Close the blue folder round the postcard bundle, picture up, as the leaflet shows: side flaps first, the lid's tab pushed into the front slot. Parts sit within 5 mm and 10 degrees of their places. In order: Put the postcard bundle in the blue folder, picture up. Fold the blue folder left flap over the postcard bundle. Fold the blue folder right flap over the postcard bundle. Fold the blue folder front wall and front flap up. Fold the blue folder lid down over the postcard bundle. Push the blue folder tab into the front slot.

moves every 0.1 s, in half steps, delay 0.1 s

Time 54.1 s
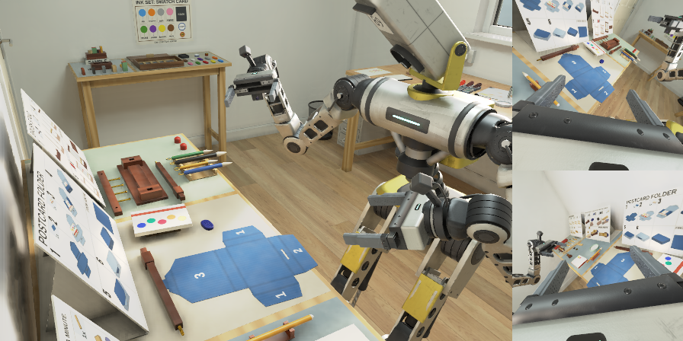C527 R496584514484518403404521520110e537638580 L549609417426538555553484583110e640639398

hold
B501500496
B503500487
B506500474
R500500502 B509500460
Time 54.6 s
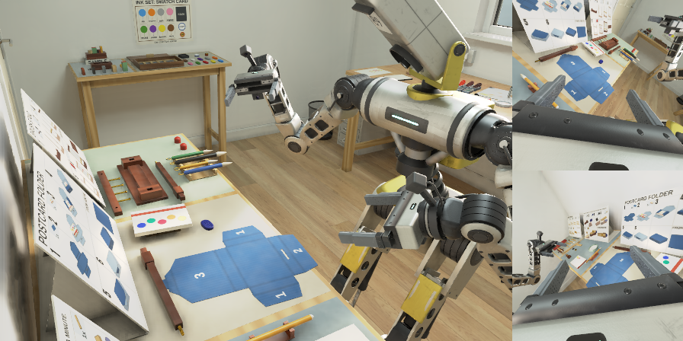C527 R496584516482518403405521522110e538638581 L546609418427538557555484582110e638639397

L498500502 B511499449
B513499439
B515499432
B517499427
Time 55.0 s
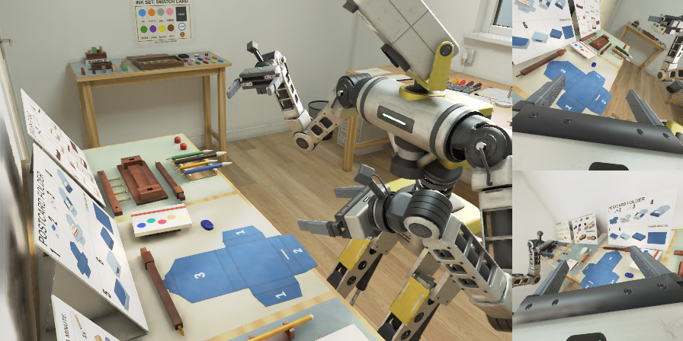C527 R496584533466518408410521537110e547638588 L529609427437538568568484572110e619639392

R500500500 B517499425
B517499424
B516499426
L500500500 B515499432
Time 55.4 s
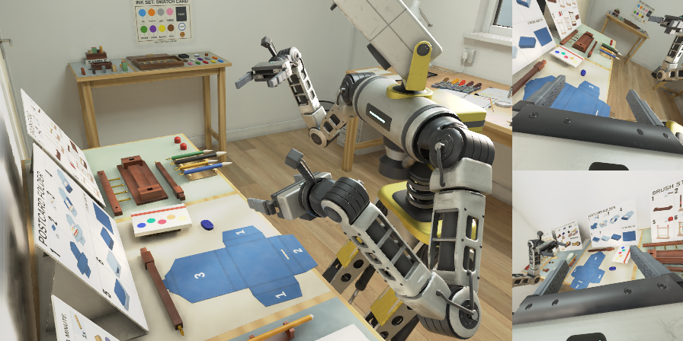C527 R500584554446518418420521557110e561638597 L508609444454538580582484554110e588639390

B513499439
B512499448
B509500459
B506500471
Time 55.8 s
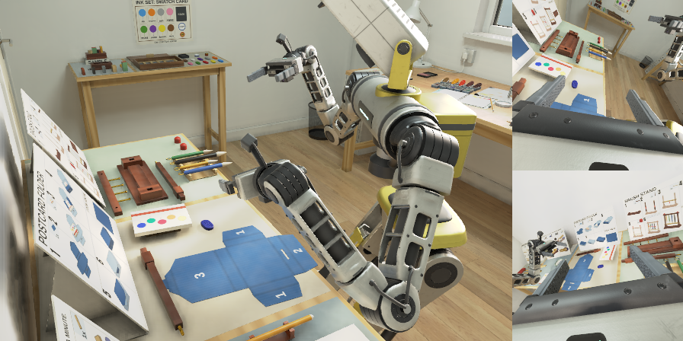C527 R506584570433518428431521570110e575638601 L495609460469538587590484539110e562639393

R499500498 L501500497 B503500485
R499500498 L501500497
hold
hold
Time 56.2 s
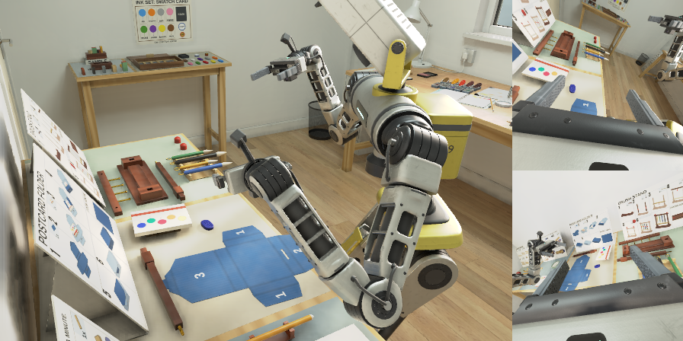C527 R507585573430518431434521572110e579638602 L493609463472538588592484536110e555639395

hold
hold
L489500505499492498500
L477500513496482495500
L467500520492474493500
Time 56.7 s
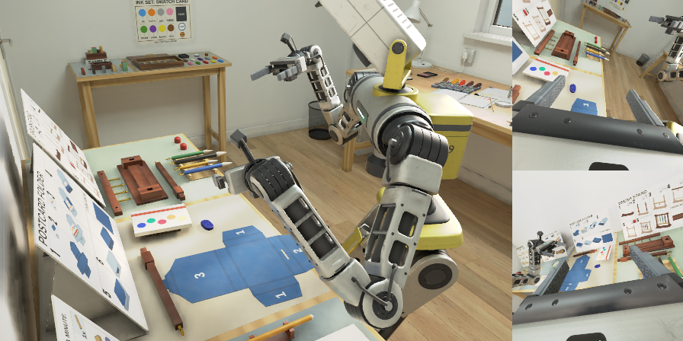C527 R507584573430518431434521572110e579638602 L492609464470538588591483538110e555639395

L461502521491468491500
L457504522491466491500
L457504522491466491500
L460504523491466491500
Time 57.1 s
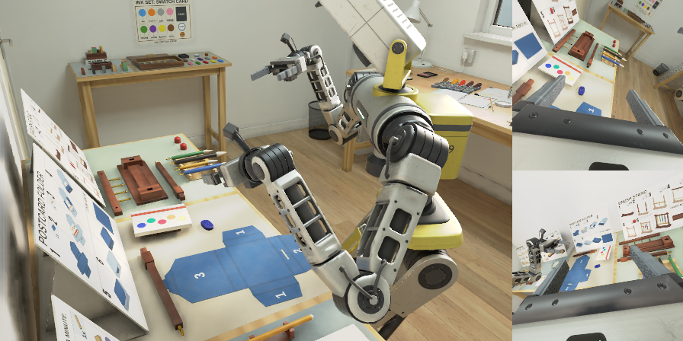C527 R507584573430518431434521572110e579638602 L484610468455546577579481558110e549636396

L461504521491466491500
L459504522491466491500
L459506522491464491500
L460508523491464491500
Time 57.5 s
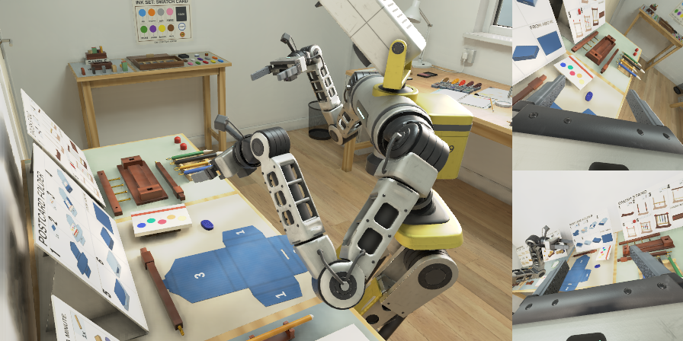C527 R507584573430518431434521572110e579638602 L475610473441554560561480577110e538634402

L462512522491464491500
L461518521491464491500
L461524521491464491500e461484547
L462532522490464489500e461470534
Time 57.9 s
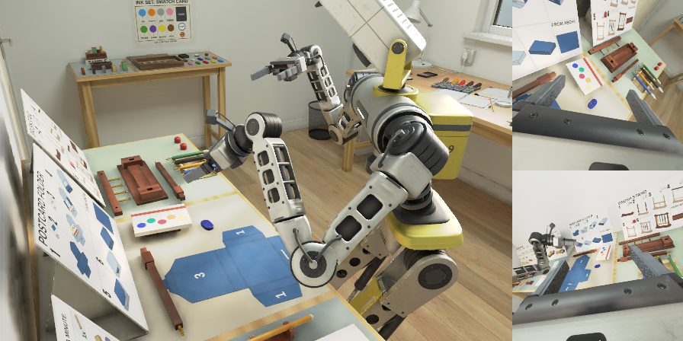C527 R507584573430518431434521572110e579638602 L466613478432562539536482592110e528631413

L462538522490464489500e459460526
L461542521491464491500e461458525
L462548522491464491500e464462532
L464550522490464489500e466462540
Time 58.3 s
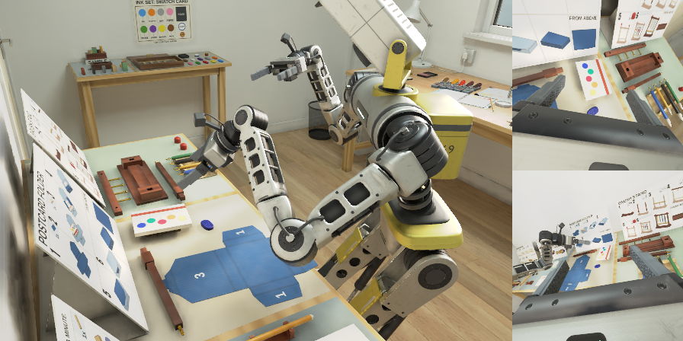C527 R507585573430518431434521572110e579638602 L458621483429569515509487599110e520624419

L466554521490466489500e469462546
L466558521491466491500e471462551
L466560521491466491500e476464556
L473550517494472492500e480468551
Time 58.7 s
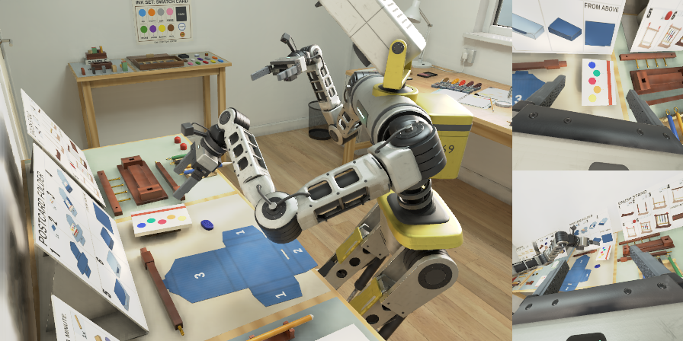C527 R507584573430518431434521572110e579638602 L450633487434575491481495598110e513615429

L482534513496480495500e488476539
L492518506498490496500e494486520
hold
L500500500500500500500
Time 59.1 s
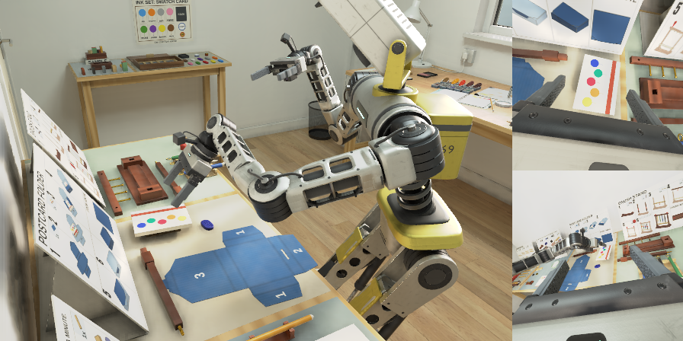C527 R507584573430518431434521572110e579638602 L446641490440577478466500594110e510610438

hold
L498504501
L487528502e498494501
L478552504e495488504
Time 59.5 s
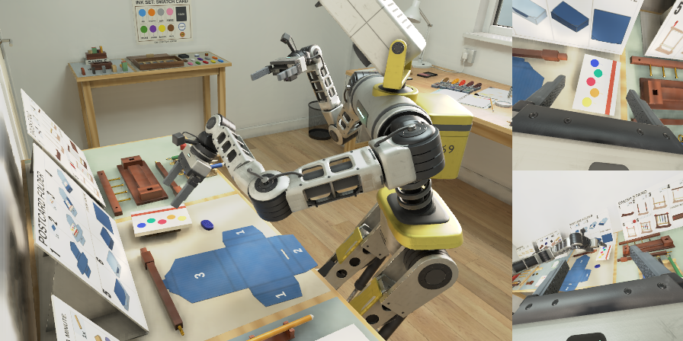C527 R507584573430518431434521572110e579638602 L445642490440577478466500594110e510610438

L472562502e495486509
L476560500e496488511
L484546499e497492508
L491532500e500498504
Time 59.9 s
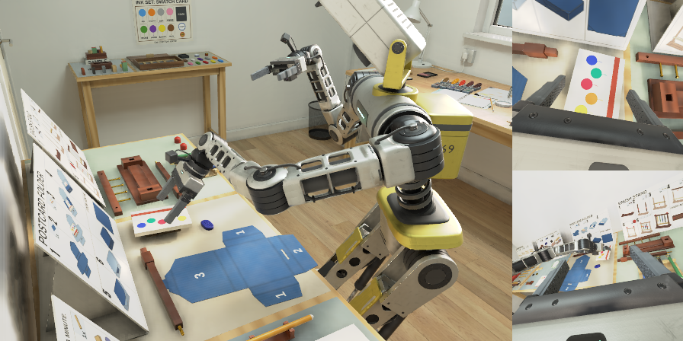C527 R507584573430518431434521572110e579638602 L440655490440577477465500594110e509607440

L493524499e501498502
L495522498e501498502
L497512499
hold
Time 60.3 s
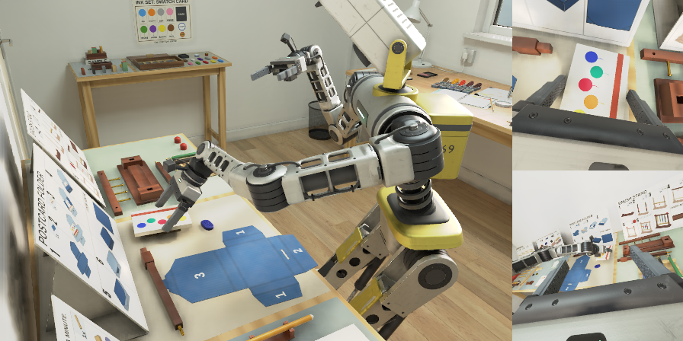C527 R507584573430518431434521572110e579638602 L438660490440577478466500594110e509607441

hold
L500500500500500500480
hold
hold
hold
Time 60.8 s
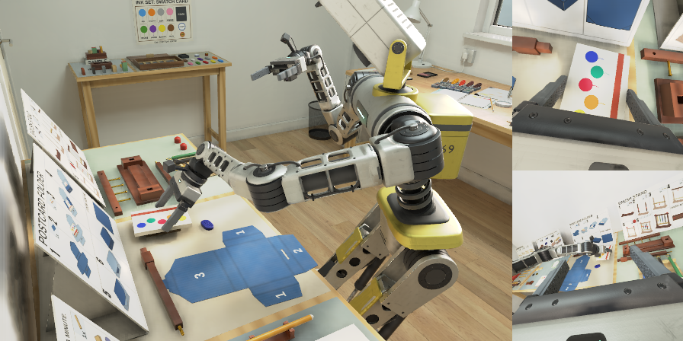C527 R507584573430518431434521572110e579638602 L438660490440577478466500594105e509607441

L500500500500500500490
L500500500500500500490
L500496500500500500490
L500488500
L503474501
L511458504
L516448506
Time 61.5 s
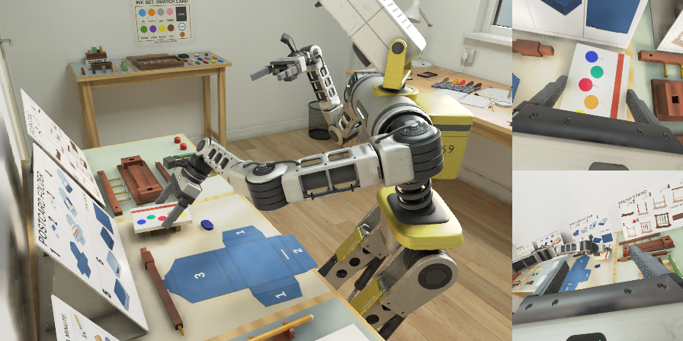C527 R507584573430518431434521572110e579638602 L439656490440577478466500594105e508606441

L519444507
L513458505
L505480502
hold
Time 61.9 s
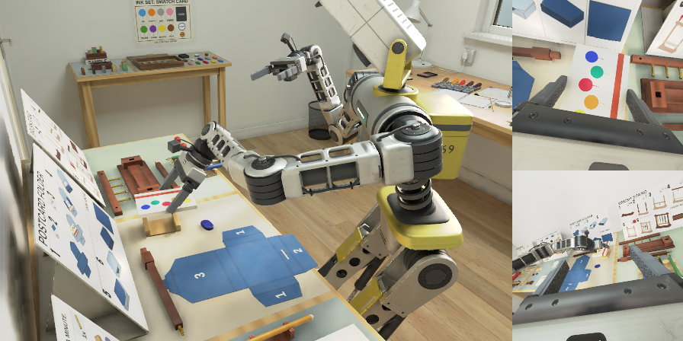C527 R507584573430518431434521572110e579638602 L442646491440577478466500594105e507601439

hold
R490508494504506494479 L506494504500510500500
R481520487509512487460 L511490508500520500500
R472532482514516482460 L514486511500528500500
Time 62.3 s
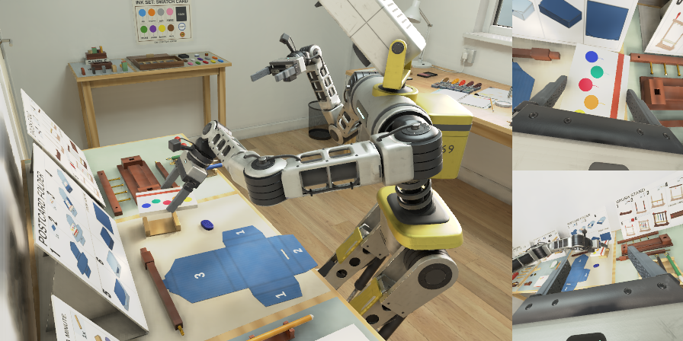C527 R506586572429522433437521575087e579637603 L443646492439577481470500595105e507601438

R466542481518520478460 L517484512500534500500
R466550479519522475465 L519484513500538500500
R465556477518522476475 L521486512500538500500
R465562477518522476500 L519488513500536500500
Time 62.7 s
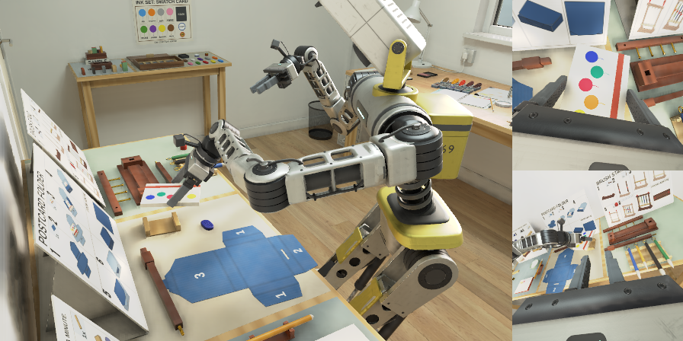C527 R499595568425542448452520585014e581631608 L447643494436577497496500600105e507600430

R466566479519524475494 L519490513500536500500
R466570479519524475500 L519492513502536499500
R467574478518522476500 L519492513500538500500
R471574481514520478500e459440526 L519494513500536500500
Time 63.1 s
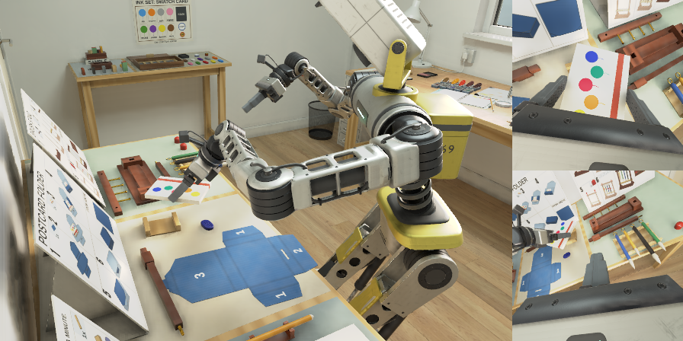C527 R491610563428561468471515594000e579619616 L451641497437577515523500597105e509599422

R475572485513518481500e447474505 L521494512500536500500
R476576487514518482500e440512486 L520496510500536500500
R476580487514516482500 L520496510500536500500
R479582483512514483500 L519498513502536499500
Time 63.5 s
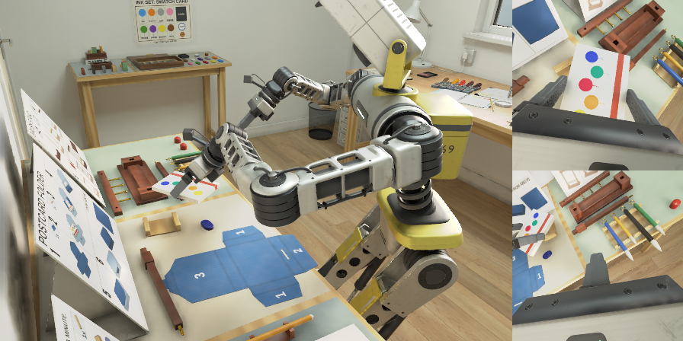C527 R485626560434574485486508599000e568613618 L455640500444577531548500588105e510598416

R482580484512514483500 L520498515502536499500
R485566487509512487500 L521498512500536500500
R489548492507508492500 L523498511500538500500
R496528495505504496500 L520498510500538500500e504488485
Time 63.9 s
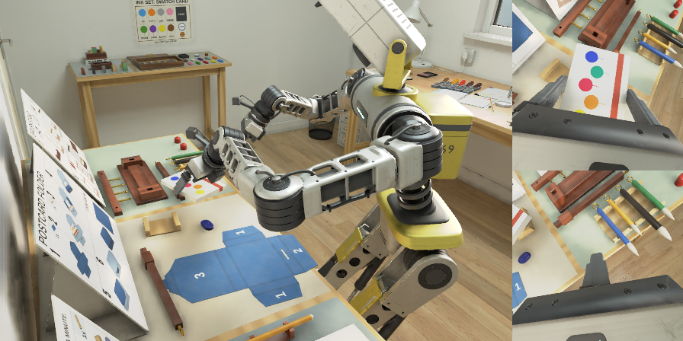C527 R482642557442581496495501600000e558623610 L460639503454577545570500571105e512598411

L520500510500536500500
L521502512500536500500
L523504511500536500500
L522508509500534500500
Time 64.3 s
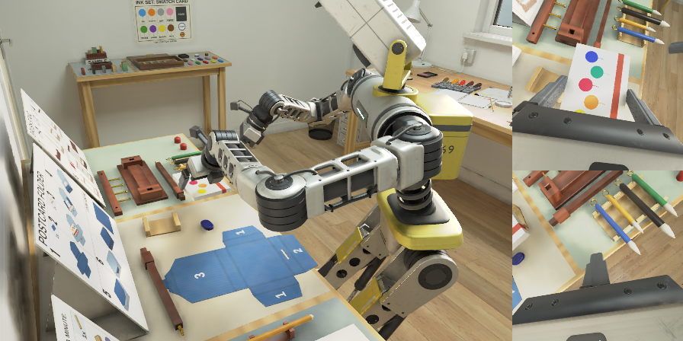C527 R481644556443582498497500600000e557625608 L465639505469577556587500549105e513596409

L521512508500534500500
L522516509500536500500
L522518509500536500500
L524522509500534500500
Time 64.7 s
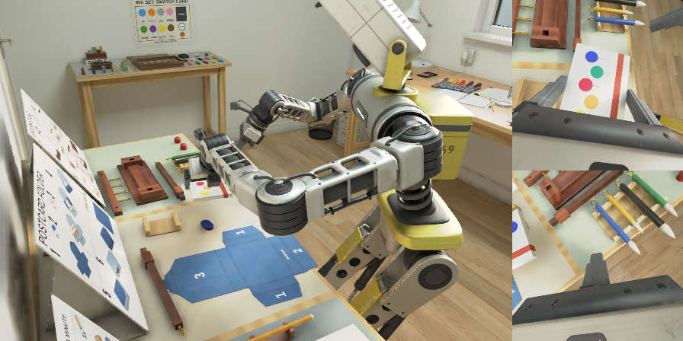C527 R481644556443582498496500600000e557625608 L469642507485577562597500525105e513598409

L525524506501534502500
L525526506501536502500
L523524507500534500500
L520522506500528500500
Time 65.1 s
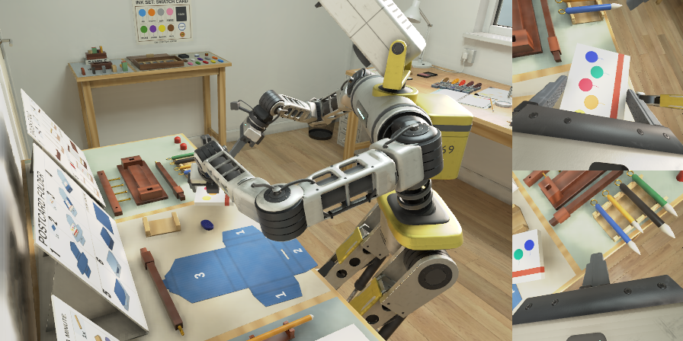C527 R481644556443582498496500600000e557625608 L475648509501576565600500499105e513603412

L515516504500520500500
L507508501500512500500
L503502501
hold
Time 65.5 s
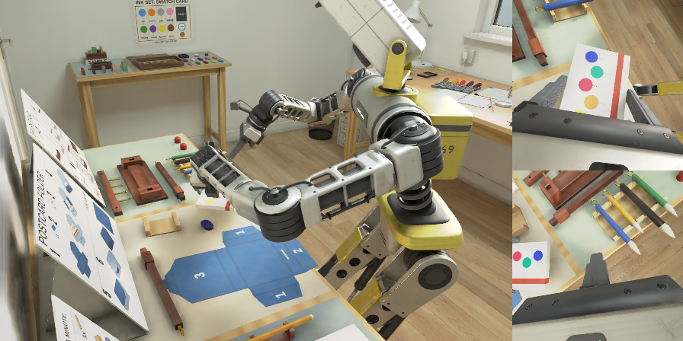C527 R481644556443582498496500600000e557625608 L477651509509576564599500486105e513605414

hold
B499500503
B497500512
B493500526
L501498497 B489500541
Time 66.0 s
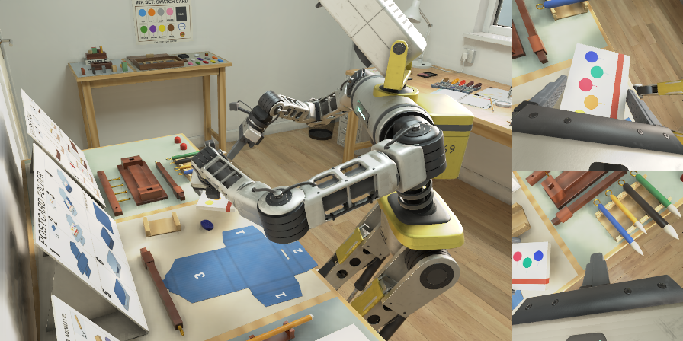C527 R481644554443582497494500600000e556625608 L478651507508577564599500488105e514605413

R499498498 B486499553
L501500497 B484499562
R499500498 L499500498 B483499569
B481499573
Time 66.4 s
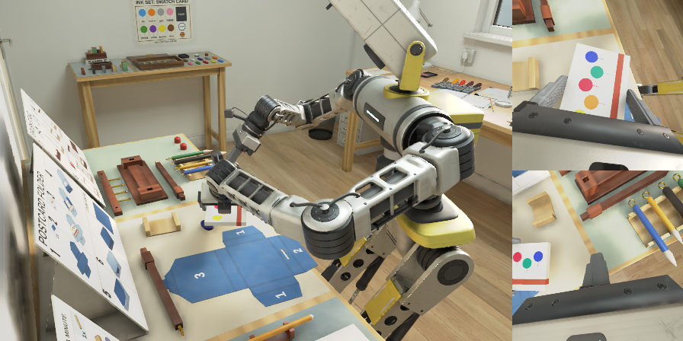C527 R478644535444582487478500597000e545625601 L484651488497576564600500505105e533605403

B481499574
B482499571
B483498566
B485499558
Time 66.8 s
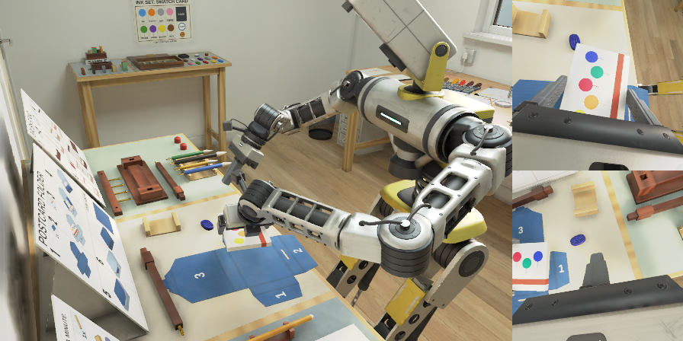C527 R480644509448582476457500590000e531625589 L496651465483576562596500526105e563605392

B488499547
B492500534
R500502502 L498500502 B495500519
hold
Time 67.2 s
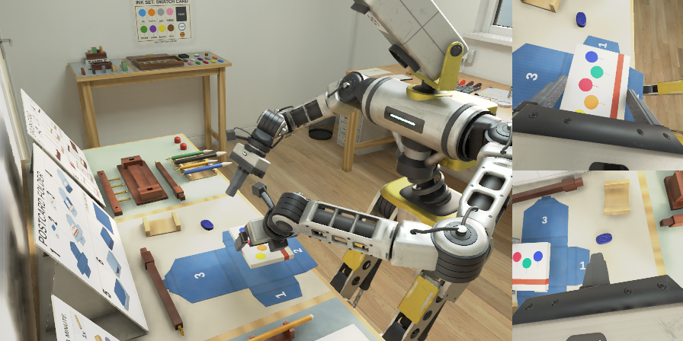C527 R484644495452582469446500584000e523625579 L505651453475576560592500538105e583605390

R500500504
hold
L500500500
hold
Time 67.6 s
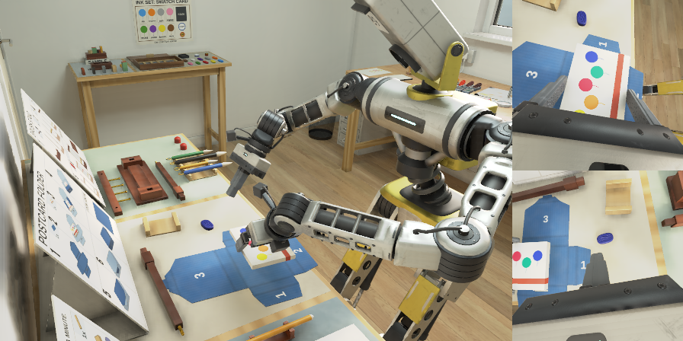C527 R484644496452582469446500584000e523625579 L505651453475576559592500539105e584605390

hold
L497522506
L495544512
L495554514
L497550510
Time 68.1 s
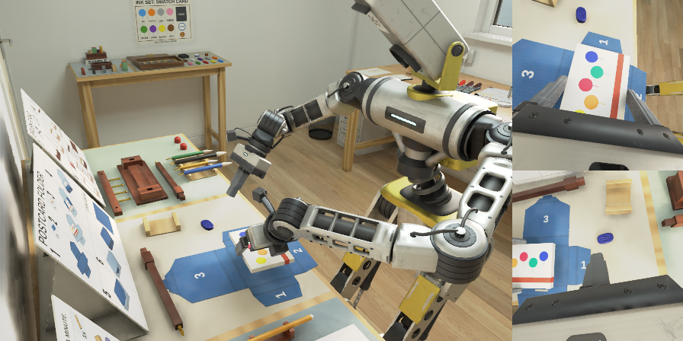C527 R484644495452582469446500584000e523625579 L505655454475576560592500539105e584608391

L499534508
L500518502
L498510500
L500510500500500500514
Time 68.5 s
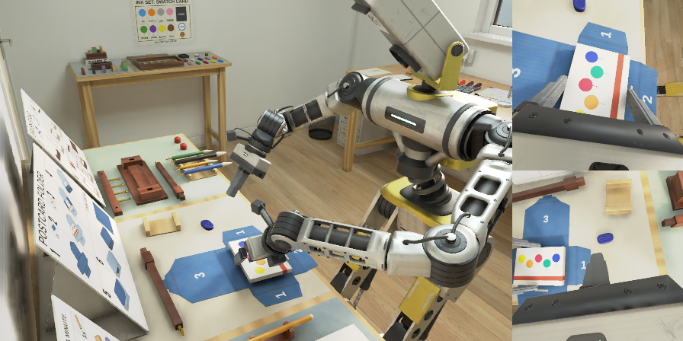C527 R484644495452582469446500584000e523625579 L504663456475576559592500539105e583612394

L500506500
hold
hold
hold
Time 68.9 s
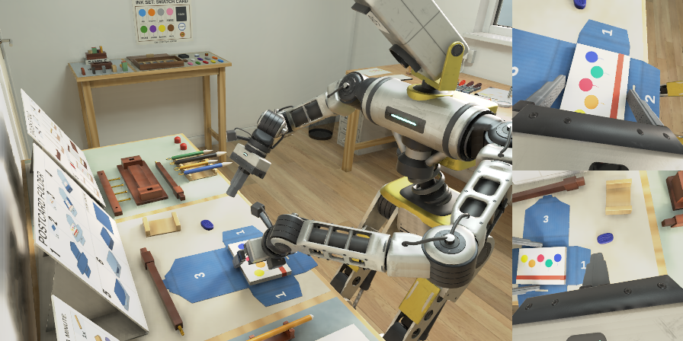C527 R484644495452582469446500584000e523625579 L504664456475576559592500539110e583612394

L500488500
L500474500
L500468500
L500470498500498500481
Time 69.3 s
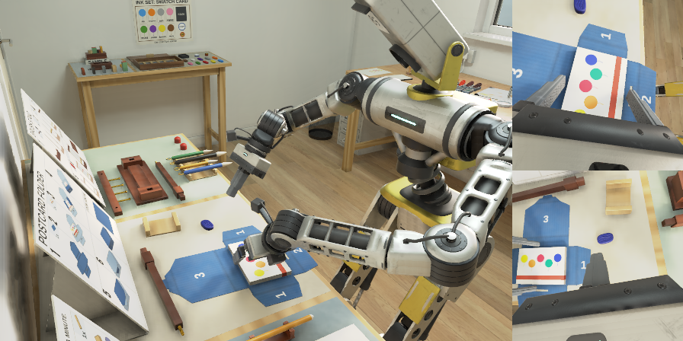C527 R484644495452582469446500584000e523625579 L504661456475576559592500539110e583611393

R500502500 L503470488498486500500
R502502498500502500500 L506472478498472498468
R502504498 L509476475500466498500
R502504498500502500500 L509482473500466498484
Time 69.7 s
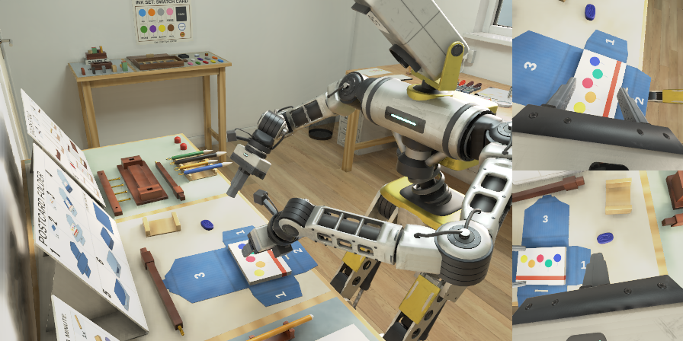C527 R485645495451582469446500584000e523625579 L505655453468577555586500551074e585607390

R502506500 L509488471500466498500
R502506498500502500500 L509490469500464498487
R502506498500504500500 L511494469498464498500
R502508498 L511496469498464498491
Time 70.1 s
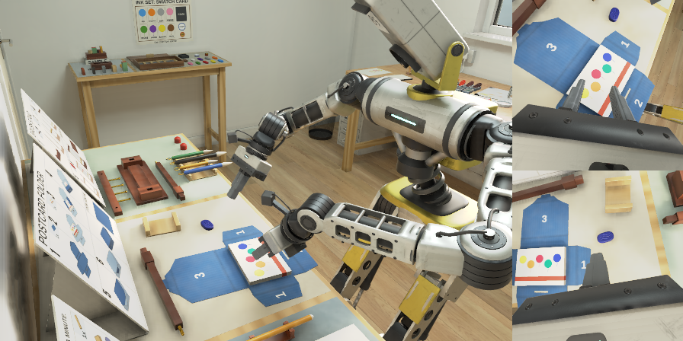C527 R485646495451582470448500585000e523626578 L507652446455578544570499572045e592604384

R502510498500504500500 L513498467500464498500
R502510498500504500500 L515500467500462498493
R502510498500504500500 L515504467498462496500
R504510498500504500500 L513504467498462496493
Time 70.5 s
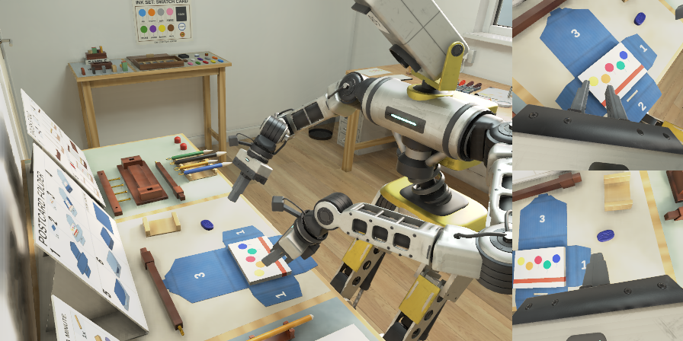C527 R486648495450582471450500587000e524627578 L510652439446579530547499588029e597603381

R504512498500504500500 L513504467500462498500e515500493
R504512496500504500500 L515506465500462498494
R502512498 L513508465498462498500
R502512498500502500500 L513508467498462498494
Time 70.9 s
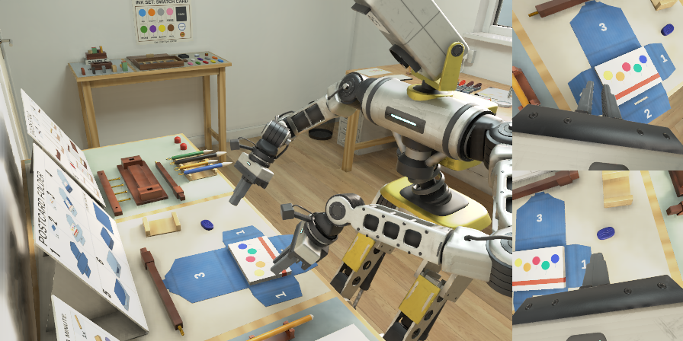C527 R486650494449582473452500588000e524629577 L513653432442580514521498598016e601603379

R502514498500504500500 L513508469498462498500
R502514496500504500500 L513510467500462498500
R504516496500504500500 L513512467500462498500
R504520496 L513516467498462496490
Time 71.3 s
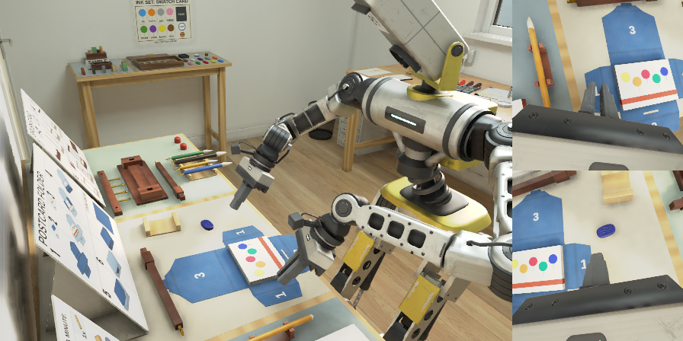C527 R487653494449582474455500589000e525630576 L516655425441581497492499600010e603606379

R504530496500502500500 L513522469498464496500
R502538496500504500500 L511530471498466498500
R502540496 L508538483500480500500
R502538498 L502538496500494500500e497510506
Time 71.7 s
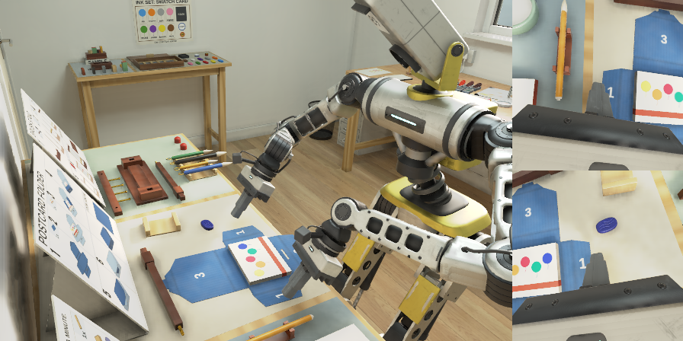C527 R488660493448582475457500590000e527633575 L519660418446582481467500595000e602610381

R502530498 L500530500e498506504
R500522500 L498520502
R500510496 L500512504
R503506492 L497506510
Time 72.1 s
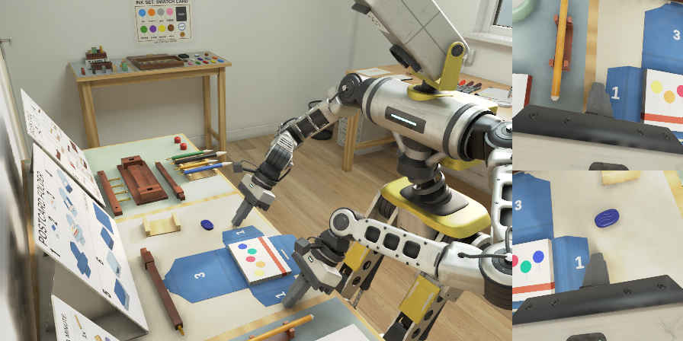C527 R488665493448581475457500590000e530635576 L519665418445581480466500594000e602612382

R503506488 L495506512
R505506486 L495506514
L495506512
hold
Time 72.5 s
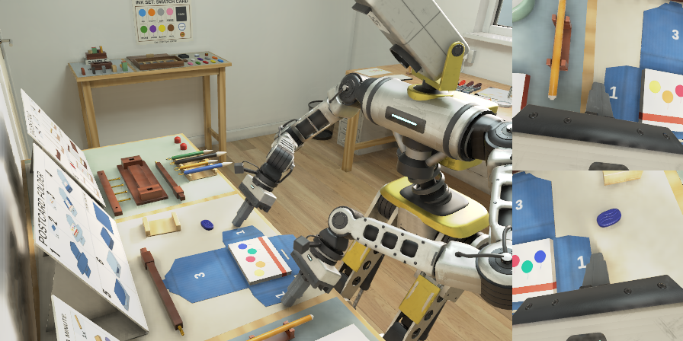C527 R488665491447581476457499590000e529635574 L518665419446582480466501594000e601612382

hold
hold
R500502496 L498504504
R498498496498498498500 L500500504
R498492498 L500494504
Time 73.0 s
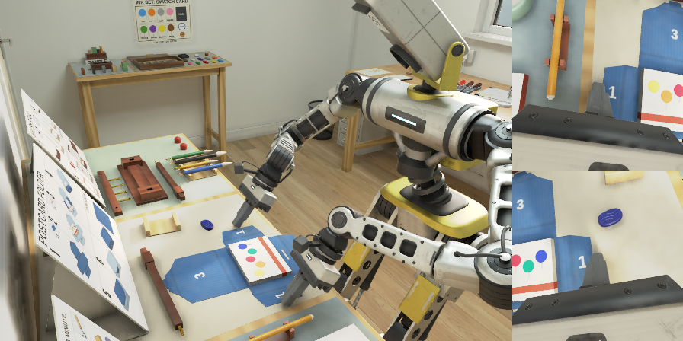C527 R489665491448582476457500590000e529636574 L518665420446582480466500594000e601612382

R498486498 L500486504
R502480496 L498478504
R503476492 L497474506
R505474490 L495476510
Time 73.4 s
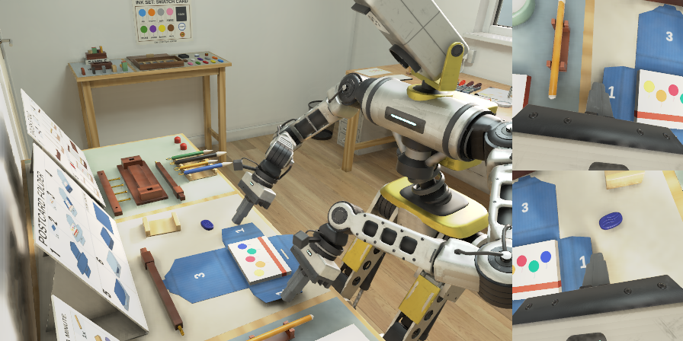C527 R488662491448582475457500590000e528635574 L518662420446582481467500594000e601611382

R505476490 L495478512
R505478488 L495478514
R506480484 L494478518
R508482481 L492482519
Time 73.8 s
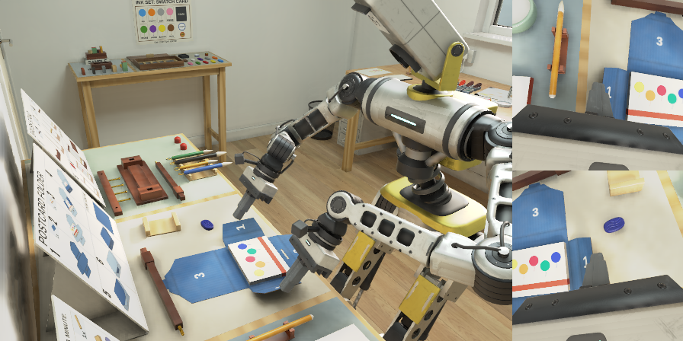C527 R489657489448582475457500590000e526635571 L517657422446582480466500594000e599610382

R508484481 L492486517
R500492500 L500494500
R490502521 L510502479
R487520531 L513520469
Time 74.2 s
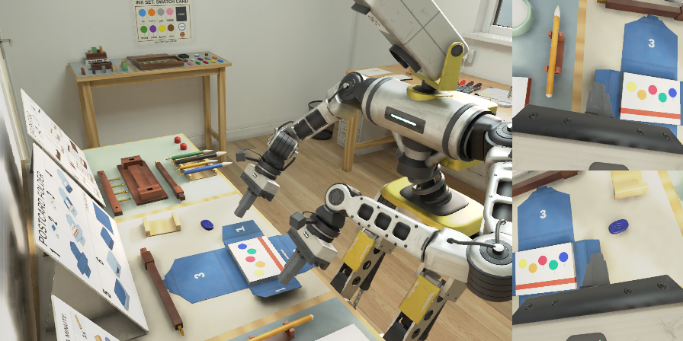C527 R490655487448582475456500590000e525635568 L516655423446582481467500594000e597609383

R489536525 L511536475
R489544513 L509544487
R488540501 L508540497e508510501
R483526492 L512526505
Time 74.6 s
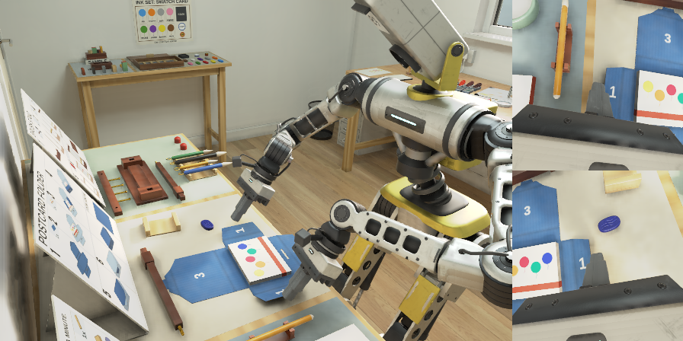C527 R487662492448582475456500590000e528634574 L519662419446582481467500594000e602611381

R477510488 L515510508
R483502492 L513502507
hold
hold
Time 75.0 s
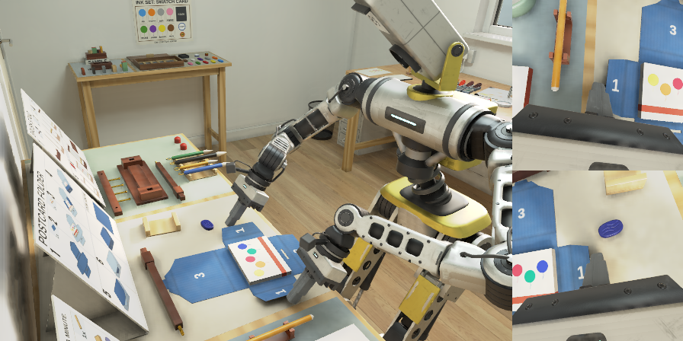C527 R484664490448582475456500590000e528635572 L521664420446582481467500594000e603612381

hold
R501500494 L497502506
R501498488 L495500510500498500500
R503490488 L495490510
R505478490 L495478510
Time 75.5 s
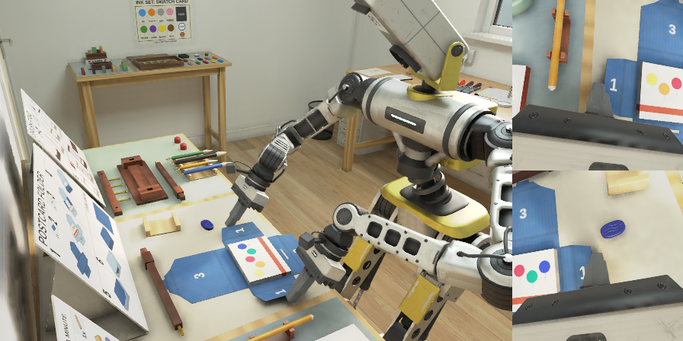C527 R484664489448582475457500590000e527635571 L521664421446582480466500594000e602612382

R508470485500498500500 L494468516
R508466479 L492464521
R513462469500496500500 L487462531500504500500
R516464461500490498500 L482464536500510500500
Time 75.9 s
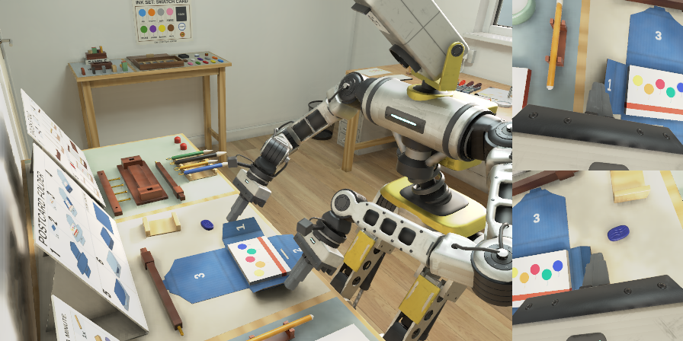C527 R485657485448582475456500590000e525635568 L519657425446582480466500594000e599611383

R516472457500484498500 L480470540500516500500
R516482457500480500500 L480480542500520500500
R516494457500480500500 L480494542500520500500
R516504457500480500500 L480504542500520500500
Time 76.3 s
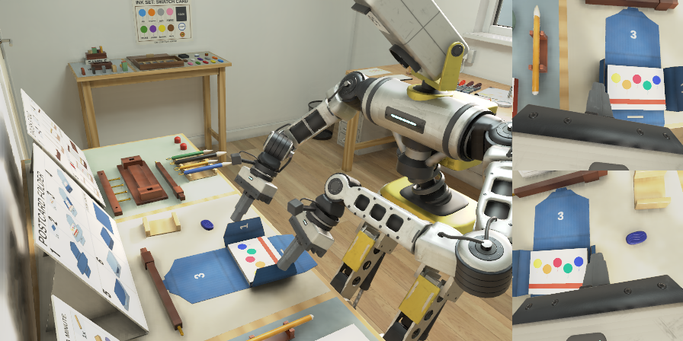C527 R489652476452582469445500584000e521635560 L515652434444582487478500598000e593609385

R516512457500476500500 L482512540500524500500e483498510
R516516459500474500500 L482518538500526500500
R513520465498472500500 L483520532500528500500
R511522469498472500500 L485522529502528500500
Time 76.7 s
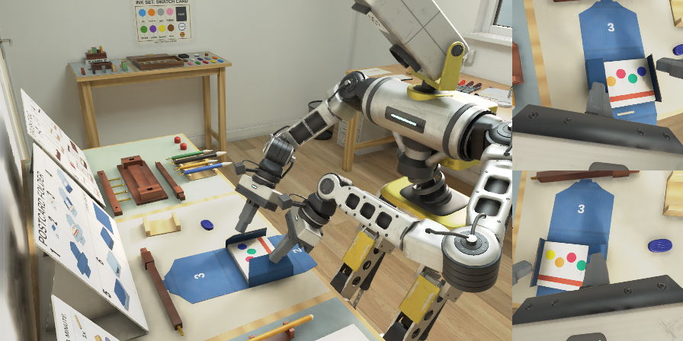C527 R492654467458582461431500573000e521636556 L511654442443582497495501600000e589609388

R508522479500476500500 L490522521502524500500
R506518484500482498514 L495520514502518502500
R505512490507498491510 L497512506501510512500
R507506491514514481524 L500504500502504520500
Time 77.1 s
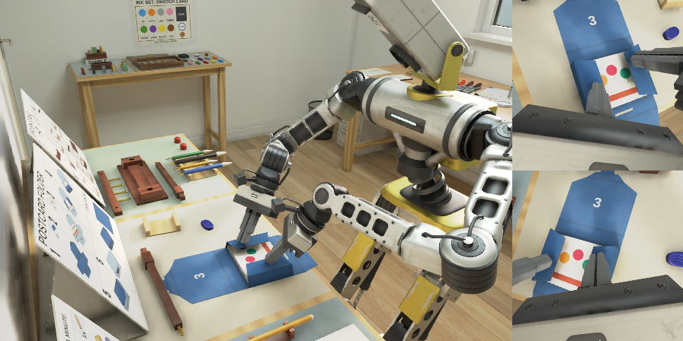C527 R494659463466583456421500562013e521636556 L509659446442581507511500599000e589610389

R511502487516522477500 L502500498502502520500
R509500487516524475524 L502500498502500516500
R510500485514522475500e485486444 L500500500
R508500483512522477517e481476452
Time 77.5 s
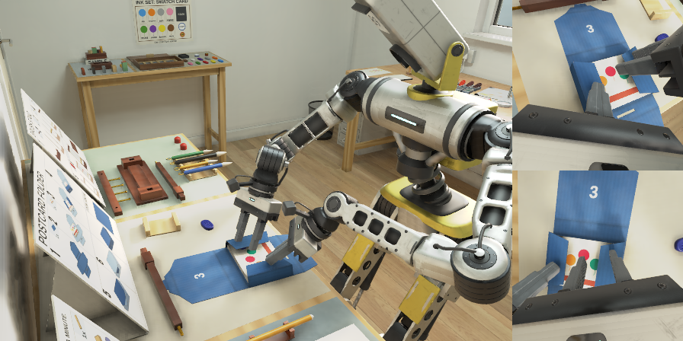C527 R496659460475592470432505573042e518635544 L510659446431572509513500599000e594614387

R506500480510522479500e478472458
R504500480510522477517e480472460 L500502500500500500500
R502498480510522477500e482470460
R500500482510522477515e484470462 L500500500
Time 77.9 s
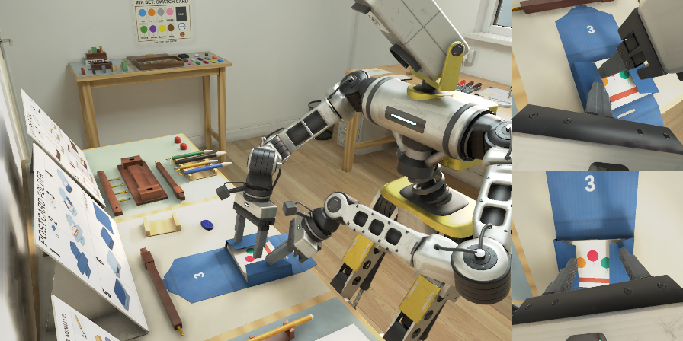C527 R497659456487598482446509584076e514630535 L510659446431572509512500599000e594614387

R498502484512522479500e484468462
R497506486516518479500e486466460
R499508492517510486500
R500512496515502493500 L502498500500498500500
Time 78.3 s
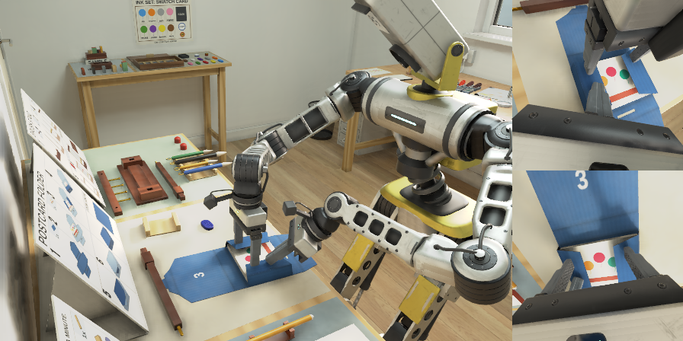C527 R497659453501600494461506592091e511623526 L510659446431572509512500599000e594614387

R500518500510500497500 L514490501501492494500
R500520502506500499500 L526482505499486488500
R500516502 L528478505499482488500
R500512502502500500500 L527480507499482490500
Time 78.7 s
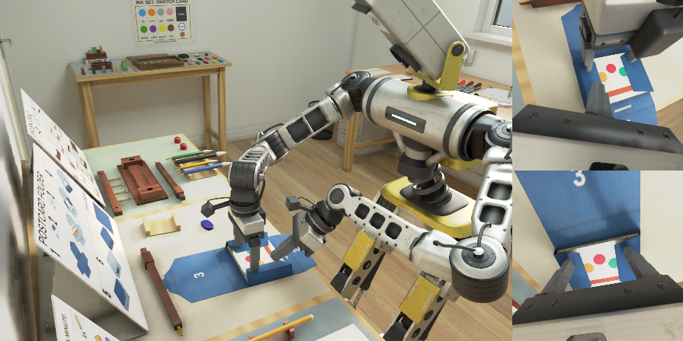C527 R497661453503600501461501592091e511621521 L513656447435576503505500600000e593614387

L525486509501482490500e481492508
L527492513501480492520
L536502526499476492500
L546512539501472494540
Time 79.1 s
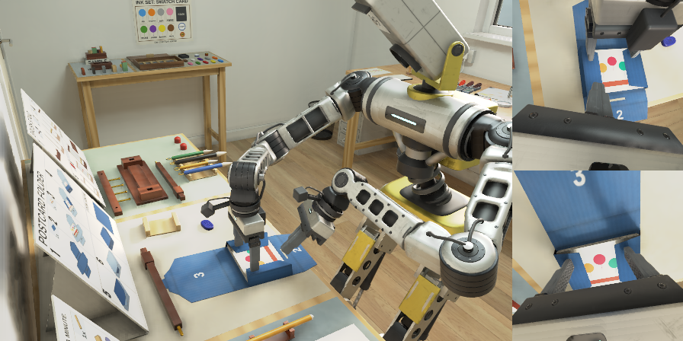C527 R497661453503600501461500592091e511621521 L520653449440580494490500600012e589613389

L553522551500472496536e467534547
L555528558500474496540e455516552
L550532561500478496536e444496555
L546534559500480498529e442486557
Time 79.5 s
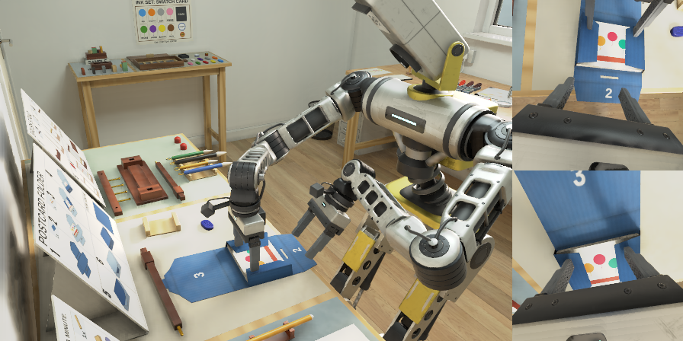C527 R497661453503600501461501592091e511621521 L531658461444581483471500596092e582618399

L537530548500484498500e453488552
L525522535500490500500e468490541
L512512519e484494523
L503504506502498498500
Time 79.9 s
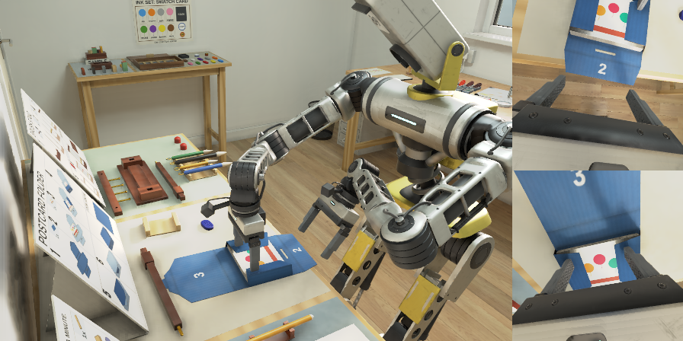C527 R497661453503600501461501592091e511621521 L538664470446581478462500592110e572616410

hold
L498500500500500500500
hold
hold
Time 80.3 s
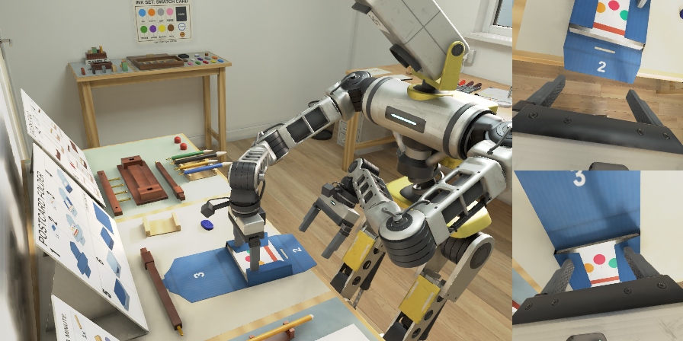C527 R497661453503600501461501592091e511621521 L538664470447582478461500592110e571616411

hold
hold
L498502498
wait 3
L490526499498500502500e489488507
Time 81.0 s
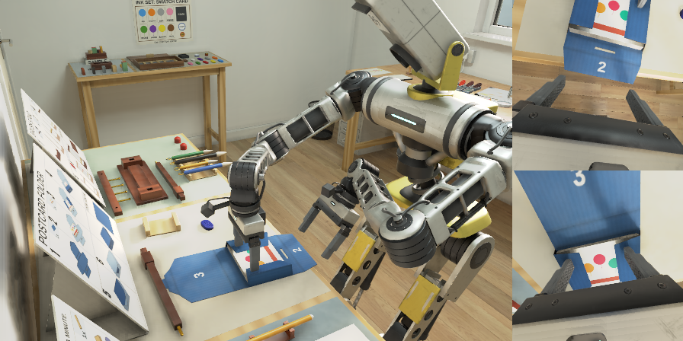C527 R497661453503600501461501592091e511621521 L538664470447582478461500592110e571616410

L482548498497498506500e481478512
L476538496497500508500e479470512
L475514491e481462504
L481486492e482454498
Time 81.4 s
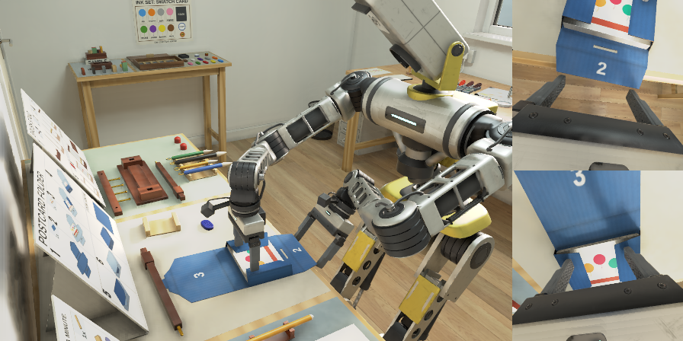C527 R497661453503600501461501592091e511621521 L534671469443579476461500592110e568612412

L488468495502500496500e489458493
R500512502 L486458495503500494500
L481460490503500492500
L471470487
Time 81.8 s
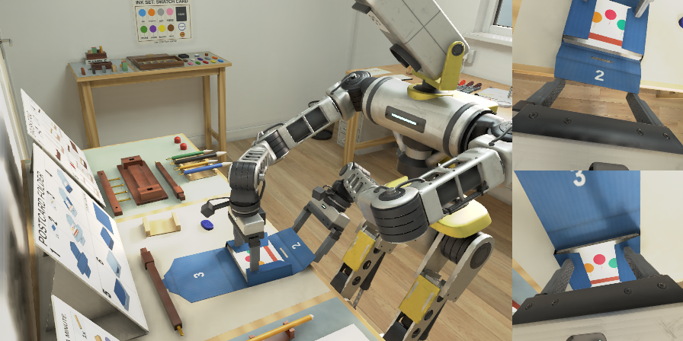C527 R497661453503600501461501592091e511621521 L532664468446581477461500592110e566603411

L463478484
L465482485
L469480485
L467484485
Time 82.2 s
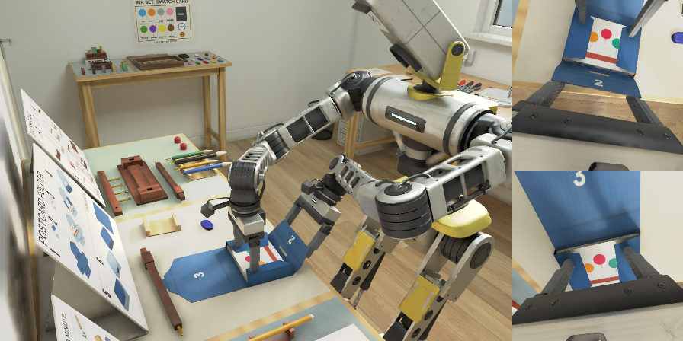C527 R497661453503600501461501592091e511621521 L525659466447582477461500592110e566599409

L460488482
L461494484502500496500
L467502487505500492500
L477508490505500488500
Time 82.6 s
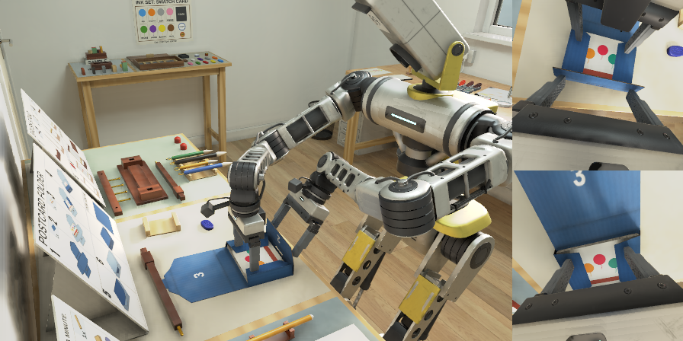C527 R497661453503600501461501592091e511621521 L518657462449583478461500592110e567597407

L483510492505500486500
L487512493505500486500
L492514495505500490500
L496510498
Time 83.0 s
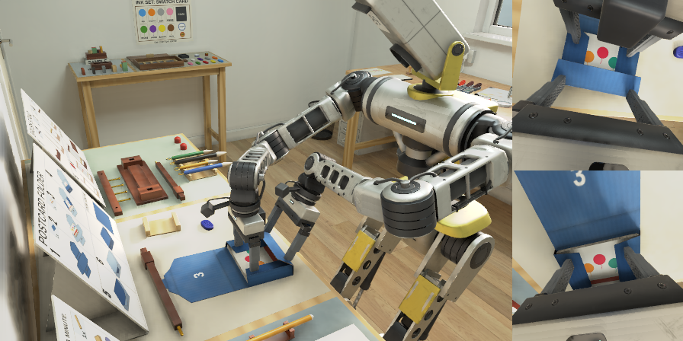C527 R497661453503600501461501592091e511621521 L515658461457588482461500592110e567597406

hold
L496510498
hold
R500512502502500498509
R500506502
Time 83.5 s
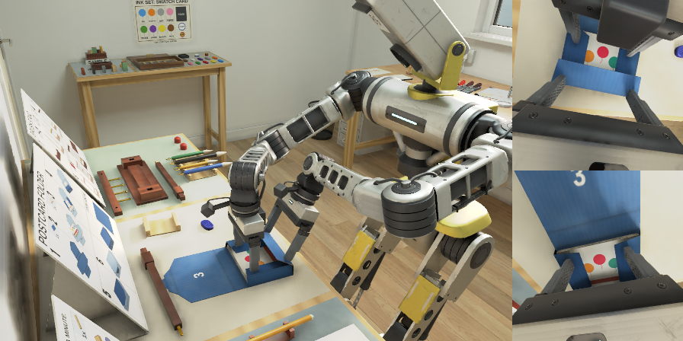C527 R497661453503600501461501592091e511621521 L515658461458589482461500592110e567597406

R500500500502502500512e494492501
R500498500e492488503
R500494500e492486503
R500478502e487478505
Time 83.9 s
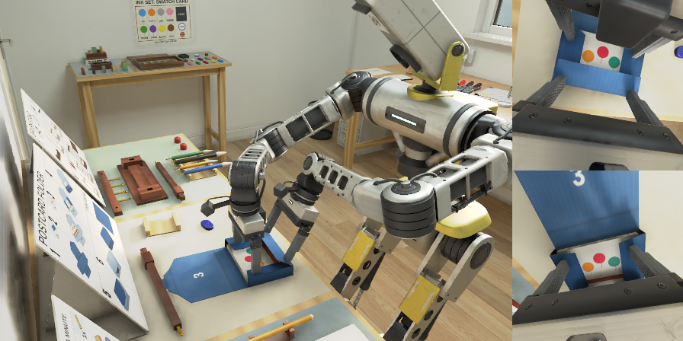C527 R497661453503600501462500592110e510619521 L515658461458589482461500592110e567597406

R496464500500498500477e481466504
R478458494495494510500 Le500498500
R461462490490490517460
R451470487488488521477
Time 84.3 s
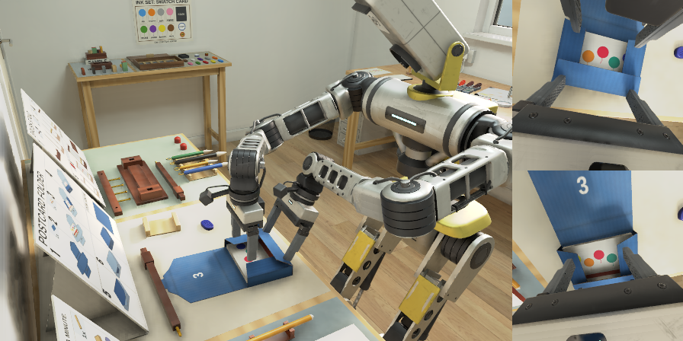C527 R494653452498600499459500591073e507613522 L515658461458589482461500592110e567596406

R447480487490486523475
R447486487490484523500
R449490487488482521488
R449494487488476521500
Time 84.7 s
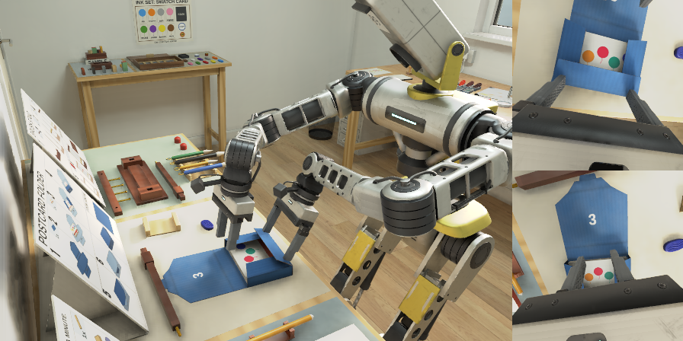C527 R483649449483598490449500586033e505609524 L514658461457589482461500592110e567596406

R449498485488472521490
R449500487486470519500
R451502489486468517492
R451504491486468517500
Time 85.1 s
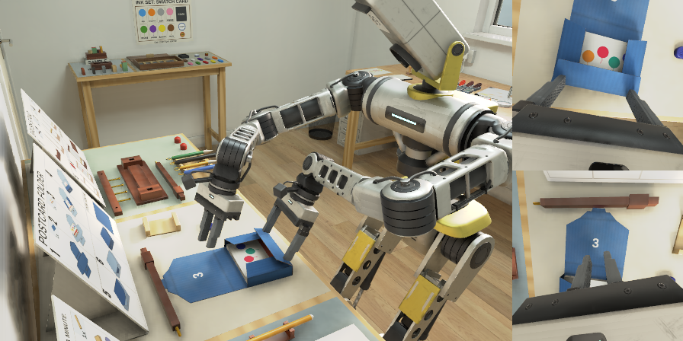C527 R472648447472593476432499574015e503609529 L514658461457589482461500592110e567596406

R452504493486468515494
R454506495487466513500
R456510498489466513500
R458512502489464511500
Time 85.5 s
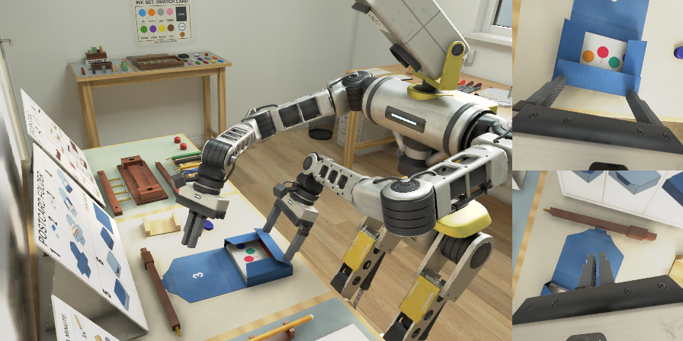C527 R462649445471587460416497555008e503609534 L514658461457589482461500592110e567596406

R462514502489464509492
R463516506491464507500
R467520509491462507500
R471522513491462505500
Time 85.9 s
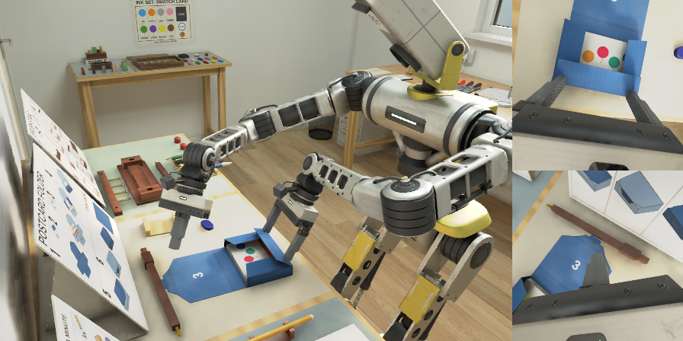C527 R454652446478582447405494531000e503611537 L514658461457589482461500592110e567596406

R474524518494464503500
R481520514496470504500
R489518511498478502500
R493510505500488502500
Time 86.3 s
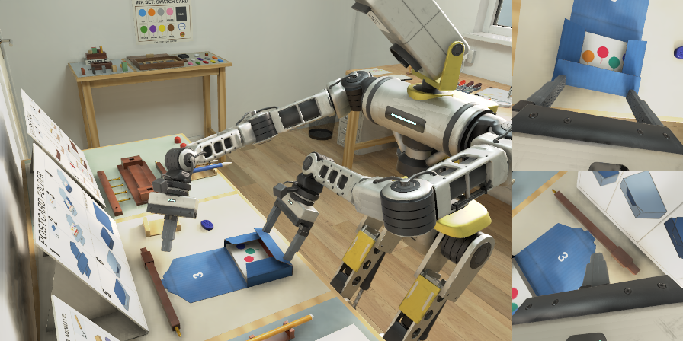C527 R449656450490579439401493507000e504612536 L514658461457589482461500592110e567596406

R498504502
R500500500500498500500
hold
hold
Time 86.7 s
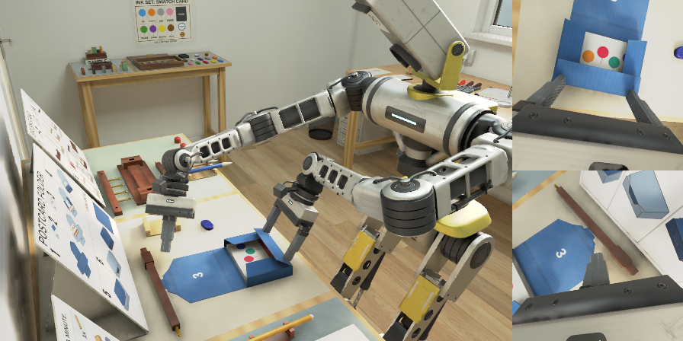C527 R449657450492579439400492503000e504612535 L514658461457589482461500592110e567596406

hold
hold
hold
R498502500
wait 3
R494520495 L502510500
R493538493500498500500
R494538495 L504510500
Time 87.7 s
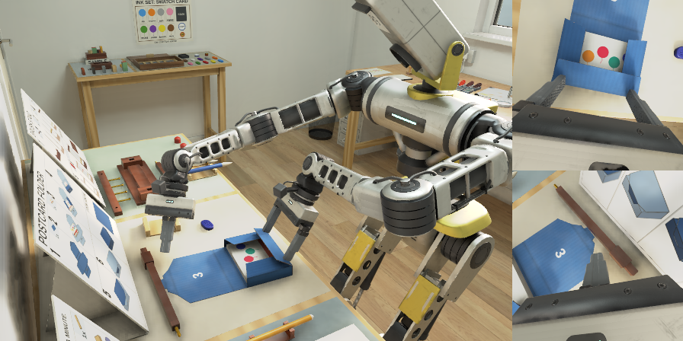C527 R448658450492579439400492503000e504612534 L514658461457589482461500592110e567596406

R496524500500498500500
R500518500
R502516500 L506510501
R506512503
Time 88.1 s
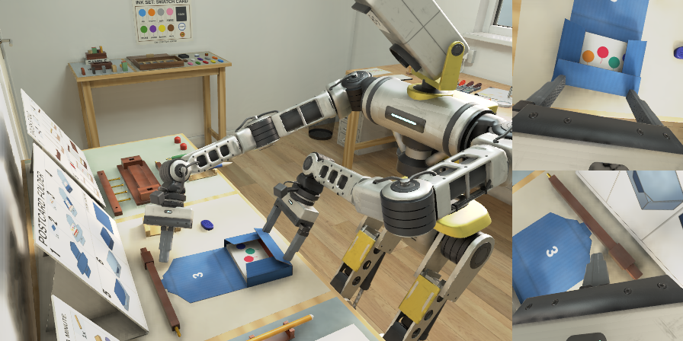C527 R448664449493579439400493502000e505614531 L514658461457588482461500592110e567596406

R508504505
R512504505
R512500505
R510482505
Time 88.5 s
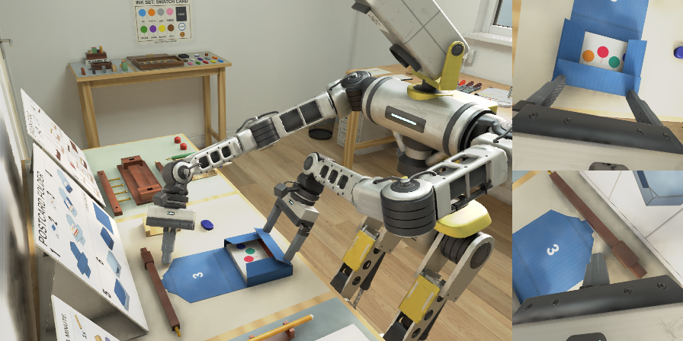C527 R449665450493578438400492502000e505615533 L515658461457588482461500592110e567596406

R508460503
R510452503 L502510500
R514456503
R520454506
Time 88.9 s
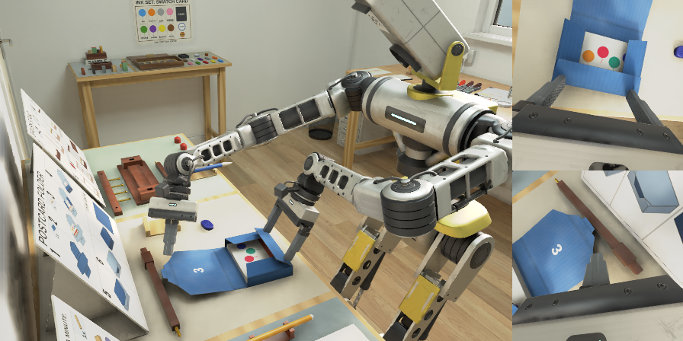C527 R450659451492578439400492502000e504613537 L515658461457588482461500592110e567596406

R527450509
R535454511 L502510500500498498500
R543460514
R548466519
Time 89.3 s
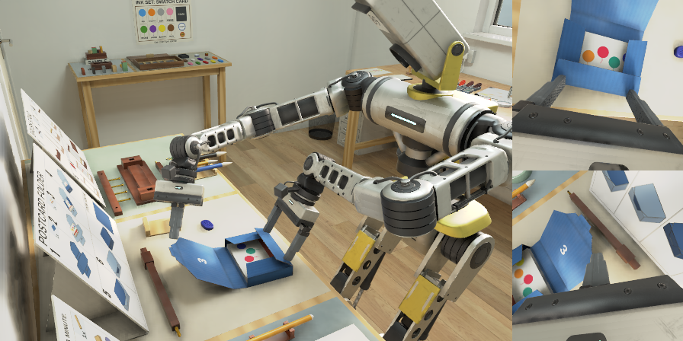C527 R455648453492578438400492502000e503610544 L515658461457589482461500592110e567596406

R552470521
R556478524
R554486523
R530486521
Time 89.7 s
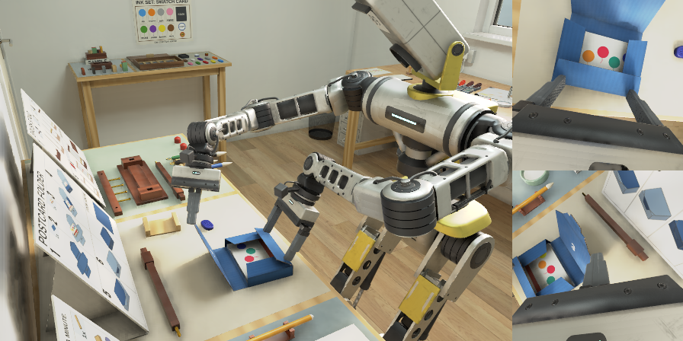C527 R466641457492578438400492502000e504609554 L515658461457589482461500592110e567596406

R498486520500498498500
R463502527493494491500
R440524534485490485500 L502510500
R447542529483486486500
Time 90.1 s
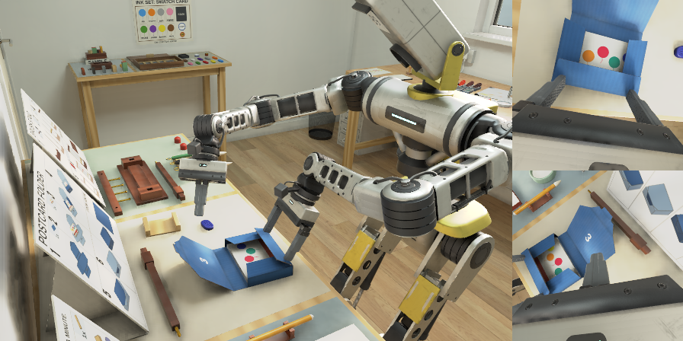C527 R466639462496578437400495500000e504608559 L515658461457589482461500592110e567596406

R468550519487484493500
R483556510490482499500
R489556505492482501500
R494536503496488502500
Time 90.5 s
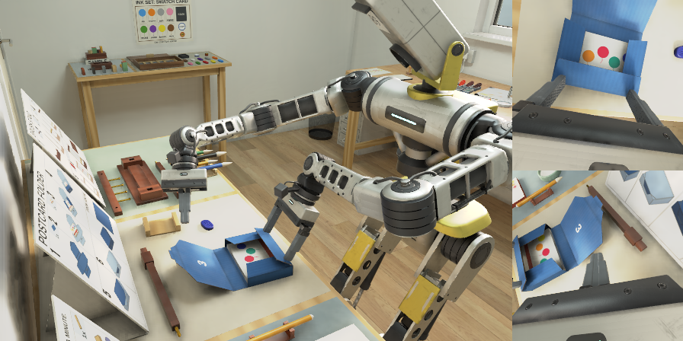C527 R458649467509571430401501489000e506613556 L515658461457589482461500592110e567596406

R498514502
R500502500
hold
R498504498
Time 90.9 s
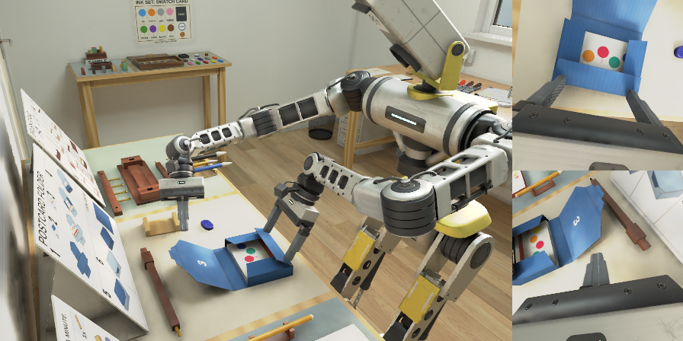C527 R458654468512569429401500483000e506615554 L515658461457589482461500592110e567596406

R497514486
R497526474500502500500
R499532468
R501534468500502500500
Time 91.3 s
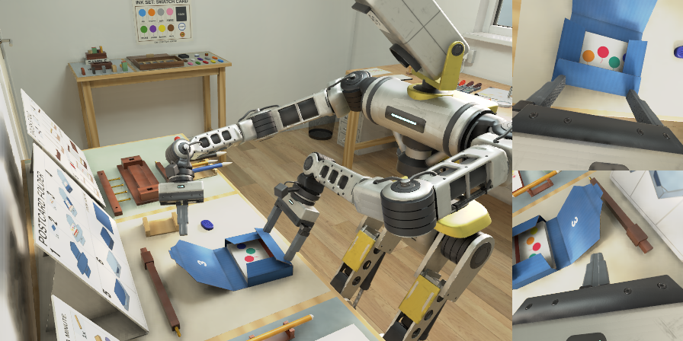C527 R457656465511569429401500484000e506616551 L515658461457589482461500592110e567596406

R507530467
R515526471
R529514489502496496500
R543502508503490492500
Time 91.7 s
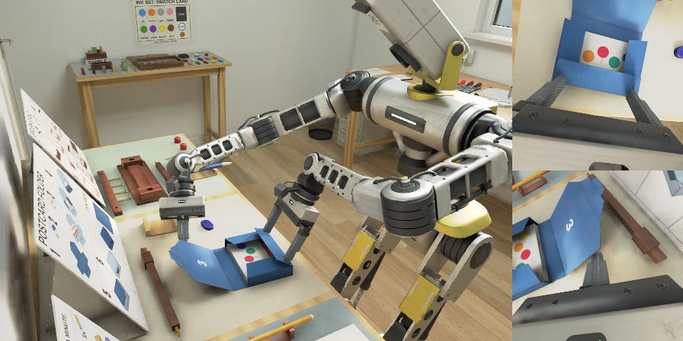C527 R459663458511569429401500485000e507618545 L515658461457589482461500592110e567596406

R547496517503486490500
R547498517505486488500
R535500511503488490500
R521502508503490492500
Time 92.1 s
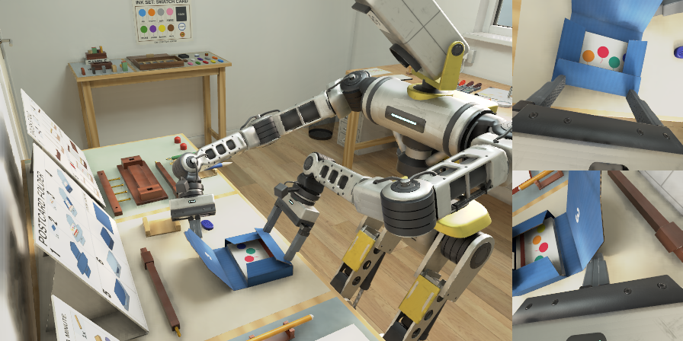C527 R469663461521570432403507477000e507619549 L515658461457589482461500592110e567596406

R514502505501492494500
R514500503500494496500
R512494503500494498500
R510488503
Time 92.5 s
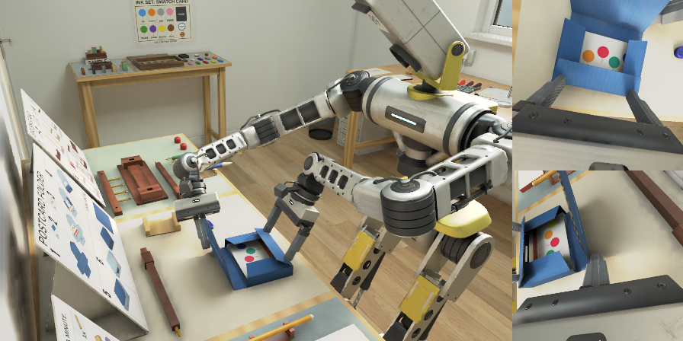C527 R473663462528570434405511471000e507619549 L515658461457589482461500592110e567596406

R512482503500498498500
R518480504
R524482504502498500500
R530486503504498500500
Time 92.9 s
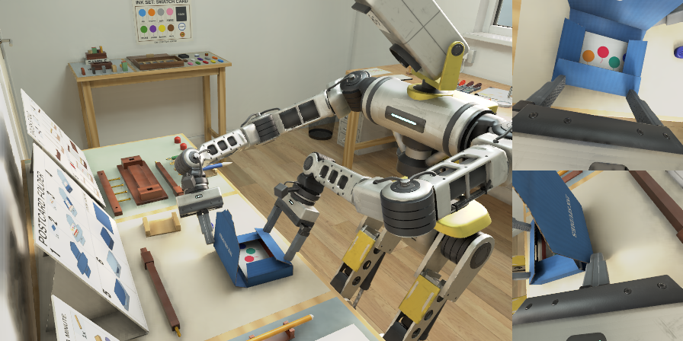C527 R475659463530570435406512469000e507618552 L515658461457589482461500592110e567596406

R532492499506498501500
R533498495508498501500
R531502495510498501500
R527504493510498503522
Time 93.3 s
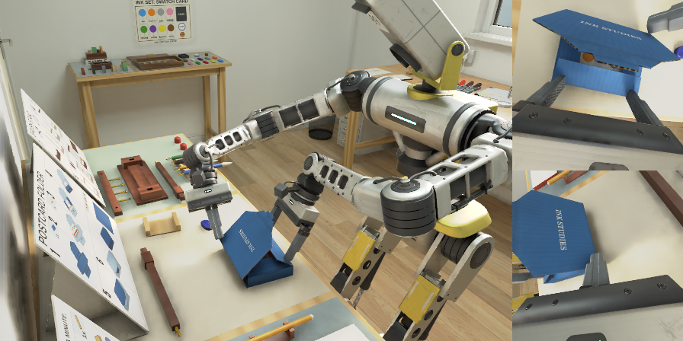C527 R481656464530573438406512469000e507617556 L515658461457589482461500592110e567596406

R524498484516496504500
R522494476524494504540
R529492467529494507528
R538496460529496509540
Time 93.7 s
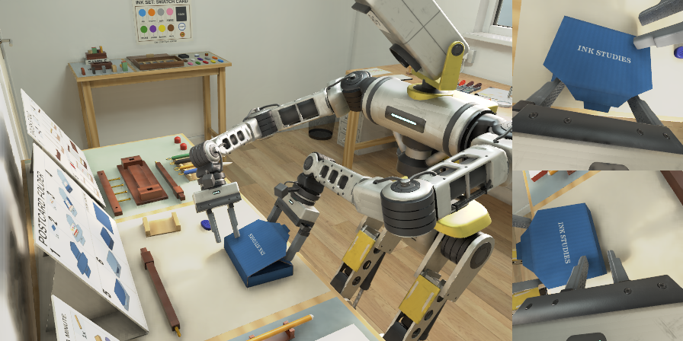C527 R486656461529580448406513467040e506615552 L515658461457589482461500592110e567596406

R541496454527494511500
R539496456523492512500 L504508500
R527502472515496510500 L510502503498500502500
R513508493 L519494508497500508500
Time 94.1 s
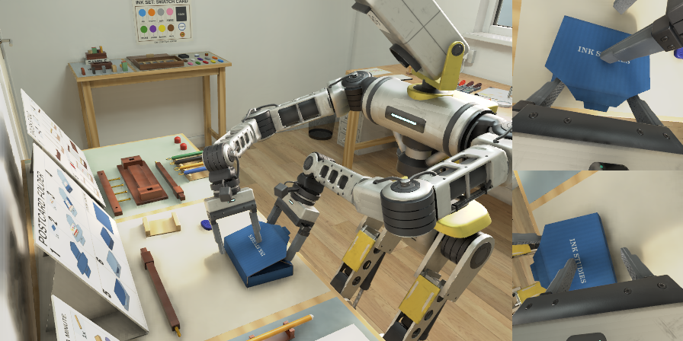C527 R495654452525591467407513466080e503610538 L515658461457588482461500592110e567596406

R506512501500500500500 L529498513495502512500
R504516502 L535508515495502512500
R504518502 L529524513495500510500
R506518503e506516505 L517532508
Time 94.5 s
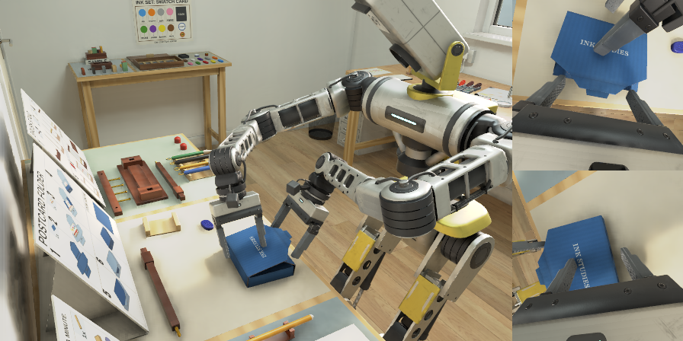C527 R496656451523592470407512466080e503611537 L520658463451585480461500592110e567597407

R508514505498500502500 L498526500
R512510505498500504500 L485514492500500500500
R513506507498500504500 L481504490
R515506508498500504500 L483500492
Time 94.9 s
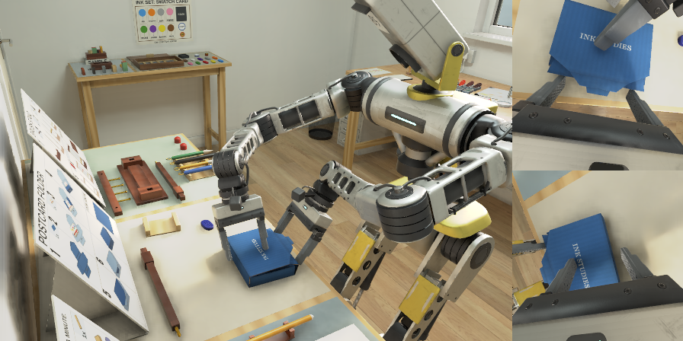C527 R498658451522592469407511466080e504613538 L521663464449583478461500592110e567600408

R508508505 L488498495
R502510502500500502500 L498496498
R502510500 L514492505
L527486513500500502460
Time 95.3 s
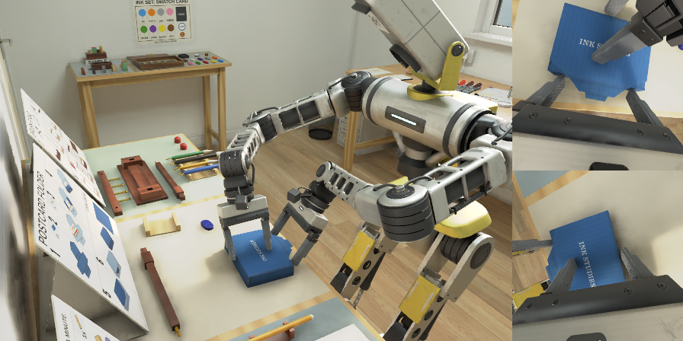C527 R500659452520592467406508466080e504614540 L519663463449583478461500592110e567600407

L533476515500500500460e496488502
L531468511500500500460e496484502
L519476508500500500460e496486502
L508490503500500500460
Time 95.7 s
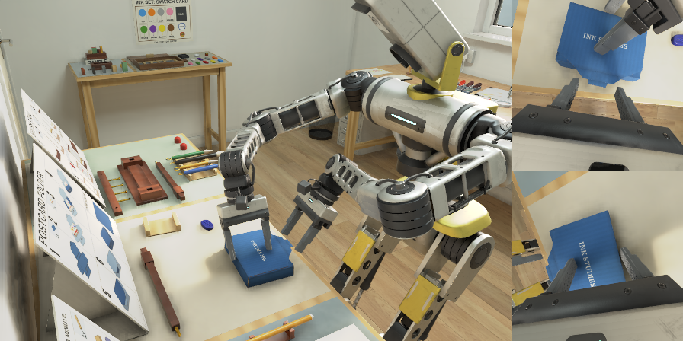C527 R500659452520592468406509466080e504614540 L525658465448583478461500592066e566598408

L502498502500500500464
hold
hold
hold
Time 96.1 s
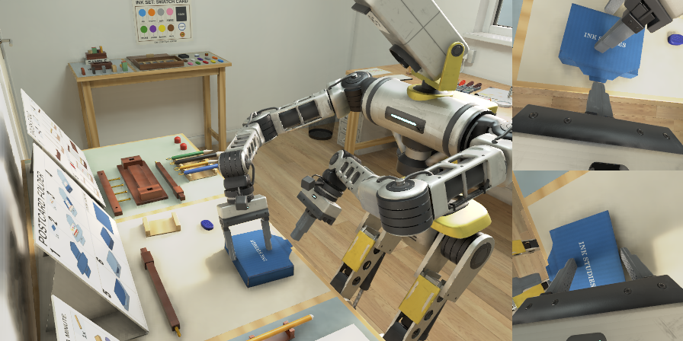C527 R500659452520592468406509466080e504614540 L526657466448583478461500592000e566597408

L491508493
L483518488
L485524488
L492526495500502500500
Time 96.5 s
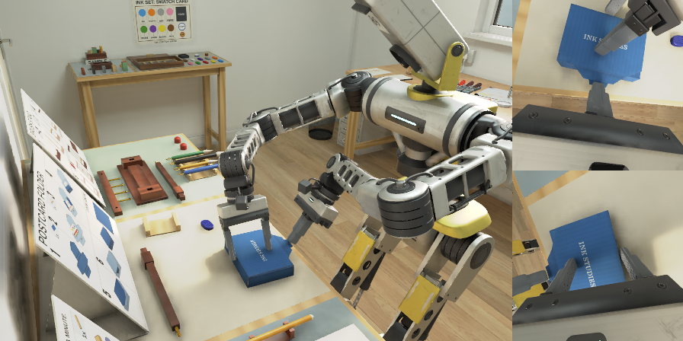C527 R500659452520592468406509466080e504614540 L524659464448583478461500592000e566597407

L492524495
L492522495
R500506500 L490518495
R500502500502500498500 L488514495
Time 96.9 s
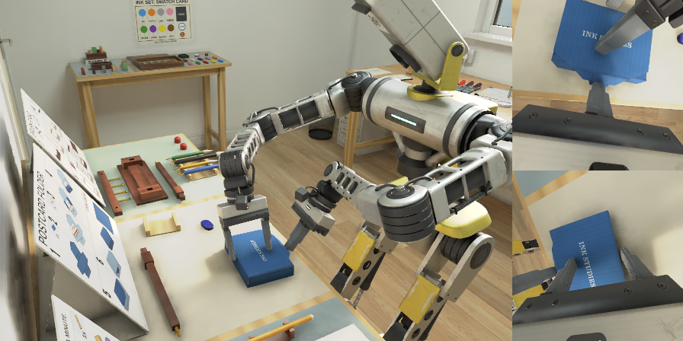C527 R500659452520592468406509466080e504614540 L522664464448582479462500592000e567600407

R500500500505500492500 L490504495
R500498500505500488500 L492494497
R498494500503500486500 L492490497
R498494500503500486500 L490490497
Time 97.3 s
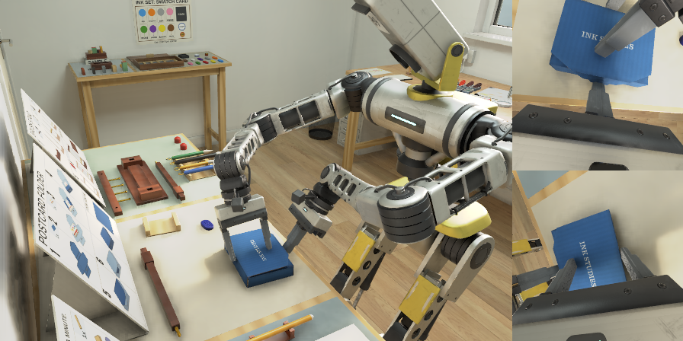C527 R500659452526592471407516466080e504613538 L521664463448583479462500592000e567600407

R500496498503500492500 L488494495
L486500495
R502502500498500504500 L488504495
R504504500497498508500 L492506497
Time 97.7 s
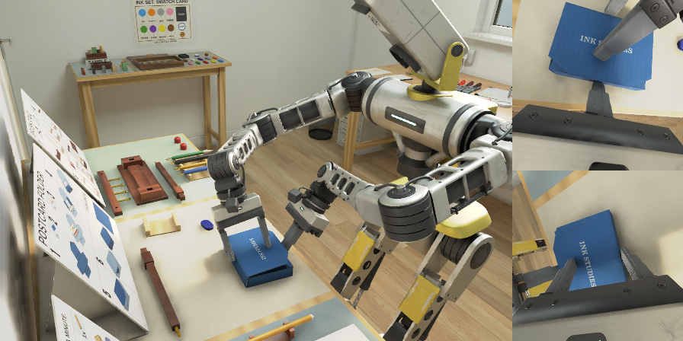C527 R499658452530591472408520466081e504613536 L519663462448583479462500593000e567599407

R504506502497498510500 L494506497
R504510502497500512500 L494506497
R504512502497500510500 L496504498
R504512502497500508500 L498502500
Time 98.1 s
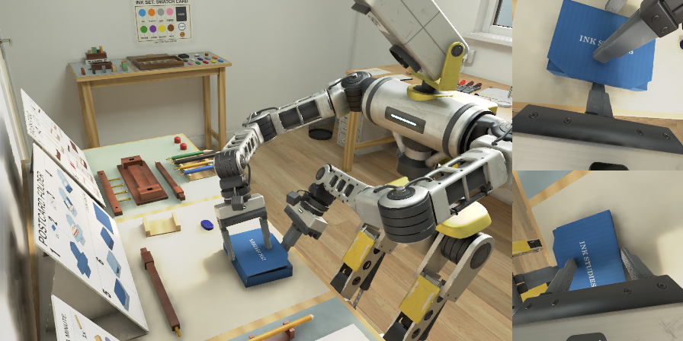C527 R499658452523592469407512466081e504613538 L518665462448583479462500593000e567600407

R504518502497500506500 L498502500
R504524502
R504524502500500504500 L496496498
L496490498
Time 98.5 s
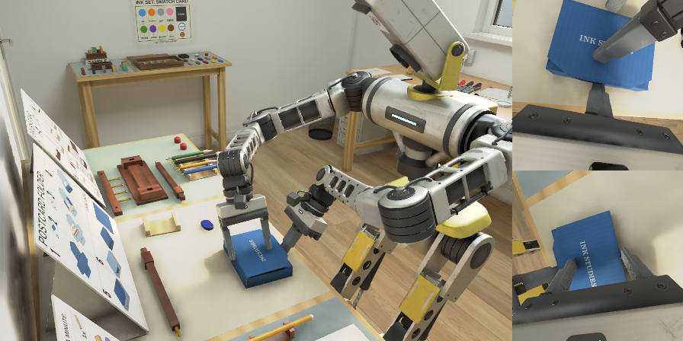C527 R499659452521592467406509466081e504614540 L518665462448583479462500592000e567600407

hold
hold
hold
R498508500502500500508 L508496503498500504500
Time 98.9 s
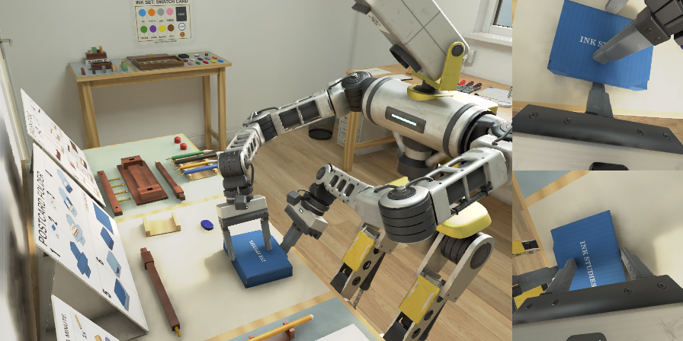C527 R499659452520592467406508466080e504614540 L518664462449583479462500593000e567600407

R492492501502500500515 L523494508497500508519
R482464522496508502500 L546484505497506510500
R475438548490518503503 L559468494497512510540e512478475
R473436566486524503500 L560454484497516508524
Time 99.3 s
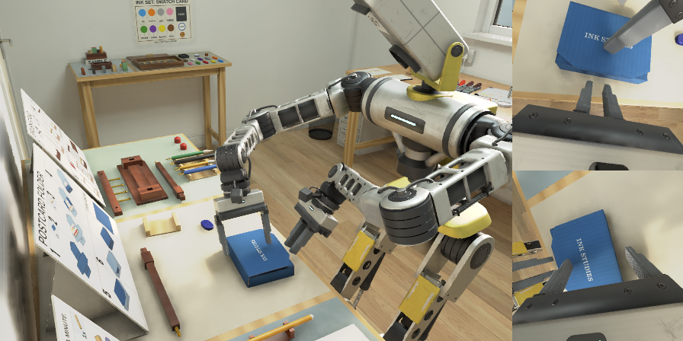C527 R497654455519592465405508469098e504612542 L525662462443580479465500594034e568600406

R475442572484524500500 L556450479497518506528
R474446576484526500500 L551448475498520504500
R477450574484524500500 L547448474498520502511
R484460563486520501500 L538456480500516500500
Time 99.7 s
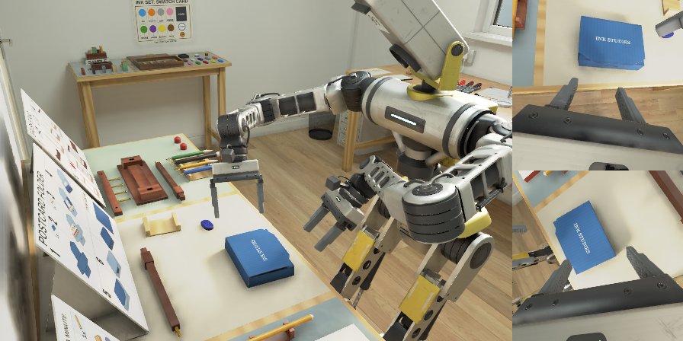C527 R491641471510587451401504487098e505608563 L537650458437577486478500598080e574592397

R490472545490514501500 L526470484500512500500
R494484523496508502500 L513484491
hold
hold
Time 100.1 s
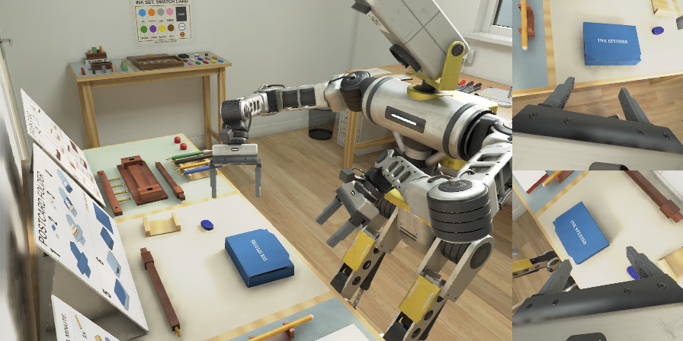C527 R490636479505584445400503496098e510604576 L542645455436577491485500599080e580587390

hold
hold
hold
hold
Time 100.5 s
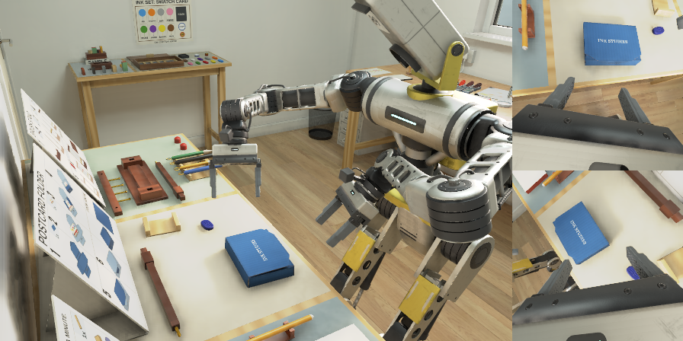C527 R489636479505584446400503496098e510604576 L542645455437577491485500599080e580587390

hold
hold
hold
hold
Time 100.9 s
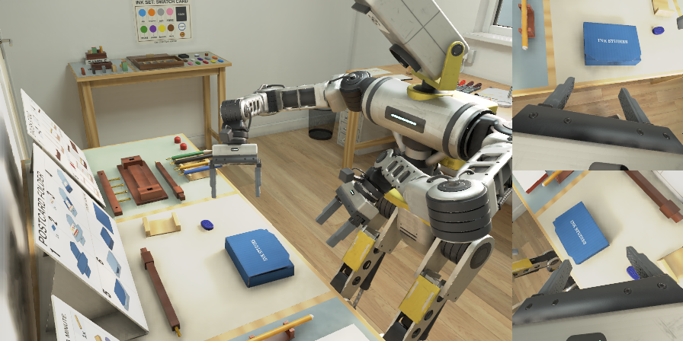C527 R489636479505584446400503496098e510604576 L542645455437577491485500599080e580587390

done
